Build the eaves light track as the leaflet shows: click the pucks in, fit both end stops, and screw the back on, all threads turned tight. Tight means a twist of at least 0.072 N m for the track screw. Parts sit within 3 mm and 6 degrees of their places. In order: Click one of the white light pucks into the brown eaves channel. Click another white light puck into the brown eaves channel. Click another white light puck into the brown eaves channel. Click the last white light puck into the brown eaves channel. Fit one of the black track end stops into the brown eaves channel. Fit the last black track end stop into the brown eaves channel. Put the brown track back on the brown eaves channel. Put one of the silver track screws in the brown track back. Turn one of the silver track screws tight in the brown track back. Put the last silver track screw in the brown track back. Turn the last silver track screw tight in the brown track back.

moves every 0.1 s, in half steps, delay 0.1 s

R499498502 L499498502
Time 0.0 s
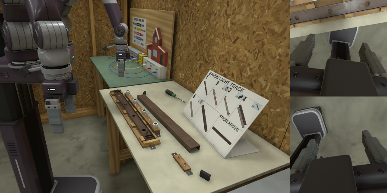C525 R444580370500600500502500400094e415469405 L468592518500600500503500400094e434475525

B504499505
B514496518
B527491535
B539488550
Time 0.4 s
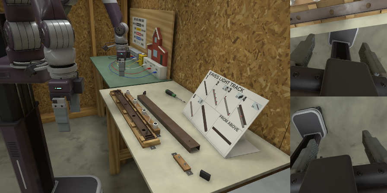C525 R449580372501600500506499400094e419469405 L469591521501600500506500400094e436475525

B549486561
B555485569
L503502503 B556484570
B552485566
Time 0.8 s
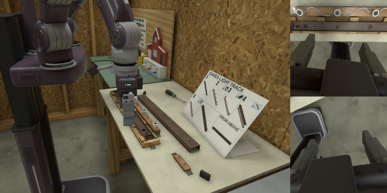C525 R491581383500600500523500403094e451469410 L484592533500600500524500403094e448475531

B545487557
B533491543
R487494500 B520494526
hold
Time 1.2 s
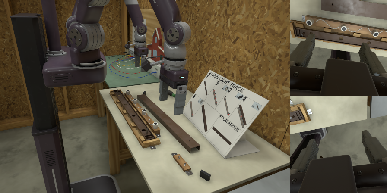C525 R523581399500600499538500407094e481469420 L494592546500600500538500408094e458474539

hold
hold
hold
hold
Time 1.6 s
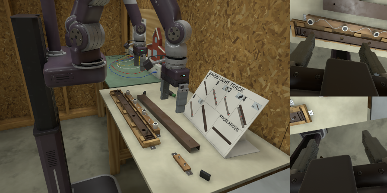C525 R522580399501600500538500408094e484469421 L492592546500600500539500408094e459474540

hold
hold
hold
hold
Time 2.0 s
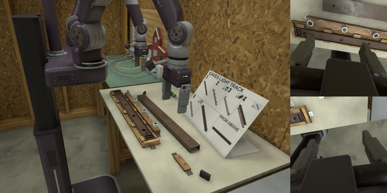C525 R524580399500600500538500408094e484469421 L493592547500600500539500408094e459475540

R493516525500500500460 L485518511500500500460
R491540553500500500460 L477542526500500500460
R490558576500500500463 L467562537500500500460
R487564588 L461570543500500500481
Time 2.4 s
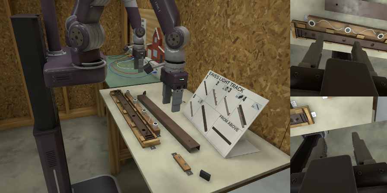C525 R522586406500600500538500408054e486471423 L490598550500600500539500408054e461477542

R484566591 L457576544
R482568591 L455576545499502498500
R483568589 L455576543
R483568589 L455576543
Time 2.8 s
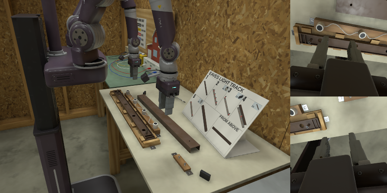C525 R520600424500600499538499408042e494477430 L482614559500600499538499408042e466488552

R486568590 L455576545502500499500
R486568590 L458574542
R486570590 L468566531
R486570590 L478552517
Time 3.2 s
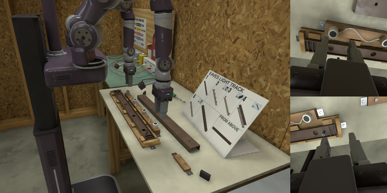C525 R517615443500600500538500408042e503487441 L474630568500600500538500407042e467502563

R488568590500502500500e527564582 L489528505
R488566585e520566586
R495560566e512562567
R497552545e503554543 Le500500500
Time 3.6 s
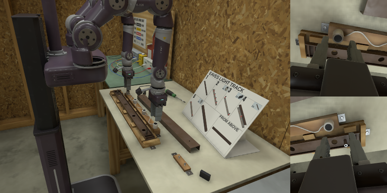C525 R514630461499600499537499407042e510501458 L472635569500600500538500408042e468509566

R499532523
hold
hold
hold
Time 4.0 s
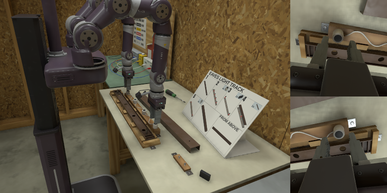C525 R514636465500600500537500407042e510509464 L472635569500600500538500407042e468508566

hold
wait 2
R498498499
hold
hold
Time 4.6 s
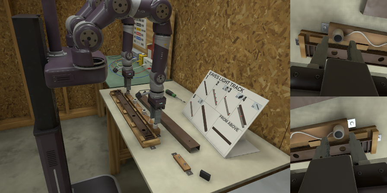C525 R514636465500600500537500407042e510509464 L472635569500600500538500407042e468509566

hold
R502514499 L501516502
R504532501 L501532504
R504538501 L501538504500498500500
R502532501 L501532502
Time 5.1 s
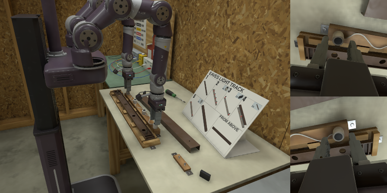C525 R515639465500600500537500407042e511512464 L472639569500600500538500407042e468512567

R500520500 L498518501
hold
R498498499
R498498499499500498460 L499498498499500498460
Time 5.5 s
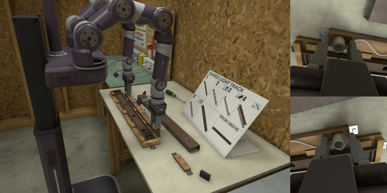C525 R516644465500600500537500407042e513517465 L473643570500600500539500408042e469516568

R498498499499500498460 L499498498500500500460
R498498501500498500470 L498498501500500500473
hold
hold
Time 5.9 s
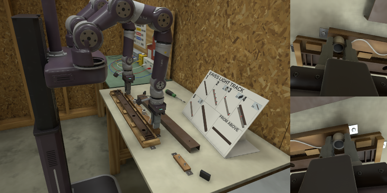C525 R515644465500600500538500407024e512516465 L472643570500600500539500408024e469516568

R499498498 L499498498
hold
hold
hold
hold
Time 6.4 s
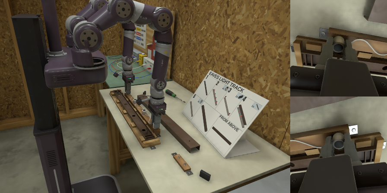C525 R516643465500600500538500408024e512516465 L473643570500600500539500408024e469516568

hold
L498498499
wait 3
R498478499 L498478499
R493460496 L493460498
R474462489 L472462490500502500500
R450480480 L450480480
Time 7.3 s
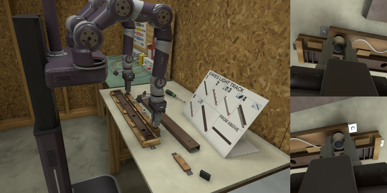C525 R515639465500600500538500408024e511512464 L472639570501600500539500408024e468512567

R436492474 L437490473
R438498475 L438496475
R454504480 L452506481
R472510490 L473512487
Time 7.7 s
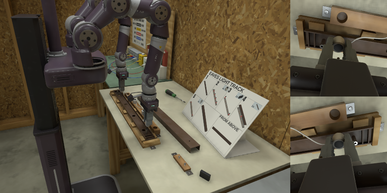C525 R504637461500600500538500408024e510510463 L461636565501600500538500407024e465510568

R486510494 L488508493
L495502497
hold
hold
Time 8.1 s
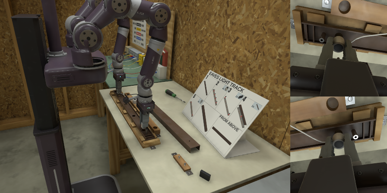C525 R501639459500600500538500408024e510512462 L458638564500600500538500407024e464512569

R498504501 L500504500
R498510501 L500512500
R498516501 L500516500
R498516499 L498518499
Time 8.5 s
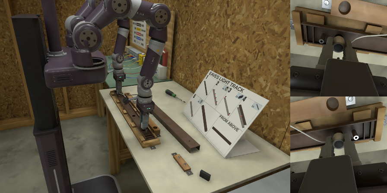C525 R501640459500600500538500408024e510514462 L458639564500600500538500407024e465513569

R498516499 L499518498
R498516499 L498516499
R498510499
R498504499
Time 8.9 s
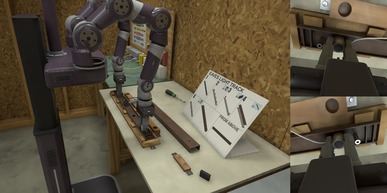C525 R501644459500600500538500408024e511517463 L458643564500600500538500407024e465517569

L498504499
hold
hold
R498500499 L498500499
R498496499 L498496499
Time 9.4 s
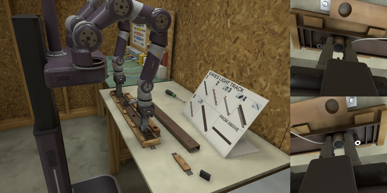C525 R501644459500600500538500408024e511518463 L458643564500600500538500407024e465517569

hold
hold
R498496499500502500514 L498496499500500500514
R498496499500502500512 L498496499500500500512
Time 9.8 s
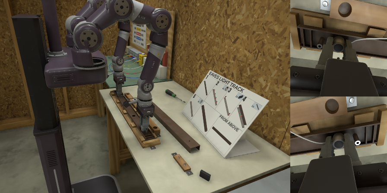C525 R501644459500600500538500408024e511517462 L458643564500600500538500407024e465517569

R498496499500500500500
hold
hold
hold
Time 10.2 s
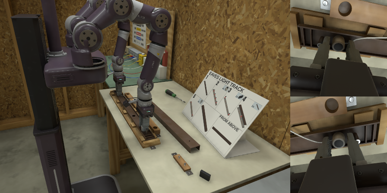C525 R501643459500600500538500407036e511517462 L458643564500600500538500407036e465517569

R497468503 L501468498
R498440513500500500506 L509442489500500500506
R500442548 L533446465
R500464584 L557468439
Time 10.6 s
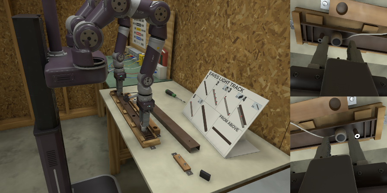C525 R501636462500600500537500407042e509511463 L460636562500600500538500408042e465511567

R501484606 L573484425
R503494614 L581492421
R501498613 L578498420
R499500607 L575500423
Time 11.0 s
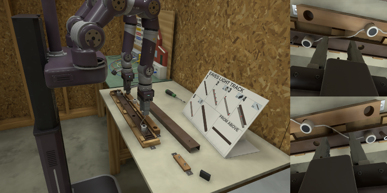C525 R501633484500600499538499407042e500506481 L475633547500600500538500407042e473506549

R500510588 L558510436
R500518561e494522548 L540518454e513512473
R502514533 L518516478
R502506514
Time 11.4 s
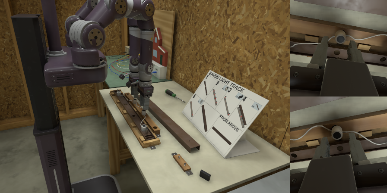C525 R501635499500600500538500407042e495508493 L487635535500600500538500407042e477508535

hold
L498498499
hold
hold
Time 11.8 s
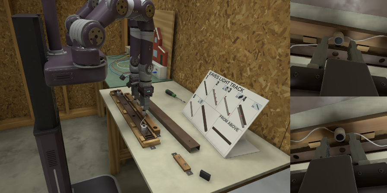C525 R501636500500600500538500407042e495509494 L487635535500600500538500407042e478509535

R499508498500512500500 L499508498500488500500
R497516497500524500500 L498516499500478500500
R496518495500530500500 L498520499500472500500
R496518495500526500500 L498518499500474500500
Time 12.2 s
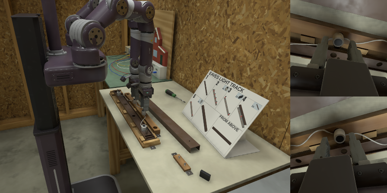C525 R501638500500600500527500404042e495511494 L487638535500600500547500412042e479511535

R497524497500516500500 L495524497500482500500
R495526497 L498526499
R498518499e504520505 L498518499
Re506506505
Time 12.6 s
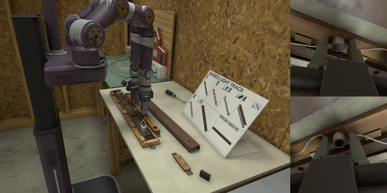C525 R501643499500600499518499402042e495516494 L487643535500600500556500417042e481516535

hold
R498498499502500499460 L498498499502500499460
R498498499502500499460 L498498499502500499460
R498498499502500499475 L498498499500500500470
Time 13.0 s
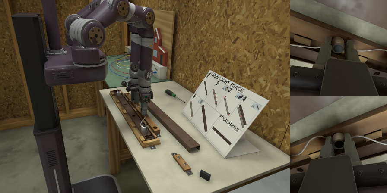C525 R501643499500600500518500402024e495517495 L487643535500600500556500417024e481517534

Re508500506
Re509498508
Re511498509
Re511498509
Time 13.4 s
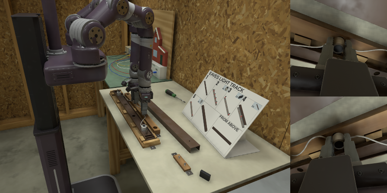C525 R501643499500600500518500402024e495517494 L487643535500600500556500417024e481517534

Re511498509
Re511498509
Re511498509
Re511498509
R498496499500498500500 L498496499
R498478499500490500500 L498478499500508500500
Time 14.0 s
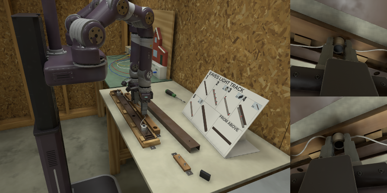C525 R501643499500600500518500402024e495517494 L487643535500600500556500417024e481517534

R493462498500482500500 L493462498499516498500
R474466491500474500500 L474466489499520498500
R453480483500470500500 L452480481500522500500
R441492478498468501500 L441490476501526502500
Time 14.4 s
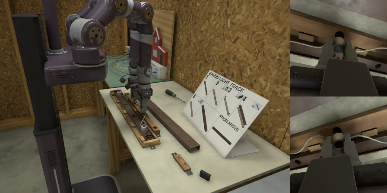C525 R499638499500600500529500404024e493511493 L485638534501600499548499412024e479511534

R443498478498470501500 L441498476501524502500
R459506483500478500500 L455506482500516500500
R474510489501488502500 L472512490500510500500
R488508495 L488508495
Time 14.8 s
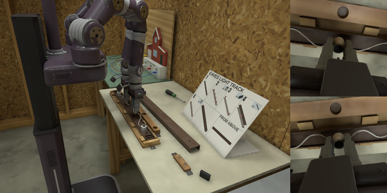C525 R488638495501600500548500412024e488511496 L474637530500600500534500406024e478511529

hold
hold
hold
R498504499 L499504498
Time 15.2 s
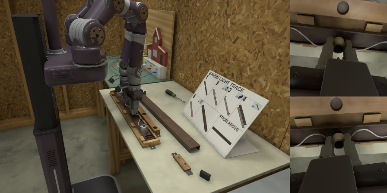C525 R487639494500600500550500413024e488512496 L472639529500600500532500405024e478512529

R498512501 L501512498
R498516501 L501516498
R498516499 L499516498
R498516499 L498518499
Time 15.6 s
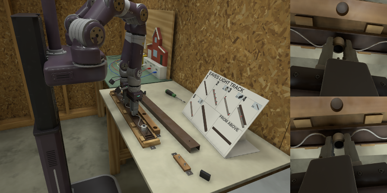C525 R487641494500600500550500413024e488514497 L473641529500600500532500405024e478514529

R498516501 L498516499
L498510499
hold
R498504499502500499500
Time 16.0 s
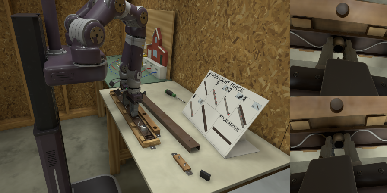C525 R486644494500600499550499413024e488517497 L473643529500600500532500405024e479517528

hold
hold
R498500499 L498502499
R498498501 L498498499
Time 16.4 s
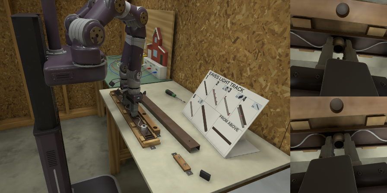C525 R486644494500600499550500413024e488517497 L473643529500600500532500405024e479517528

hold
R498496499
hold
hold
R498496499502500499514 L498498499500500500514
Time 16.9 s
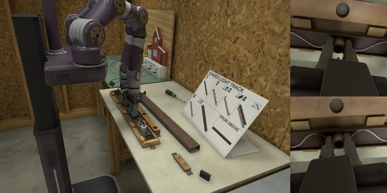C525 R486644494500600500550500413024e488517497 L473643529500600500532500405024e479517528

R498496499502500499512 L498498499500500500512
R500498500
L500498500
hold
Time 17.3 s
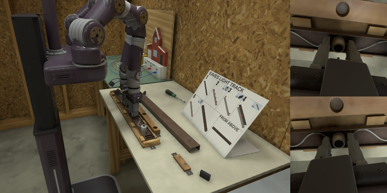C525 R486643494500600500550500413036e488516497 L472643529500600500532500405036e479517528

hold
hold
hold
R499468496 L501470502
R505442488500502500500 L504444507500498500500
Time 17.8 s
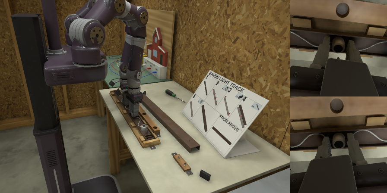C525 R487643494500600500550500413036e488516497 L473643529500600500532500405036e479517528

R526444461500512500500 L515444529500486500500
R546466430498524501500 L526464553500474500500
R559484413498530501500 L537482568500466500500
R562494408498532501500 L542494571500464500500
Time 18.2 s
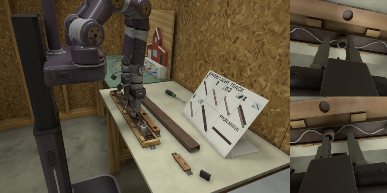C525 R492634487500600501542500409036e493507488 L476634535500600500541500409036e477507535

R561498406500534500500 L542500571500464500500
R561500406499534498500 L539498572502462499500
R561500404498534499500 L539498572502462499500
R559498407498534499500 L541498571500462500500
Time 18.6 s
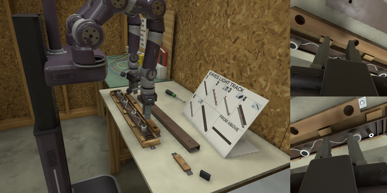C525 R505633468500600501520501402036e506506468 L484633550500600500563500422036e476507548

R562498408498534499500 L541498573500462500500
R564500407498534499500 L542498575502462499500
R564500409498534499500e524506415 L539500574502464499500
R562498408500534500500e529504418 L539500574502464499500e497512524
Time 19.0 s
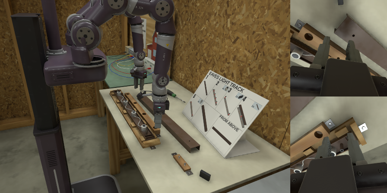C525 R518633449500600500496500400036e512506448 L493633565500600500582500442036e475509558

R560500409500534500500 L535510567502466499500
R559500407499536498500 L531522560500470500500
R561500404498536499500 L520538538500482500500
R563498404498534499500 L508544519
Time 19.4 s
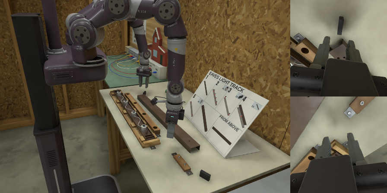C525 R532633430500600501472501404036e516508432 L501635579500600500593500463036e474515565

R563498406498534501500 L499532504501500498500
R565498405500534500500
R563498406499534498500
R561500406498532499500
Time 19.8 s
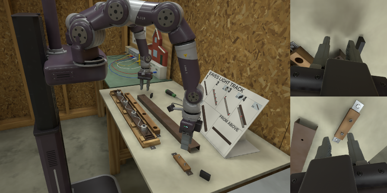C525 R545633411499600501450500414036e516513420 L502642581500600500594500466036e475522567

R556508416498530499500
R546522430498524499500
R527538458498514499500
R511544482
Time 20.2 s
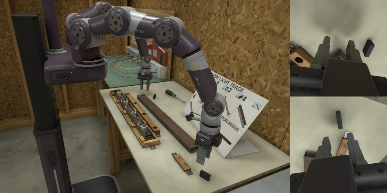C525 R557635393499600500433500426036e516524411 L502642581500600500594500466036e475522567

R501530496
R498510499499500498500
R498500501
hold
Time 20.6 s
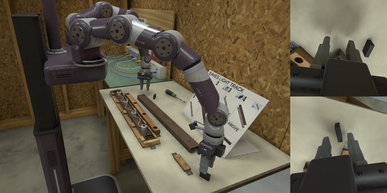C525 R559642391500600500431500428036e516532410 L502642581500600500594500466036e475522567

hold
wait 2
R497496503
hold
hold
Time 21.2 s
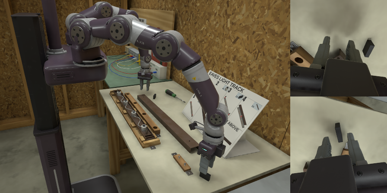C525 R559642391500600500431500427036e516533410 L502642581500600500594500466036e475522567

hold
R498514499 L503468503
R499532496500498500500 L514442510500504500500
R499538496 L545448532500518500500
R499532496499498498464 L570478550500530500500
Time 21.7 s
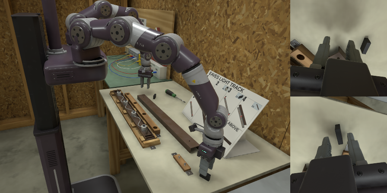C525 R559645390500600500431500427036e516536410 L503636582501600500594500465036e474517566

R498518501 L578504558500534500500
L571520554500532500500
R497498503500500500500 L544536535500520500500
L519546515
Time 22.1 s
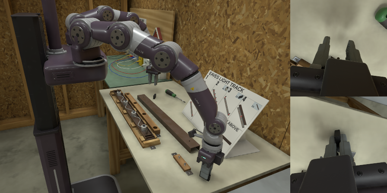C525 R559650390500600500432500427010e516541410 L518635592500600500584500445036e477527569

L503532503
hold
L498500501501500498500
hold
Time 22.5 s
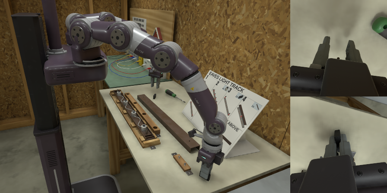C525 R559650390500600500432500427010e515541410 L521642594499600500582500443036e477537569

hold
hold
hold
L496498501
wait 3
L489492526
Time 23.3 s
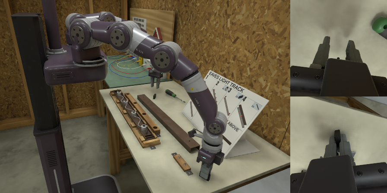C525 R559650390500600500432500427010e515541410 L521642594500600500582500443036e477537569

L482486551500498500500
L480494558
L483508547500498500500
L487510527
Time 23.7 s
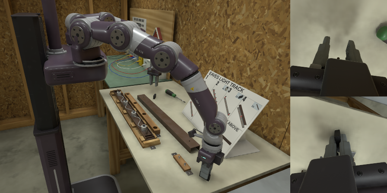C525 R559650390500600500432500427010e515541410 L519640602500600500582500443036e474538573

hold
hold
hold
hold
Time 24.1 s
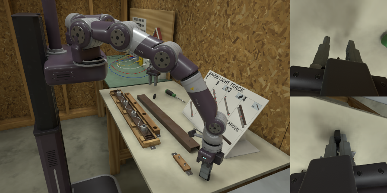C525 R559650390500600500432500427010e515541410 L517642606500600500583500444036e473541575

L498468494
L499444482500498500500
L502448445500488500500
L503474407500478500500
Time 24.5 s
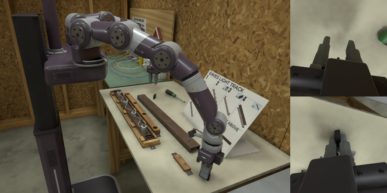C525 R559650390500600500432500427010e515542410 L518636604500600500583500444036e474534574

L506488388500474500500
L505496386498472501500
L503508394498474501500
L502520411498480501500
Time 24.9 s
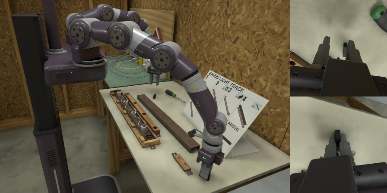C525 R559650390500600500432500427010e515541410 L519633583500600501591500459036e478523564

L502536443500488500500
L498546473
L496534493
L498512499498500499500
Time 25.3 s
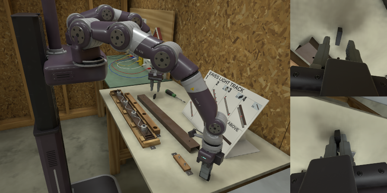C525 R559650390500600500432500427010e516541410 L520640570500600501595501469036e481527556

hold
hold
L496514499
L495530497
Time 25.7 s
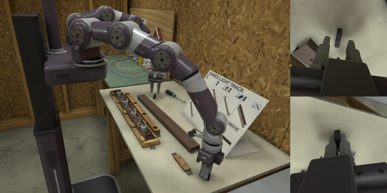C525 R559650390500600500432500427010e515541410 L520642570500600500595500469036e481528556

R498498501 L498536499
L498530501
L496518501
L498506501
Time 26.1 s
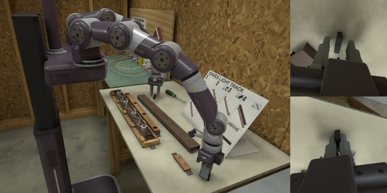C525 R559650390500600500432500427010e515541410 L520648570500600500595500469036e481535556

hold
L498498501500500500464
hold
hold
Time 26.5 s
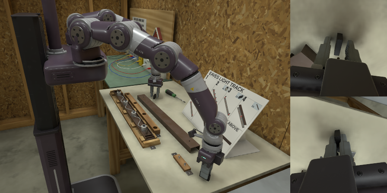C525 R559650390500600500432500427010e515542410 L520649570500600500595500469018e481536556

hold
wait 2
R497466503 L496470501
R492434507500498500500 L492442500500502500500
R479414521500492500500 L474424504500506500500
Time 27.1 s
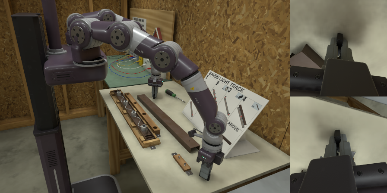C525 R559648390500600500432500427010e516539410 L520648570500600500595500469010e481534556

R460424539500484500500 L448426507500512500500
R446446556500472500500 L424446513500522500500
R438472563501464502500 L410472515499532502500
R437490567501460502500 L404492515499536502500
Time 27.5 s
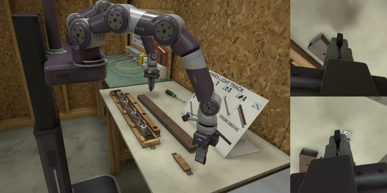C525 R552634397501600499441500419010e515519413 L511634571501600501592499460010e478516558

R439496567501460502500 L405498512501536502500
R436498565501460502500 L403500513500536500500
R436496565501460502500 L402498513500538500500
R436496565502460499500 L402498513501536502500
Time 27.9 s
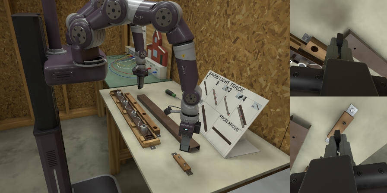C525 R540633411500600499466500406010e514511419 L492633574501600500578499438010e472510563

R434496566502458499500 L402498513501536502500
R436498565501460502500 L404498515499536502500e449494530
R438498565501460502500e498496528 L406498514498536501500e428498518
R438498565500460500500e498494549 L406500514498536501500
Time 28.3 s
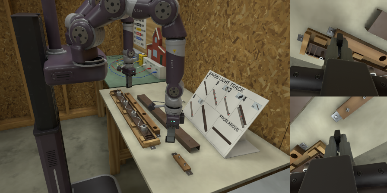C525 R527633424501600500495500400010e513507427 L472633576501600501559500420010e464507570

R438496563500460500500e503494551 L412500512498534501500
R436500565501460502500 L431516508492524507500
R440502562501462504500 L457528505487512512500
R452518548501472510500 L480524502491506511500
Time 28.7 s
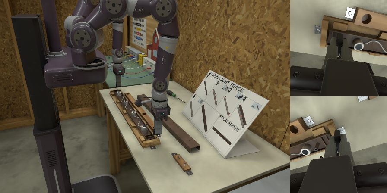C525 R512633439500600499527499404010e513506441 L453635578498600496539497408010e453510580

R466532531501482516500 L494510502497502505500
R481526512502492514500
hold
hold
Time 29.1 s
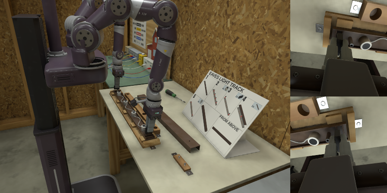C525 R507638446492600499538502407010e515511446 L452638579494600493538496408010e453511580

hold
hold
hold
R500500500 L501500498
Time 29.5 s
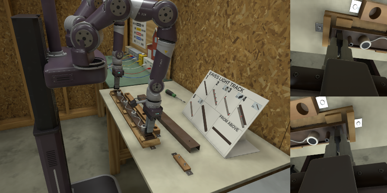C525 R507638445491600500538503407010e515511445 L452638579494600494538496408010e453511580

hold
R499500498
hold
hold
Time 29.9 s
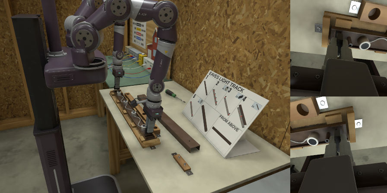C525 R507638445491600500538503407010e515511445 L453638578494600494538496408010e454511580

hold
R498506499 L496506499
R495514497 L493512498
R495514497 L493514498
R497510497 L498508501500498500500
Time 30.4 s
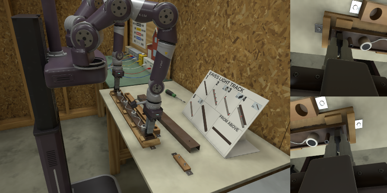C525 R507639445491600500538503407010e516513445 L452639578494600493538496408010e453513580

L498504501
R499502496 L497502503
R501502496
R503502495 L499502504
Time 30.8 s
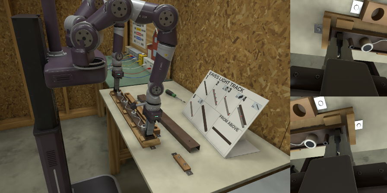C525 R506640445492600500538503407010e516514445 L451640579495600493539496408010e453514581

R504502499 L503500503
R505500503 L506500505
R505502503 L505502503
R501504502 L502506501
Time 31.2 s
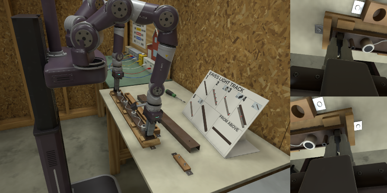C525 R507641444491600500538503407010e516514445 L452641579494600493539496408010e454514582

R496504499
hold
hold
hold
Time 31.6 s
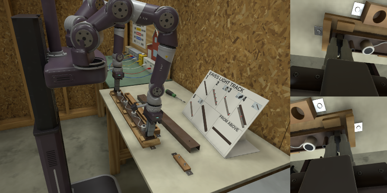C525 R507642444492600500538503407010e516515445 L452642579494600493539496408010e454515581

R498498501
hold
R500502500 L500502500
R500506500500500500514 L500506500500500500514
R499506498500500500512 L500506500500500500512
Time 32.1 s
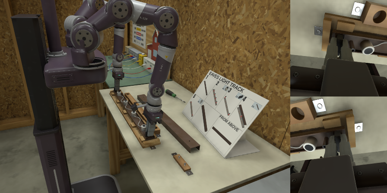C525 R507642445491600500538503407011e516515445 L452642579494600493539496408010e454515581

hold
hold
hold
hold
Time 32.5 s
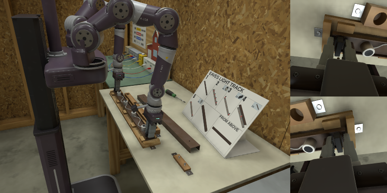C525 R507643444491600500538503407022e516516445 L452643579494600493539496408022e454516581

hold
hold
L496498499
R498498499
hold
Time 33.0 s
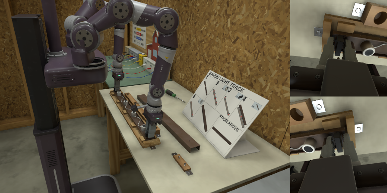C525 R507643444491600500538503407022e516516445 L452643579494600493539496408022e454516581

hold
hold
R500472500501500496500 L500472500503500497500
R501448502500498492540 L498448501506500494500
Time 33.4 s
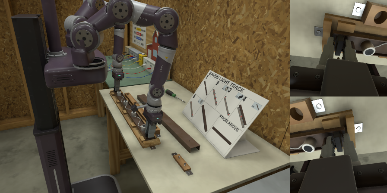C525 R507643444491600500538503407022e516516445 L452642579494600493539496408022e454516581

R503446510501492489540 L489446497510490491500
R506464521502482487540 L475462495510480491500
R512480534501472491516 L469480495507470496500
R514492540501466498500 L465492494502464499500
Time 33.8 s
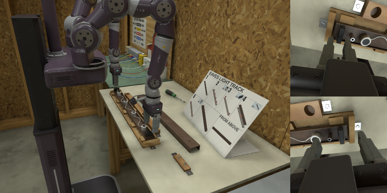C525 R509633447500600500546500411078e513507447 L449633579501600500547500412022e446507574

R517498543500462500500 L462496493500460500500
R515500542500462500500e501500523 L462496493500460500500e465496488
R515500542500462500500e501500518 L462494493500460500500e461496483
R512498540500462500500e495500537 L462494491500460500500
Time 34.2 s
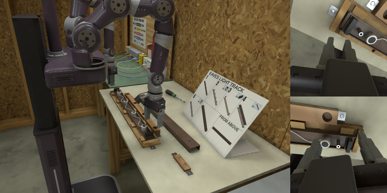C525 R512633456500600500568500426078e512506455 L442632578501600500570500429022e438506571

R513498542500462500500 L462494491500460500500
R513498542500462500500 L462494493498460501500
R515500542502462499500 L462496493498460501500
R517498541502462499500 L462496493501460502500
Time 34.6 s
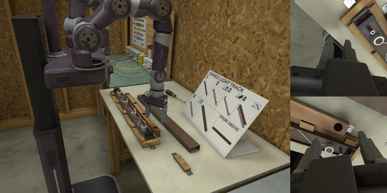C525 R515633465500600500585500448078e511506463 L434631576501600500588499452022e432505571

R514498540502462499500 L462494493501460502500
R512498540500462500500 L462494491501460502500
R512500540500462500500 L461494489500460500500
R512500540502464499500 L464496490500460500500
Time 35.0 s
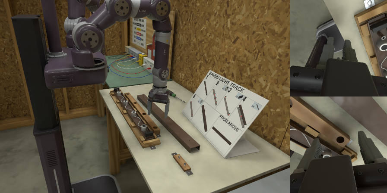C525 R519633474500600500596500473078e510506470 L426630575500600500598500479022e426504572

R512500540502464499500 L464496490500460500500
R515500542502462499500 L464496490501460502500
R515498542502462499500 L462494491501462502500e472496517
R512498540502462499500 L464494492500464500500e471498521
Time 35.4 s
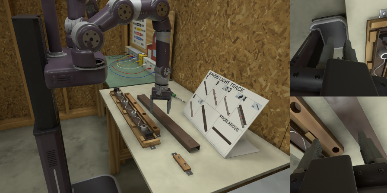C525 R522633483500600500600500500078e510507476 L419630573500600500600500508022e419503573

R515498542502462499500 L477496494500476500500
R513500542500462500500
R514504540500464500500
R513510536502466499500
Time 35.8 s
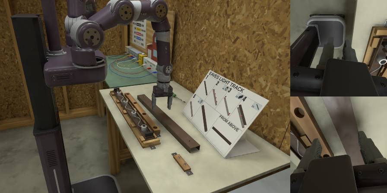C525 R525633492500600499596500527078e509509482 L415629572500600500598500522022e415503576

R510526526502476499500
R505536517
R502526508
R501508502502500499500
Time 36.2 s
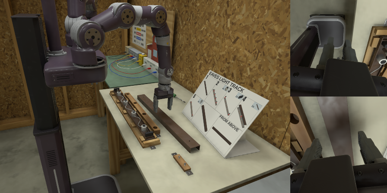C525 R527639498500600500591500541078e508515485 L415629572500600500598500521022e415503576

hold
hold
R499516496500500500500
R499534498
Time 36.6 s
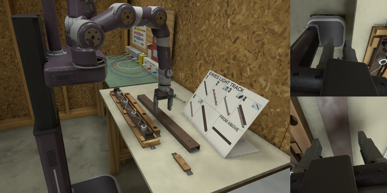C525 R527640498500600500591500541078e509516486 L415629572500600500598500521022e415503576

R499542498
R499536498
R499532496
R497528497
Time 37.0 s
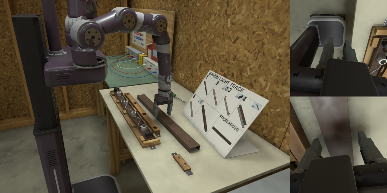C525 R527648498499600500591500541078e509523486 L415629572500600500598500521022e415503576

R498516499
R498506499
hold
R499498498500500500460
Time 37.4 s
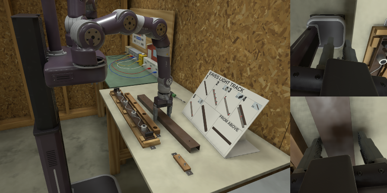C525 R527651498500600500591500541078e510527486 L415629572500600500598500521022e415503576

R499498498500500500460
R499498498500500500460
R499498498500500500490
R499498498500500500490
R499498498500500500490
hold
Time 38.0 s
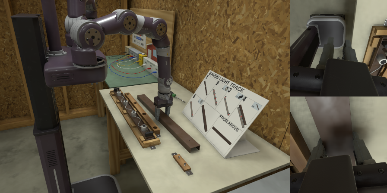C525 R527651498499600500591500541053e510527486 L415629572500600500598500521022e415503576

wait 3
R498470499
R496438499
R482414503
R461408508500500500500
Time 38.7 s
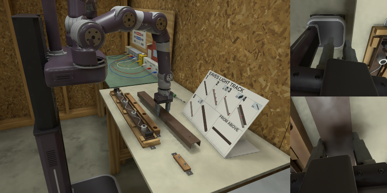C525 R526643498500600500591500541053e509522486 L415629572500600500598500521022e415503576

R434422516
R413446522
R399474525499502502500
R396488528
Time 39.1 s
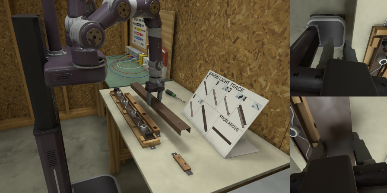C525 R512630502501600500592499540053e501506490 L415629572500600500598500521022e415503576

R394496528501502502500
R394498528500502500500
R399504525
R409512524500500500500
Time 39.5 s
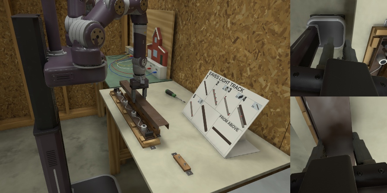C525 R490630508501600500593499538053e487503500 L415629572500600500598500521022e415503576

R440528516501500502500
R471538509
R492526502
R498508499
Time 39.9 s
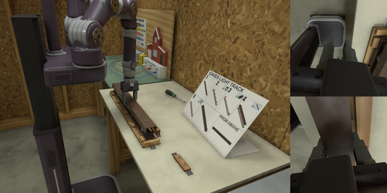C525 R480636511500600500593500538053e477508505 L415629572500600500598500521022e415503576

Re492502481
Re493502485
R499498498
R499498498
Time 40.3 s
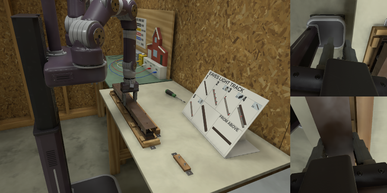C525 R479636511500600500593500538053e476510505 L415629572500600500598500521022e415503576

R499500498
R498508501
R496518501
R496522501
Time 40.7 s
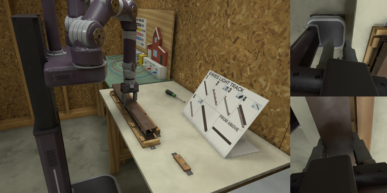C525 R479638512500600500593500538053e476511505 L415629572500600500598500521022e415503576

R500520500
R499520498
R499520496
hold
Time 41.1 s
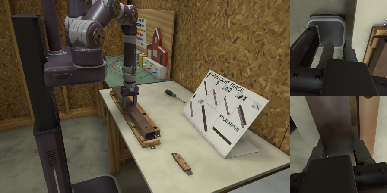C525 R479643512500600500593500538053e477516507 L415629572500600500598500521022e415503576

R499502498
R499500498
hold
R499500498500500500519
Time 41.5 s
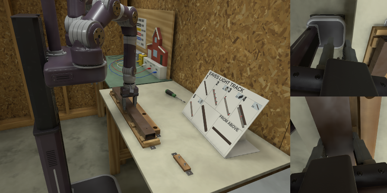C525 R479644512500600500593500538053e477517507 L415629572500600500598500521022e415503576

hold
hold
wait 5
R501498498
hold
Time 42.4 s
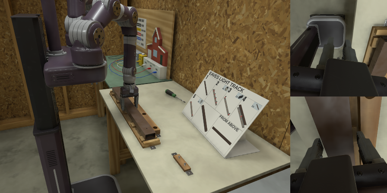C525 R479644512500600500593500538072e477517507 L415629572500600500598500521022e415503576

hold
hold
R500468494
R503442491
R502452493
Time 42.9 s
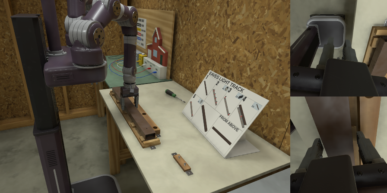C525 R479642512500600500593500538072e477515506 L415629572500600500598500521022e415503576

Re510482512
hold
Re515498523
Re515498521
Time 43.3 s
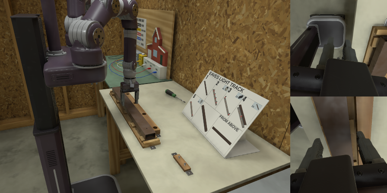C525 R480636511500600500593500538072e477509506 L415629572500600500598500521022e415503576

R511492476502498499460
R532482440502492499460
R549480414500486500468
R558488401500484500500
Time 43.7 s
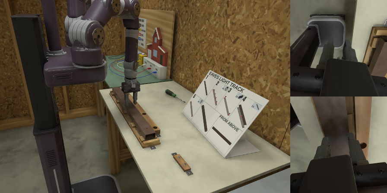C525 R483634506500600501592500540032e481508502 L415629572500600500598500521022e415503576

R559496398500484500500
R560500400498484501500
R560498400498484499500
R559498398499484498500
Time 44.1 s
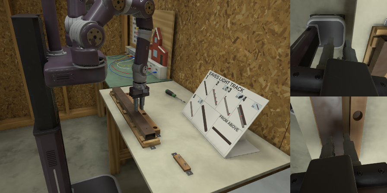C525 R495633486499600501586500550022e497506486 L415629572500600500598500521022e415503576

R559498398499484498500
R559500398498484499500
R560500400498484499500
R560500400499484498500
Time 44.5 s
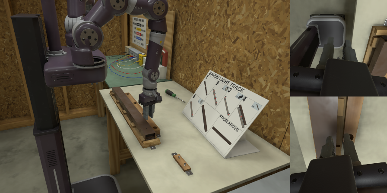C525 R508633465499600501580500560022e508506464 L415629572500600500598500521022e415503576

R558498401499484498500
R560498402499484498500
R556498410498486501500
R553498425498488501500
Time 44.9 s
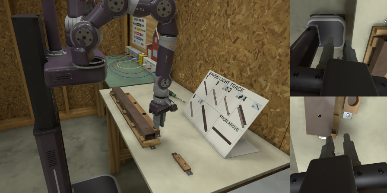C525 R519633444500600501572499569022e514506444 L415629572500600500598500521022e415503576

R547496435500490500500
R545496436499490498500 L498500501
R550496424501488498500
R554502415502486499500
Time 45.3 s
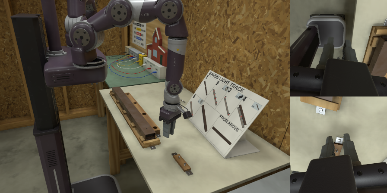C525 R528633430499600500567501574022e518507432 L415629572500600500598500521022e415503576

R546522425500490500500
R530542447499494498500
R515552474
R504552493498498499500
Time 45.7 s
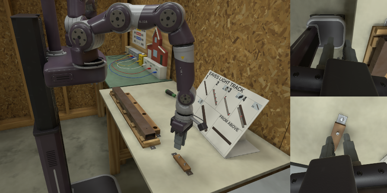C525 R538638415499600501561500579022e518514421 L415629572500600500598500521022e415503576

R498532501
hold
R498500501
hold
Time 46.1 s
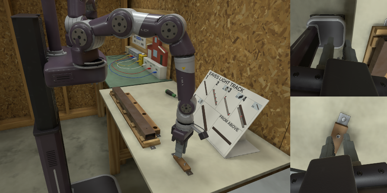C525 R539645414499600500560500580022e519521420 L415629572500600500598500521022e415503576

R498502501
R496510501
R494518502
R494520502
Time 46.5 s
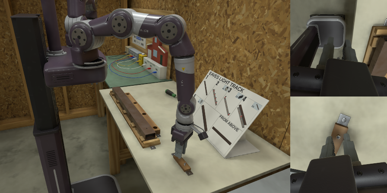C525 R538646414500600500560500580022e520522420 L415629572500600500598500521022e415503576

R496518501
hold
hold
hold
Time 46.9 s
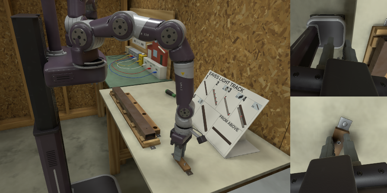C525 R538650414500600500560500580022e520525420 L415629572500600500598500521022e415503576

hold
hold
hold
R496498501
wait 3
R499498498
R499498498500500500478
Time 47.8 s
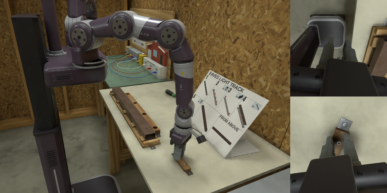C525 R538650414500600500560500580022e520525420 L415629572500600500598500521022e415503576

R499498498
hold
hold
hold
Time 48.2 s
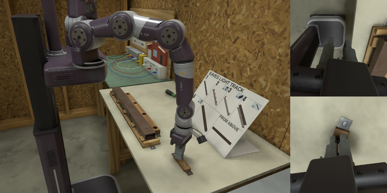C525 R538650414500600500560500580008e520525420 L415629572500600500598500521022e415503576

hold
R498466501
R495434506
R486412523
R474412546501498502500
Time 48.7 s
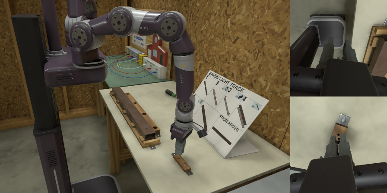C525 R538641415500600500560500580008e519519420 L415629572500600500598500521022e415503576

R461432570501494502500
R450460589501492502500
R444484598501490502500
R445494600501490502500
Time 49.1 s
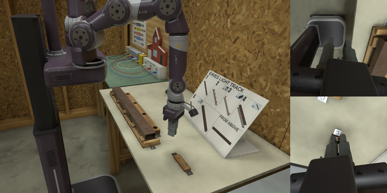C525 R529629430500600500557500582008e517504430 L415629572500600500598500521022e415503576

R445498600500490500500
R443498601500490500500
R443500601500490500500
R443498601502490499500
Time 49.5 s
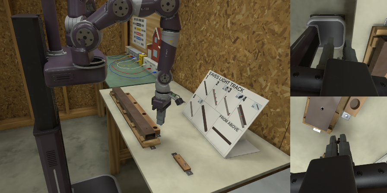C525 R518629451500600499551501586008e516502449 L415629572500600500598500521022e415503576

R443498601502488501500
R445498600502488501500
R445500600502490501500
R444500598502490499500
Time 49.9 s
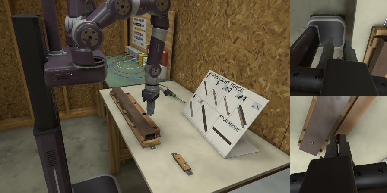C525 R507629473500600499544501590008e510502471 L415629572500600500598500521022e415503576

R445498600502490499500
R445498600502490501500
R445498600502490501500
R446500598502490501500
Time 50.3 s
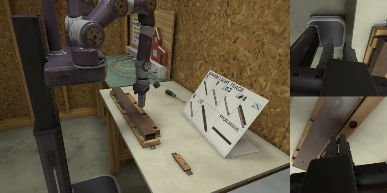C525 R495629497500600499537500593008e493502495 L415629572500600500598500521022e415503576

R446500598502490499500
R447500595500490500500
R451500586500490500500
R456500576502490499500
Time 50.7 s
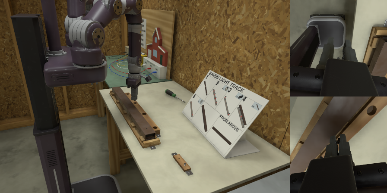C525 R485629515500600499531501595008e482503504 L415629572500600500598500521022e415503576

R458498575502492501500
R453498585502492501500
R447498595501490502500
R445498602500490500500
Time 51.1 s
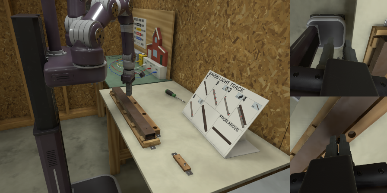C525 R475629534500600499524501597008e468506513 L415629572500600500598500521022e415503576

R445498602502490499500
R445498600502490501500
R445498600502490501500
R445498602502490501500
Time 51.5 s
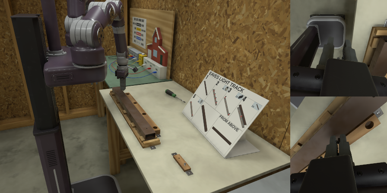C525 R465629553500600499518501598008e460511518 L415629572500600500598500521022e415503576

R449502593502490501500
R459516573502492501500
R473524548
R488516522
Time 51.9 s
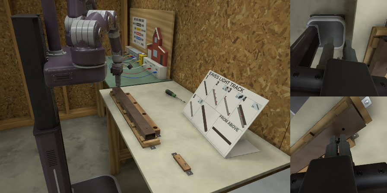C525 R456632570500600499512501599008e452522522 L415629572500600500598500521022e415503576

hold
hold
hold
hold
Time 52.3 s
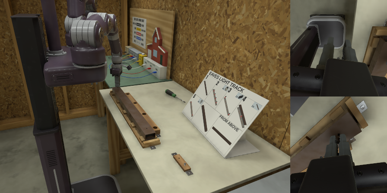C525 R455633572499600500512500599008e451526522 L415629572500600500598500521022e415503576

hold
hold
R501498496
hold
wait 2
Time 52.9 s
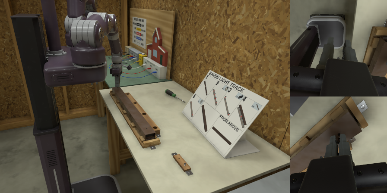C525 R455633572499600500512500599008e451526522 L415629572500600500598500521022e415503576

R496508499
R494518500
R496520499
R498516499
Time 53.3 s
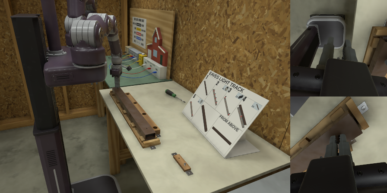C525 R454635572499600500512500599008e451528523 L415629572500600500598500521022e415503576

hold
hold
hold
R499502498
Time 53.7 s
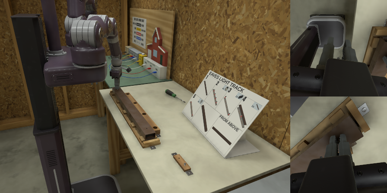C525 R454637572499600500512500599008e451531523 L415629572500600500598500521022e415503576

R499506498500500500514
R499506498
hold
hold
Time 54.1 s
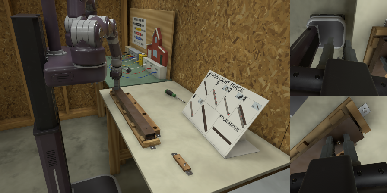C525 R454638572499600500512500599022e451532523 L415629572500600500598500521022e415503576

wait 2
R505476488 L512498498500484500500
R513458473 L522498497500468500500
R529466443500506500500 L529498498500460500500
R543488414500510500500 L530498497500460500500
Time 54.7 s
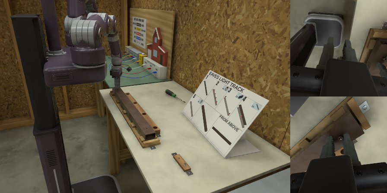C525 R455634570499600500512500599022e451526522 L417629572500600500595500532022e418503576

R552498396500512500500 L530498497502460499500
R555498391500510500500 L529498498502458499500
R555498391498510499500 L529498498500458500500
R553498392498512499500 L529498500500460500500
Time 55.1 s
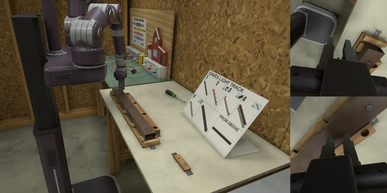C525 R465633551499600501519499598022e459514518 L423629572499600500581500558022e425503574

R552500394498512501500 L529498500500462500500
R553500394498512501500 L529498498501460498500
R553500394498510499500 L529498498501460498500
R553498392499510498500 L527498498500460500500
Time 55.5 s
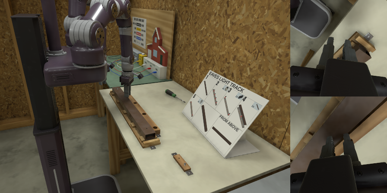C525 R476633530499600501527500596022e470508512 L430629572499600500561500579022e430503572

R553498392500512500500 L527498498500460500500
R553500394500512500500 L529498498500460500500
R552500394501512502500e544500466 L529498498499460498500e522500497
R553500394500512500500 L529498500500460500500e522500497
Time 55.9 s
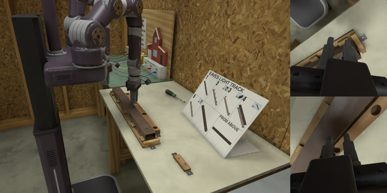C525 R488633508500600501534499594022e484506503 L436629572499600500536500593022e435503570

R555500391500512500500 L527498500502460499500
R552500390498510501500 L529498498502460499500
R553498392498510501500 L528498496500460500500
R554500396499512498500 L527498498500460500500
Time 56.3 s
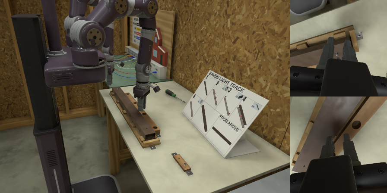C525 R499633486499600501542500591022e500506486 L442629572499600500507500600022e439503568

R553500394499512498500 L527498500500460500500
R554500396498512499500 L529498500501462498500
R554500396498512499500 L529498500501462498500
R554500396498512499500 L527500500500462500500
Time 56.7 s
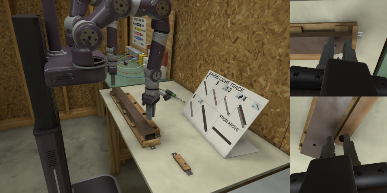C525 R510633465499600501549500587022e511506464 L448630572499600500479500598022e443503566

R552500396498510499500 L523510499500468500500
R554500396499510498500 L518520499500476500500
R555500398499512498500 L511514501
R555500398500512500500 L504504499500496500500
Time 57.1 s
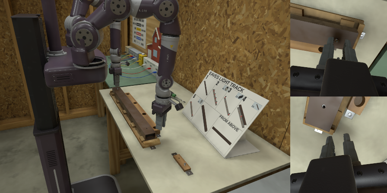C525 R521633443500600500555500583022e515506443 L453632572499600500456500590022e448505567

R557498397500512500500
R558496395499512498500
R553498394499512498500
R552502396499510498500
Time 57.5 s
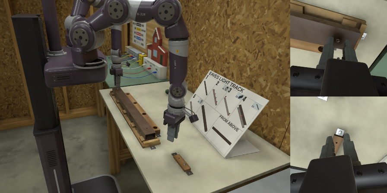C525 R532633422499600501562500578022e516508426 L454632572499600500455500589022e449506567

R541520416498508501500
R529540443498506501500
R516554470
R505552490
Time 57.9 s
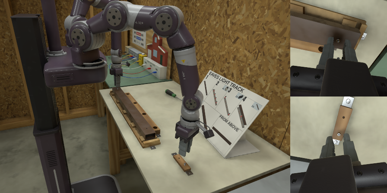C525 R541638405499600501567500574022e516516415 L454632572499600500455500589022e448506567

R499534498 L496500501
R498512501
hold
hold
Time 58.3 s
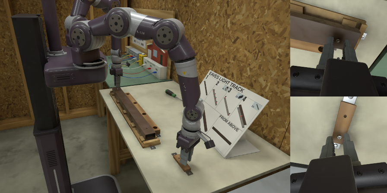C525 R542645403499600501567500574022e516524414 L454632572499600500455500589022e448506567

hold
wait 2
L499500502
R497496503
hold
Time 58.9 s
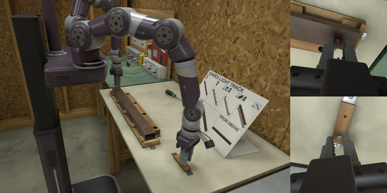C525 R542645403499600500567500574022e516524414 L454632572499600500455500589022e449506567

R498498501 L496498501
hold
R498504501 L498506499
R498512501 L499518498
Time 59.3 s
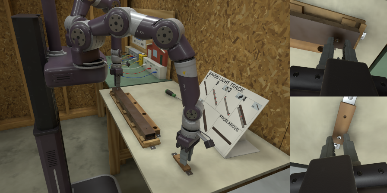C525 R542645404499600500567500574022e516524414 L454632572499600500455500589022e448506567

R498518501 L499524498
R498518501 L498522499
R498512501 L498514499
R498504501499500498500
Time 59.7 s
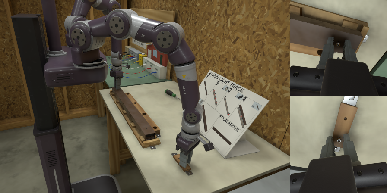C525 R542649404499600501567500574022e517527414 L454637572499600500455500589022e449511567

hold
hold
hold
L498500501499500498478
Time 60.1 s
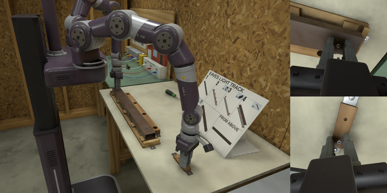C525 R542649404500600500567500574022e517528414 L454637572499600500455500589022e449511567

R498496501
R498496501 L496500501500500500500
hold
hold
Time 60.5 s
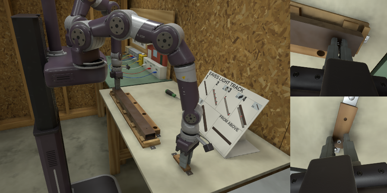C525 R542649404500600500567500574022e517528414 L455638572500600500455500589008e448511566

hold
hold
R498498501500500500478
hold
hold
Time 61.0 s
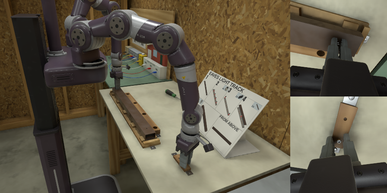C525 R542649404500600500567500574013e517528414 L455638572500600500455500589008e448511566

hold
hold
hold
R497470503
R495440506
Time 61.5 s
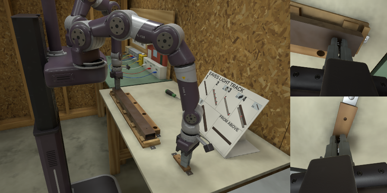C525 R542649404500600500567500574008e517528414 L455638572499600500455500589008e448511566

R486418515500498500500
R474416531501496502500
R457430551501486502500
R444452569501474502500
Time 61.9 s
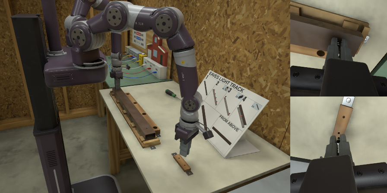C525 R540635407500600500566500575008e515513416 L455638572500600500455500589008e448511566

R436476578501468502500
R433490581500468500500
R430496580500468500500
R432496579502468501500
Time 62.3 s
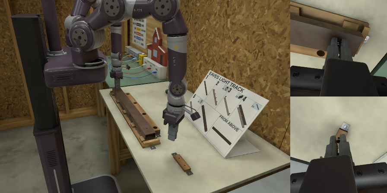C525 R528629422500600500550500587008e513504426 L455638572500600500455500589008e448511566

R431498582501466502500
R429500584500466500500
R428500580500468500500
R433500577502470499500
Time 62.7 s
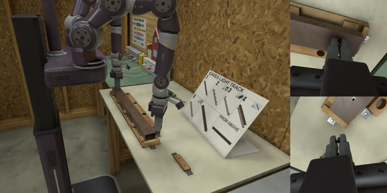C525 R515629438500600499528501596008e513502439 L455638572500600500455500589008e448511566

R449510559502476501500
R464522540502484501500
R482518518
R494506506
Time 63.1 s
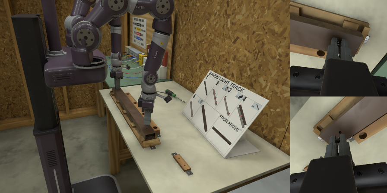C525 R504632451499600500512500599008e512505452 L455638572500600499455500589008e448511566

Re418496492
Re418494492
Re418494492
Re418494492
Re367498482
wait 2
R499508498
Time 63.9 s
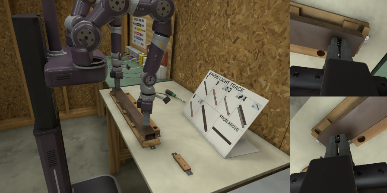C525 R504633452499600500511500599008e512506453 L455638572500600499455500589008e448511566

R503516497
R503518497
R502516499
hold
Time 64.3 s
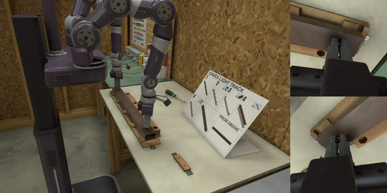C525 R504636451499600500511500599008e513509452 L455638572500600499455500589008e448511566

hold
hold
R498502501 L498498501500546500500
R498506501500506500500 L498498501500592500500
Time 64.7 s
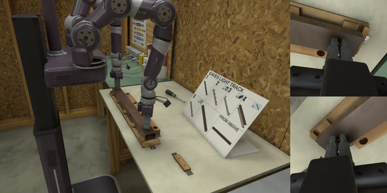C525 R504637451499600500511500599008e513510453 L455638572500600499457500590008e448511566

R498506499499546498500 L498498501500614500500
R498502501499588498500 L498498501499614498500
R498498501500612500500 L498498499499616498500
R498498501500616500500 L498498499500614500500
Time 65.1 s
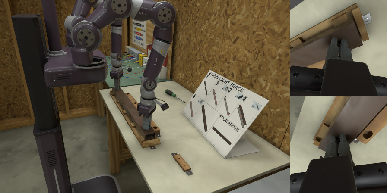C525 R504638451500600500550500587008e514512452 L454638572500600500536500593008e449511567

R498498501498616501500 L498498499500614500500
R498498501498616501500 L498498499500614500500
R498498501500616500500 L498498499500614500500
R498498501500616500500 L498498499500614500500
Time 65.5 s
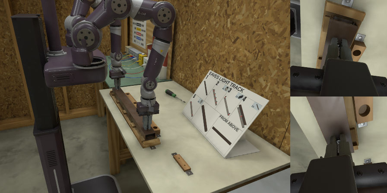C525 R504638451500600500598500520008e513512453 L455638572500600501593500536008e447512566

R498498501500616500500 L498498499500614500500
R499498502500616500500 L497498497500614500500e502500499
R499498502500616500500 L497498497500614500500e502500501
R498498501500616500500 L495498497500614500500e503500503
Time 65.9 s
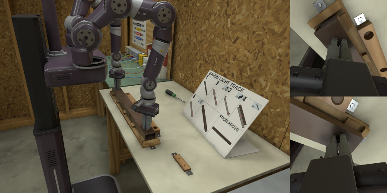C525 R504638451500600500581500442008e513512452 L455638572501600501590500456008e447512565

R500498500499616498500 L495498497498614501500e503500503
R500498500499616498500 L495498497501614502500e505498503
R500498500499616498500 L496498499501614502500e502500501
R500498500500616500500 L496498499500614500500e502500501
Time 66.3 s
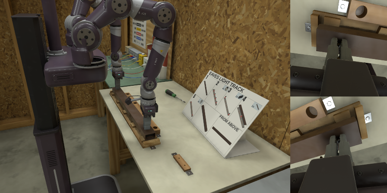C525 R504638451500600500511500401008e513512453 L455638572501600500528500404008e447512566

R500498500500616500500 L496498499500614500500e501500502
R500498500499616498500 L496498499500614500500e502500501
R500498500499618498500 L496498499500614500500e502500501
R500498500498616499500 L496498499500612500500e502500499
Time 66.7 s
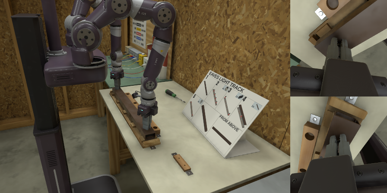C525 R504638451500600500434500425008e513512453 L455638572501600500448500415008e447512566

R500498500498616499500 L496498499500614500500e502500499
R500498500499616498500 L496498501500614500500e502500499
R500498500499616498500 L496498501502614499500e502500501
R498498501499616498500 L496498501502614499500e507498504
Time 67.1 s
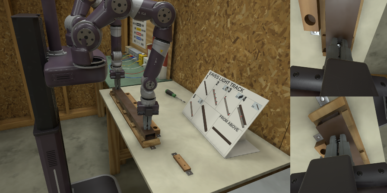C525 R504638451500600500400500499008e513512453 L455638572500600500402500481008e448512566

R498498501499616498500 L496498501500614500500
R498498501500614500500 L496498501500606500514
R498498501498616501500 L496498501500568500513
R498498501498608501514 L498498501
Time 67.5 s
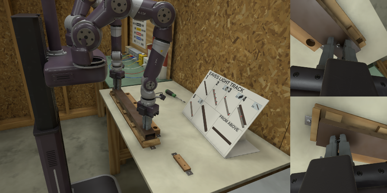C525 R504638451500600500431500573008e513512453 L454638572500600500417500555022e448512566

R498498501500570500513
R498498501499528498500
R498498499 L498498499499500498500
hold
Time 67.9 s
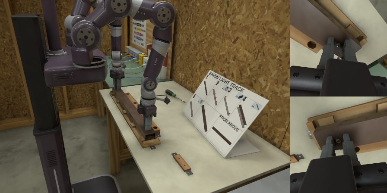C525 R504638452500600500467500595021e513512453 L455638572500600500419500559021e448511566

hold
hold
hold
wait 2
L499498498
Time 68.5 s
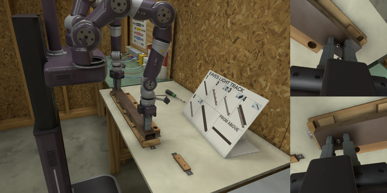C525 R504638451500600500467500594021e513512453 L454638572500600500419500559021e447511566

L499498496
hold
hold
hold
R499496498500484500500 L498496499500484500500
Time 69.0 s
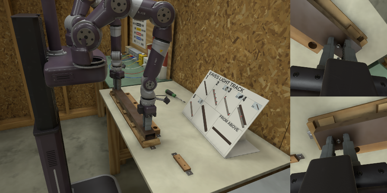C525 R504638451500600500467500594021e513511453 L455638572500600500419500559021e447511566

R499494496500462500500 L498494499500462500500
R498494499501430502500 L500494500502428501500
R498496499502402501500 L500496500501402502500
R500498500502386499500 L498498499500388500500
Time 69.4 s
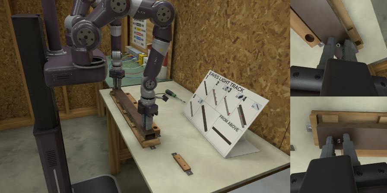C525 R504637451499600499436500577021e513511453 L455637572500600500403500526021e448511566

R500498500502384499500 L498500499500384500500
R498498499500384500500 L498500499501384502500
R498500499500384500500 L498498499501386502500
R498500501502384499500 L500498500500386500500
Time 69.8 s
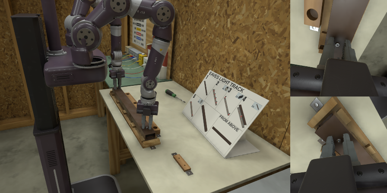C525 R504637451500600499400500504021e513511453 L454637572500600500416500446021e448511566

R499498498502384499500 L500498500500384500500
R498498499500384500500 L498498501501386502500
R498498499500384500500 L498498499501386502500
R498500501501384502500 L498500499500386500500
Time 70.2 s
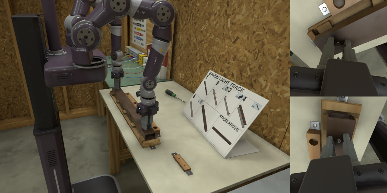C525 R504637451501600500430500429021e513511452 L455637572500600500484500401021e448510566

R499500498501384502500 L498500499500384500500
R498498499500384500500 L498498501500386500500
R498498499502384499500 L498498499500386500500
R498498501502384499500 L498500499500384500500
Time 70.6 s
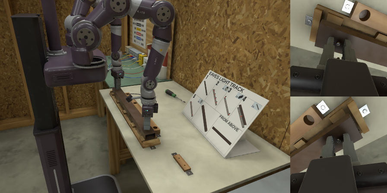C525 R504637451500600500506500400021e513511452 L455637572500600500562500422021e448511566

R498500501500384500500 L498500499501384502500
R498498499500384500500 L500498500501386502500
R498498499500384500500 L500498500500386500500
R499498498500384500500 L498498499502386499500
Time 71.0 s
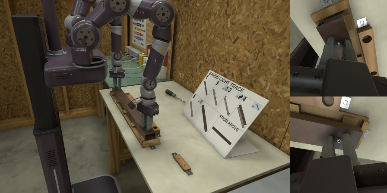C525 R504637451500600500578500438021e512511452 L455637572500600500600500494021e448511566

R500500500500384500500 L498500501502384499500
R498498501502384499500 L498498499502386499500
R498498499502384499500 L498498499500386500500
R499498498500382500500e504500501 L498498501500384500500
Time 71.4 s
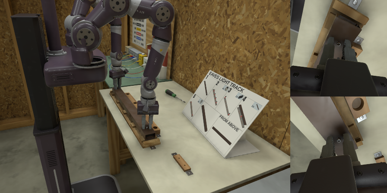C525 R504637451500600501599500516021e512511452 L454637572500600500571500570021e448511566

R499500498500382500500 L498498501500384500500
R498500501502384499500 L498500501500386500500
R498500501502390499500 L498500499502390499500
R498500499500414500500 L498500499502416499500
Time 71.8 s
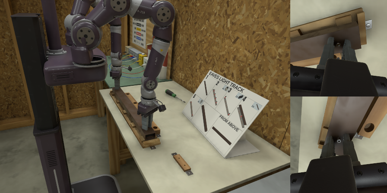C525 R504637451499600500554500584021e513511452 L455637572500600499496501600021e447511566

R499502498500444500500 L498502499500446500500
R500502500502474499500 L500504500500474500500
R500500500
R498500499500498500500
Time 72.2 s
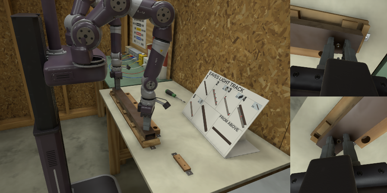C525 R504638451499600500521500598021e513511452 L455638572500600500461500592021e447511566

R498498499500500500479 L498498499500502500479
hold
L498498499500500500500
hold
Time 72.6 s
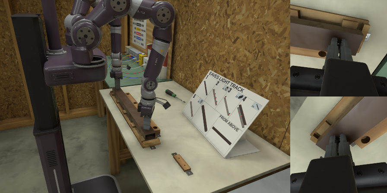C525 R504638451499600500521500598008e513511452 L455638572500600500461500592008e448511566

R498498499499508498500 L498498499500508500500
R498498499499546498500 L498498499500546500500
R498498499498586501500 L498498499500586500500
R498498499498608501500 L498498499500610500500
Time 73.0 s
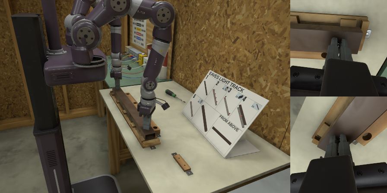C525 R504638451500600500541500591008e513511452 L455638572500600500482500598008e448511566

R498498499498612501500 L498498499499614498500
R498498499500614500500 L498498499499614498500
R498498499500614500500 L498498499500612500500
R498498501498614501500 L498498499500612500500e499500496
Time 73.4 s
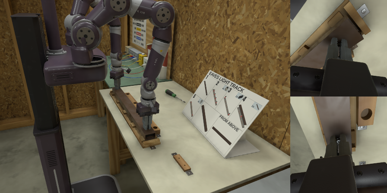C525 R504638451500600501594500533008e513511452 L455638572501600500560499580008e446512565

R498498501498614501500e506500505 L498498499498612501500e488502489
R500498500500614500500 L498498499498612501500e488504489
R500498500500614500500 L498498499500614500500e494502494
R500498500500614500500 L498498499498612501500e496502495
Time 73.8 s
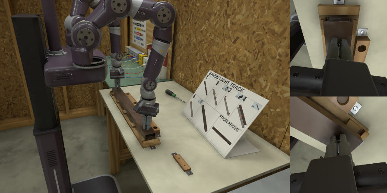C525 R504638451500600501588500453008e513512452 L455638572500600500599500512008e445512564

R500498500499612498500 L498498499498612501500
R500498500499614498500 L498498499500614500500e508498506
R500498500500614500500 L498498499500614500500e506498505
R499498498500614500500 L498498499498612501500e502500501
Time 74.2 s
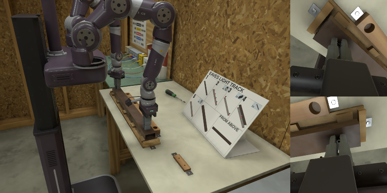C525 R504638451500600500516500401008e513512452 L455638572500600500569500428008e446512564

R499498498498612499500 L498498499498612501500e502500501
R499498498498612499500 L498498499500614500500
R499498498499614498500 L498498499500614500500
R499498498500614500500 L498498499500614500500
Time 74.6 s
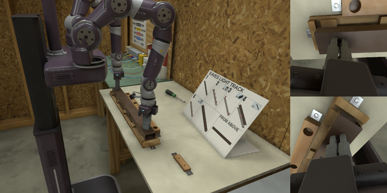C525 R504638451500600500448500415008e513512453 L455638572500600500505500400008e447512565

R499498498499614498500 L498498499500614500500
R499498498498614499500 L498498499498612501500
R499498498498614499500 L497498497498612501500
R499498498500614500500 L497498497500612500500
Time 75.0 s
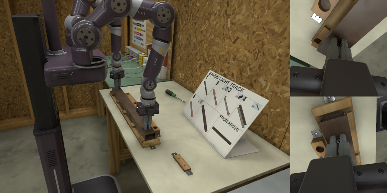C525 R504638451500600499402500480008e513512453 L455638572500600500430500429008e448512566

R499498496500612500500 L497498497499612498500
R499498496499614498500 L497498497499614498500
R499498496498612499500 L497498497500612500500
R499498496498614499500 L497496497500612500500
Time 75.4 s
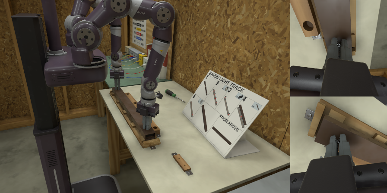C525 R504638451500600500418500558008e513512452 L455638572500600500400500503008e448512566

R498498499498606501514 L497496497500604500514
R498498499498568501513 L497496497500566500513
L499498498499526498500
R498498499500504500500
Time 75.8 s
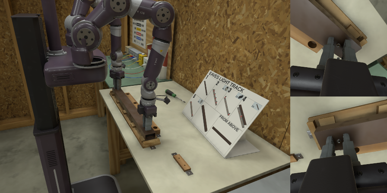C525 R504638451499600500466500594021e512511452 L454637572500600501419499559021e447511565

hold
hold
hold
hold
hold
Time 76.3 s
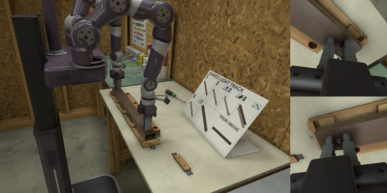C525 R504638451499600500466500594021e512511452 L455638572500600500419500559021e447512566

L498498501
L501498502
hold
hold
hold
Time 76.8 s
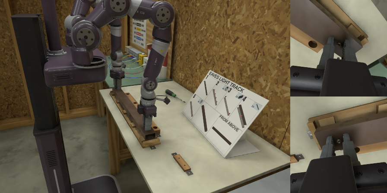C525 R504638451499600500466500594021e512511452 L455638572500600500419500559021e448511566

R499496498499484498500 L495496497500484500500
R500494500499462498500 L495494497500462500500
R498494501500430500500 L498496499501428502500
R498496501501402502500 L499498498501400502500
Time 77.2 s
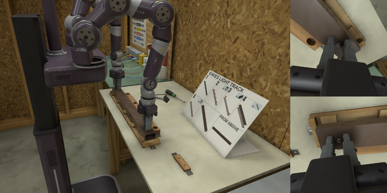C525 R504637451500600500450500586021e512511452 L454637572500600500410500543021e447511566

R499498498500388500500 L498500499500388500500
R499500498502384499500 L498498501500386500500
R498498499502382499500 L498498501500384500500
R498498499500382500500 L498498499501384502500
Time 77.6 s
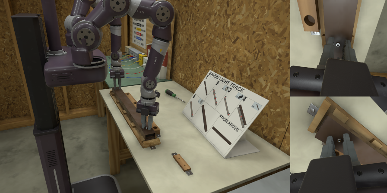C525 R504637451500600500403500524021e512511453 L454637572500600500406500465021e448511566

R498498501500382500500 L498498499501384502500
R498500501501384502500 L498500499500386500500
R498500499501384502500 L500500500502386499500
R499498498502384499500 L498498501500386500500
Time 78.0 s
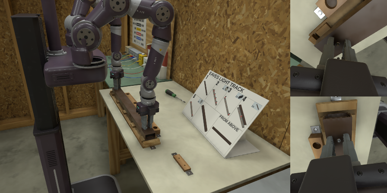C525 R504637451500600499418500443021e512511453 L454637572500600500464500407021e448511566

R499498498502384499500e506500498 L498498499500386500500
R498498501500384500500e508500500 L496500499501384502500e491502490
R498500501500384500500 L498500499500384500500
R498498499500384500500 L499498498500384500500
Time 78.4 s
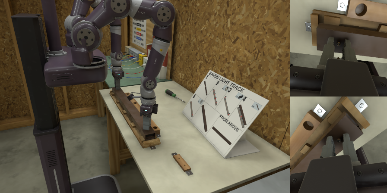C525 R504637451500600500487500401021e513511452 L454637572500600500545500411021e447511565

R498498499500384500500 L499496498500386500500
R500500500500384500500 L498498501500386500500
R500500500500386500500 L498500501500386500500
R498498499500384500500 L498500501500384500500
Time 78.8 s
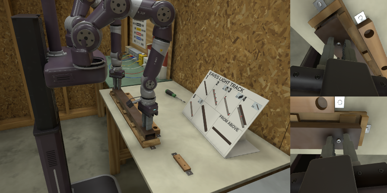C525 R504637451500600500564500424021e513511452 L454637572500600500596500474021e447511566

R498498499500384500500 L498498499500386500500
R498498499500382500500 L498498499500386500500
R498498499500384500500 L498498499500386500500
R498498501500384500500 L498498501500384500500
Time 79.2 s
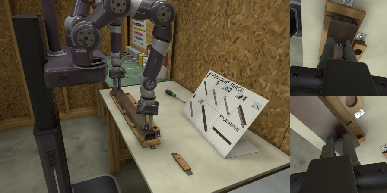C525 R504637451500600500600500497021e513511452 L454637572500600499584500554021e447511566

R498498501501384502500 L498498501502384501500
R498498499502384501500 L498500499502386501500
R499500498502384499500 L499500498500386500500
R499500498502390499500 L499498498500392500500
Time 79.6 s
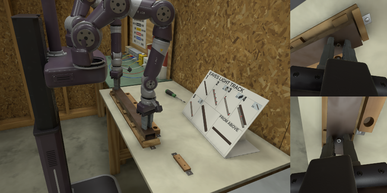C525 R504637451499600500569500572021e513511452 L454637572500600500516500599021e448511566

R498502501500414500500 L498500499500416500500
R498504501500444500500 L498504501502444499500
R498502499499472498500 L498504501502474499500
L499500498500492500500
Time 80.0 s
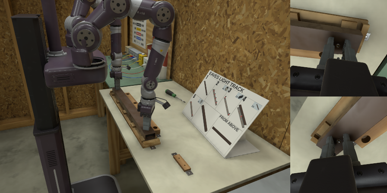C525 R504638451499600500522500598021e513511453 L454638572500600500462500593021e448511566

hold
R498500501500500500479 L498498499500500500479
L498498501
hold
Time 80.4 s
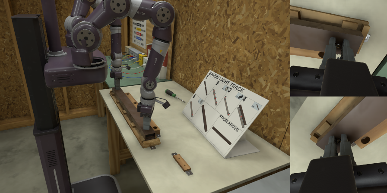C525 R504638451500600499520501598008e513511453 L454638572500600500461500592008e448512566

hold
R498498499500508500500 L498498501500508500500
R498498499500546500500 L500498500500546500500
R498498499500588500500 L500498500499588498500
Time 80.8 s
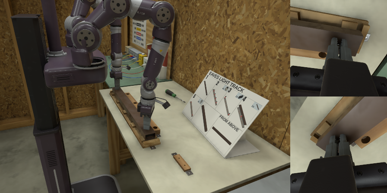C525 R504638451500600500532500595008e512511453 L454638572500600500473500596008e448512566

R498498499500610500500 L500498500499610498500
R498498499500612500500 L499498498499614498500
R499498498500614500500 L499498498499614498500
R499498498498614501500 L499498498498614501500
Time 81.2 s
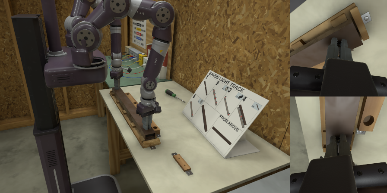C525 R504638451500600500585500552008e512511452 L454638572500600500541500591008e447512566

R500498500498614501500 L499498496498616501500
R500498500500616500500 L499498496498616501500
R500498500500614500500 L499498496498614499500
R499498498500614500500 L498498494498614499500
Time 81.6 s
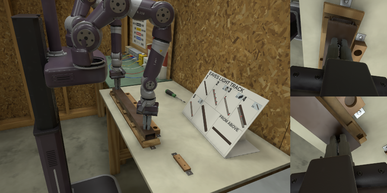C525 R504638451500600500596500472008e512511452 L455638572500600501595500531008e448512566

R499498498500614500500e504500501 L498498494498614501500
R499498498499614498500 L496498495498614501500
R499498498499614498500 L496498495498614501500
R499498498500614500500e496500501 L494498495498612501500e509498508
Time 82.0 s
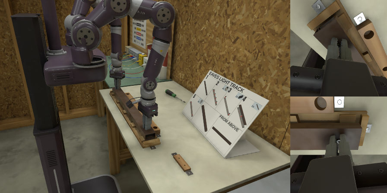C525 R504638451500600500546500411008e513512452 L455638572500600500588500452008e448512566

R499498498500614500500 L494498495500614500500
R499498498498614499500 L494498495500614500500
R499498498498614499500 L494498495498614501500
R499498498499614498500 L493498496499614502500
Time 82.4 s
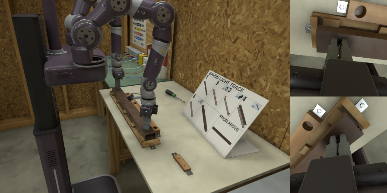C525 R504638451500600500466500406008e512512452 L455638572501600500525500403008e449512567

R499498498500614500500 L493498498501612502500
R499498498499614498500 L493498498500614500500
R499498498498614499500 L493498498500614500500
R499498498498616499500 L494498500501614502500
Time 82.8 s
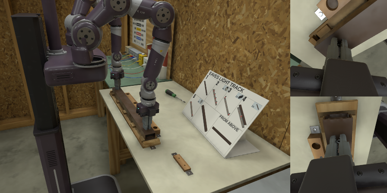C525 R504638451500600500408500461008e512511452 L455638572501600500446500416008e448512566

R499498498499614498500 L494498500501614502500
R499498498498614499500 L496498499500614500500
R499498498498614501500 L496498499500614500500
R499498498498614501500 L496498499500614500500
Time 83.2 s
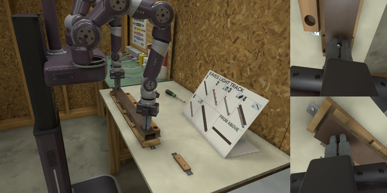C525 R504638451499600500409500541008e512511452 L455638572500600500402500482008e448512566

R499498498499612498500 L496498501500614500500
R499498498498606499514 L498498501500606500514
R498498499498568499513 L498498501500568500513
hold
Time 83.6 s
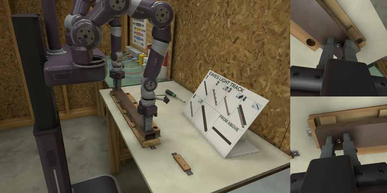C525 R504638451500600500463500593022e512511452 L455638572500600501417499555022e448512566

R498498501500504500500 L498498499499504498500
hold
hold
R498498499
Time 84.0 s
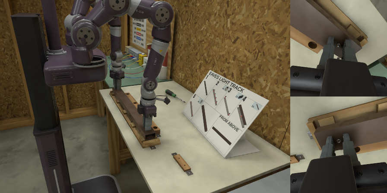C525 R504638451500600500468500595021e512511452 L455638572500600500420500559021e447512566

hold
Re512500505
hold
hold
R498496499500484500500 L498498499500484500500
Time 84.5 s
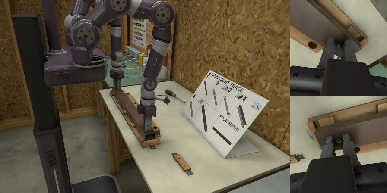C525 R504638451500600500467500595021e512511452 L455638572500600500419500559021e447512566

R498494499500462500500 L498496499500462500500
R498494501500428500500 L500496500501428502500
R498496501500400500500 L500496500501400502500
R499498498502388499500 L500498500500388500500
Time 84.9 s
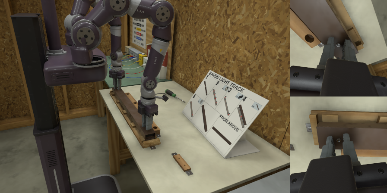C525 R504637451500600499436500577021e512511453 L455637572500600500403500526021e448511566

R499500498502384499500 L498500499500386500500
R498500499500384500500 L498500499500386500500
R498498499500384500500 L498498499500384500500
R498498501501384502500 L498498501501384502500
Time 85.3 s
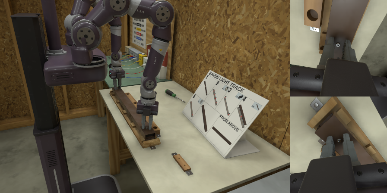C525 R504637451500600499400500504021e512511453 L455637572500600500416500446021e448511566

R500498500501384502500 L498498501501384502500
R500500500502384499500 L498500499500386500500
R498500499502384499500 L498498499500386500500
R496498499500384500500 L498498499500386500500
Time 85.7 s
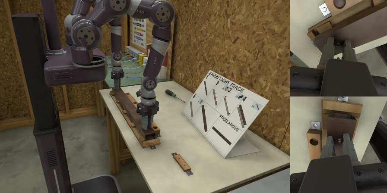C525 R504637451501600500430500428021e512511453 L455637572500600500484500401021e448511566

R498498499500384500500 L498498499500386500500e499500498
R499498498500384500500e508500500 L498500501500386500500e496500495
R499498498501384502500 L498500501500386500500
R498498501501384502500 L498498499500386500500
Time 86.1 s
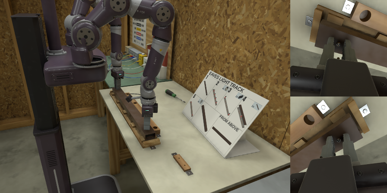C525 R504637451501600500506500400021e512511452 L455637572500600500562500422021e448511566

R498500501502384499500 L499498498500386500500
R498498499502384499500 L500498500500386500500
R498498499500384500500 L498498501500384500500
R498498501500386500500 L498498501500386500500
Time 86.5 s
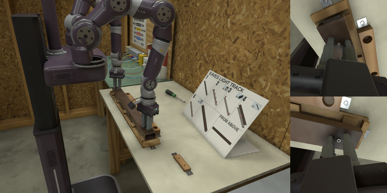C525 R504637451500600501578500438021e513511452 L455637572500600500600500493021e448511566

R498500501500382500500 L498498499500384500500
R499500498502384499500 L498500499502386499500
R499498498502384499500 L498500501502386499500
R499498498502384499500 L500498500500384500500
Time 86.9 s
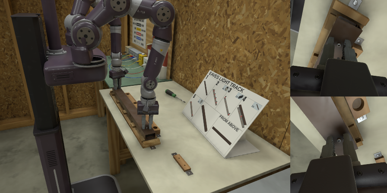C525 R504637451499600501599500517021e513511452 L455638572500600500571500570021e447511566

R498498501500384500500 L498498499500384500500
R498498501500384500500 L498498499500386500500
R498500501502388499500 L498498501500390500500
R498502499502414499500 L498502499501416502500
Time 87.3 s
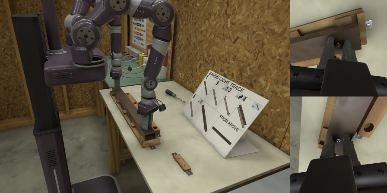C525 R504637451499600500554500584021e512511452 L455637572501600500496500600021e447511566

R498504499500444500500 L498504499502446501500
R499502498500472500500 L499502498502474499500
L500500500
hold
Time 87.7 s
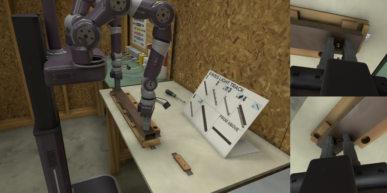C525 R504638451499600500521500598021e512511452 L455638572500600500461500592021e448512565

R498498501499502498479 L498500499500502500479
hold
R498500499500500500500 L498500499500500500500
hold
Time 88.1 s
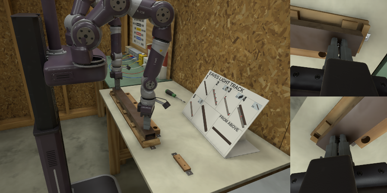C525 R504638451500600500521500598008e512511453 L455638572500600500462500592008e447512565

R498500499500508500500 L498500499500508500500
R498500499500546500500 L498500499500546500500
R498500499500586500500 L498500499498588501500
R498500499500608500500 L498500499498608501500
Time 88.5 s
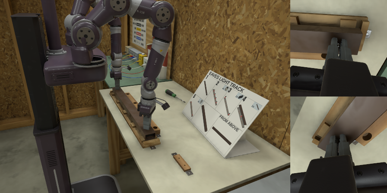C525 R504638451500600500541500591007e512511452 L455638572500600500482500598008e447512565

R498500501498614501500 L498500499498612501500
R498500501498614501500 L498500499499614498500
R498500501498614501500 L499500498499614498500
R498500501500614500500 L499500498498614501500
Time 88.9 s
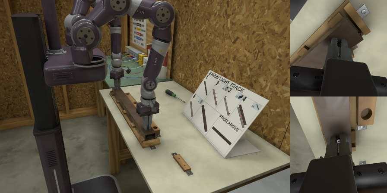C525 R504638451500600500594500533007e512511452 L455638572501600500559499581008e447512566

R498500501500614500500 L499500496498614501500
R498500501500612500500 L499500496498612501500
R500500500500614500500 L497500497500612500500
R500500500500614500500 L497500497498614501500
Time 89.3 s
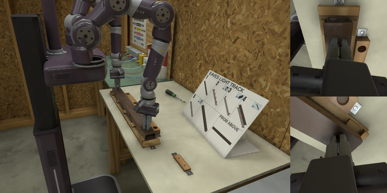C525 R504638451500600500588500453007e512511452 L455638572500600500599500512008e448512566

R500498500500614500500 L497500497498614501500
R500498500498614499500 L497500497498612501500
R500498500498614499500e505502503 L497500497500612500500e485504484
R500498500499614498500 L497500497500614500500
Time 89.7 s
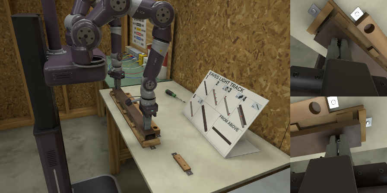C525 R504638451500600499526499403007e512511452 L455638572500600500576500435008e448512566

R500498500501614498500 L497500497500614500500
R500498500499614498500 L497500497498612501500
R499498498500614500500 L497500497498612501500
R499498498500612500500 L497500497500612500500
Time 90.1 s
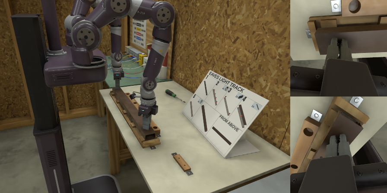C525 R504638451500600499447500415007e513512453 L455638572500600500504500400008e448512566

R499498498499612498500 L497500497500612500500
R499498498498614499500 L498500499500612500500
R499498498498616501500 L498500499500612500500
R499498498500616500500 L498500499500614500500
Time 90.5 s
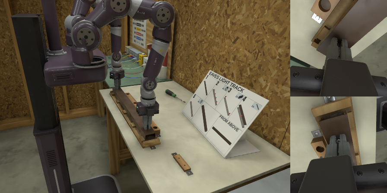C525 R504638451500600500402500480007e512511453 L455638572500600500430500428008e448512565

R499498498498612499500 L498500499500612500500
R499498498498612499500 L498500499500614500500
R499498498498614499500 L498500499500614500500
R498498499499614498500e506500500 L498500499500612500500
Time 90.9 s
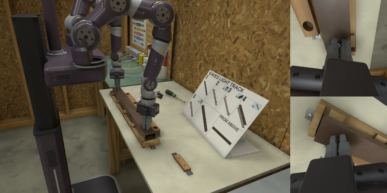C525 R504638451500600500419500558007e512511453 L455638572500600501400500503008e448512565

R498498499498606499514 L498500499498604501514
R498498499498568501500 L499500498498568501513
R498498499500526500500
R498498499500504500500 L499500498
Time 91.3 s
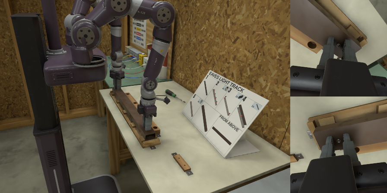C525 R504638451499600500467500594021e513512453 L455638572499600500419499559021e448512566

L498500499
hold
L498500501499500498500
hold
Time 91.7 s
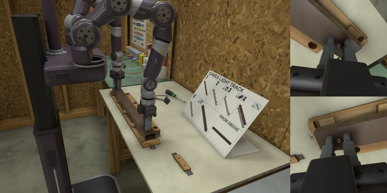C525 R504638451499600500467500594021e513511452 L455638572500600500419500559021e448512566

hold
hold
hold
R500496500500484500500 L498498499500482500500
R500494500500462500500 L498494499500462500500
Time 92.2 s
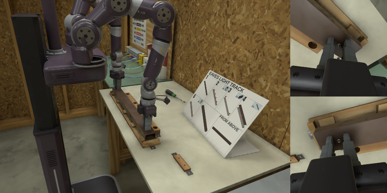C525 R504638451499600500467500594021e513511453 L455638572500600500419500559021e448512566

R498494501500430500500 L498494499500430500500
R498496499502404499500 L500496500501402502500
R498498499502392499500 L500498500501386502500
R499500498502390499500 L500500500500384500500
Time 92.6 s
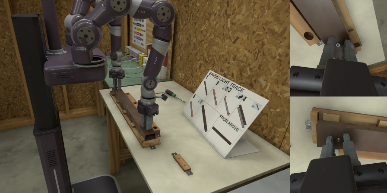C525 R504637451500600500429500570021e513511453 L455637572500600500401500516021e448511566

R500500500500388500500 L498500499500384500500
R498498501500386500500 L498498499501384502500
R498498501500386500500 L498498499501386502500
R499498498502388501500 L498500499500386500500
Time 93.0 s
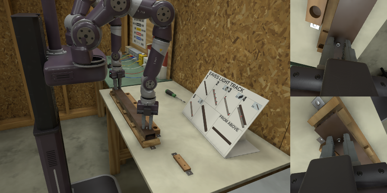C525 R504637451500600499400500497021e513511453 L455637572500600500422500437021e448511566

R499500498502390501500 L498500499502386499500
R498500499500388500500 L498498499501386502500
R498498499500388500500 L498498501500386500500
R498498501500388500500 L498498501500384500500e498500501
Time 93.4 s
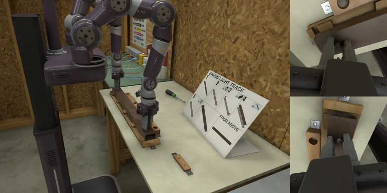C525 R504637451500600500433500426021e513511453 L455637572500600500494500400021e448511565

R500498500502388499500 L498500501500386500500
R498498499502388499500 L498498499500386500500
R498498499500388500500 L498498499500386500500
R498500499500388500500 L500498500500384500500
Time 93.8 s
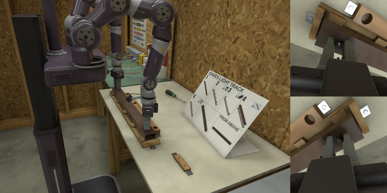C525 R504637451501600501507500400021e512511452 L454637572500600500570500429021e447511566

R498500501500388500500 L498500501500384500500
R498498501500388500500 L498500499500386500500
R498498499500388500500 L498498499502386499500
R498498499500388500500 L500498500502386499500
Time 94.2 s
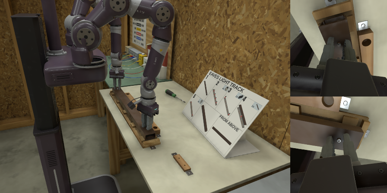C525 R504637451500600500577500437021e512511452 L454638572500600499600500505021e447511566

R499500498500388500500 L498498501500384500500
R500500500500388500500e507502502 L498498499500386500500
R498498501500386500500 L498498499500384500500
R498498499502388499500 L499500498500386500500
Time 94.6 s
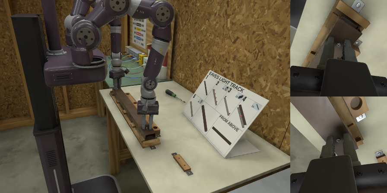C525 R504637451500600500599500512021e512511452 L454637572500600500563500577021e447511566

R498500499502388499500 L498500501500386500500
R499500498500392500500 L498498501502390501500
R500500500500416500500 L498500499502414501500
R500502500500446500500 L499504498500446500500
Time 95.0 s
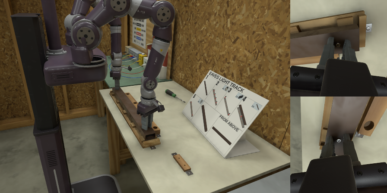C525 R504637451500600500560500580021e513511452 L455637572500600500486500599021e448511566

R498502499500474500500 L498504499500474500500
hold
hold
R498500501502500499479 L498500501500502500479
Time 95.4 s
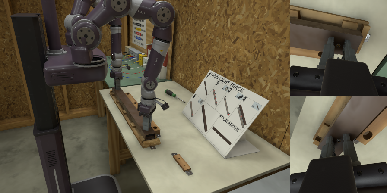C525 R504638451499600500538501592021e513511453 L455638572500600500461500592021e448512566

hold
R498498501500500500500
hold
R498498501500508500500 L498500499500508500500
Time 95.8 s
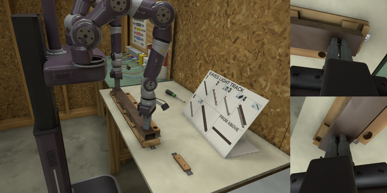C525 R504638451499600500538500592008e513511452 L455638572500600500461500592008e448512566

R498498501500544500500 L498500499499546498500
R498498501499584498500 L499500498499588498500
R500498500499604498500 L499500498500610500500
R500498500500610500500 L499500498498614501500
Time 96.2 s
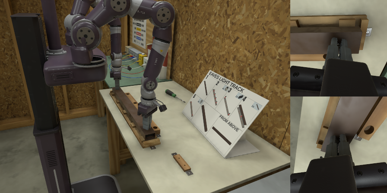C525 R504638451500600500564500577008e513511452 L455638572500600500491500600008e447512565

R500498500501610502500 L499500498498614501500
R500498500498610501500 L499500498498616501500
R500498500498610501500 L499500496498616499500
R500498500500610500500 L499500496498614499500
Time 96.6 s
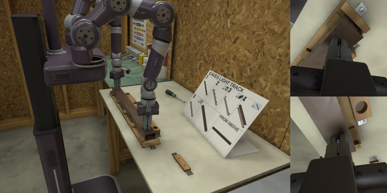C525 R504638451500600500600500508007e513511452 L455638572500600500567500574008e448512566

R500498500501610498500 L499500496498614501500
R500498500499610498500 L499500496498614501500
R500498500500610500500 L499500496498614501500
R500498500500610500500 L496500495498614501500
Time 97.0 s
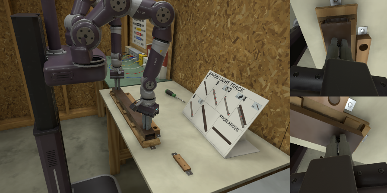C525 R504638451500600500576500435007e513512452 L455638572500600500600500502008e448512566

R500498500500610500500 L496500495498614501500
R500498500499612498500 L496500495498616501500
R500498500499612498500 L496500495498616501500
R500498500499610498500 L496500495498616501500
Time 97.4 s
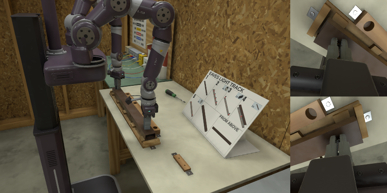C525 R504638451500600500507500400007e513512452 L455638572500600500570500429008e449512567

R500498500500610500500 L496500495500616500500
R500498500500612500500 L497500497500616500500
R500498500499612498500 L497500497498616501500
R500498500499612498500 L497500497498616501500
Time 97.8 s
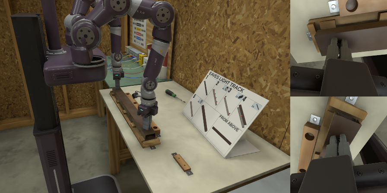C525 R504638451499600500434499425007e512511453 L455638572500600501496501400008e447512565

R500498500499612498500 L497500497500616500500
R499498498499612498500 L497500497500616500500
R499498498499610498500 L497500497500614500500
R500498500500610500500 L497500497500614500500
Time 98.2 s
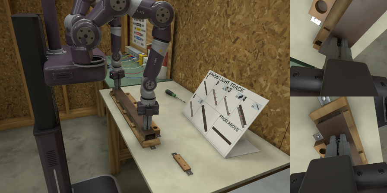C525 R504638451500600499400500494007e512511453 L455638572500600500423500436008e448512565

R500498500500612500500 L497500497500616500500
R500498500499612498500 L498500499498614501500
R499498498498610499500 L498500499498612501500
R498498499498604501514 L498500499499606498514
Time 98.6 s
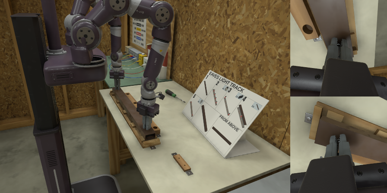C525 R504638451500600500426500567008e512511452 L455638572500600500401500512008e448512566

R498498499500568500500 L499500496499570498513
hold
hold
hold
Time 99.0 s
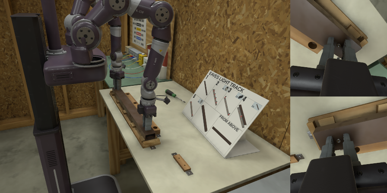C525 R504638451499600500467500594022e512511452 L455638572500600500419500559021e448512565

L498500501
hold
hold
R499474498500500500538 L498476499500500500539
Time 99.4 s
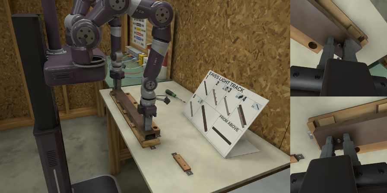C525 R504638451499600500467500594022e512511452 L455638572500600500419500559021e448512566

R499448496 L499448496
R503424489 L503424491
R504416480 L507416481
R506420477 L508420477
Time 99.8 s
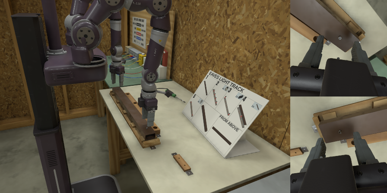C525 R505626450500600500467500594060e509502451 L455627571500600500419500559060e448503564

R504436480 L506434479
R503462489 L503462489
R501484498 L501486496
hold
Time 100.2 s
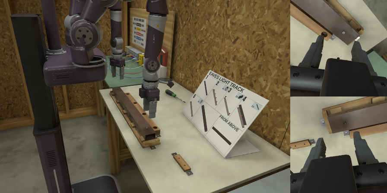C525 R506616447500600500467500594060e503489447 L456616567500600501419500559060e449490561

hold
hold
hold
hold
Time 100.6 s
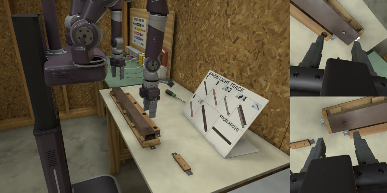C525 R506615447499600500467500594060e503488447 L457616567500600500419500559060e449489562

hold
hold
hold
hold
hold
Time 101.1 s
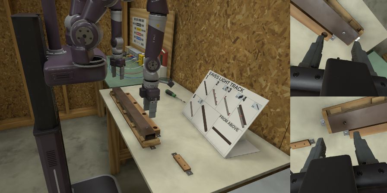C525 R506615447499600500467500594060e503488447 L457616567500600500419500559060e449489562

hold
hold
hold
hold
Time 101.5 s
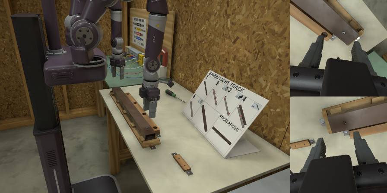C525 R506615447499600500467500594060e503488447 L456616567500600500419500559060e449489562

hold
hold
hold
hold
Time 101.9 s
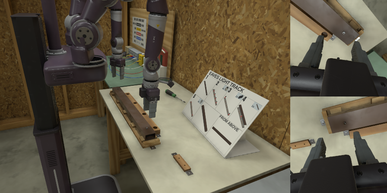C525 R506615447499600500467500594060e503488447 L457616567500600500419500559060e449489562

done
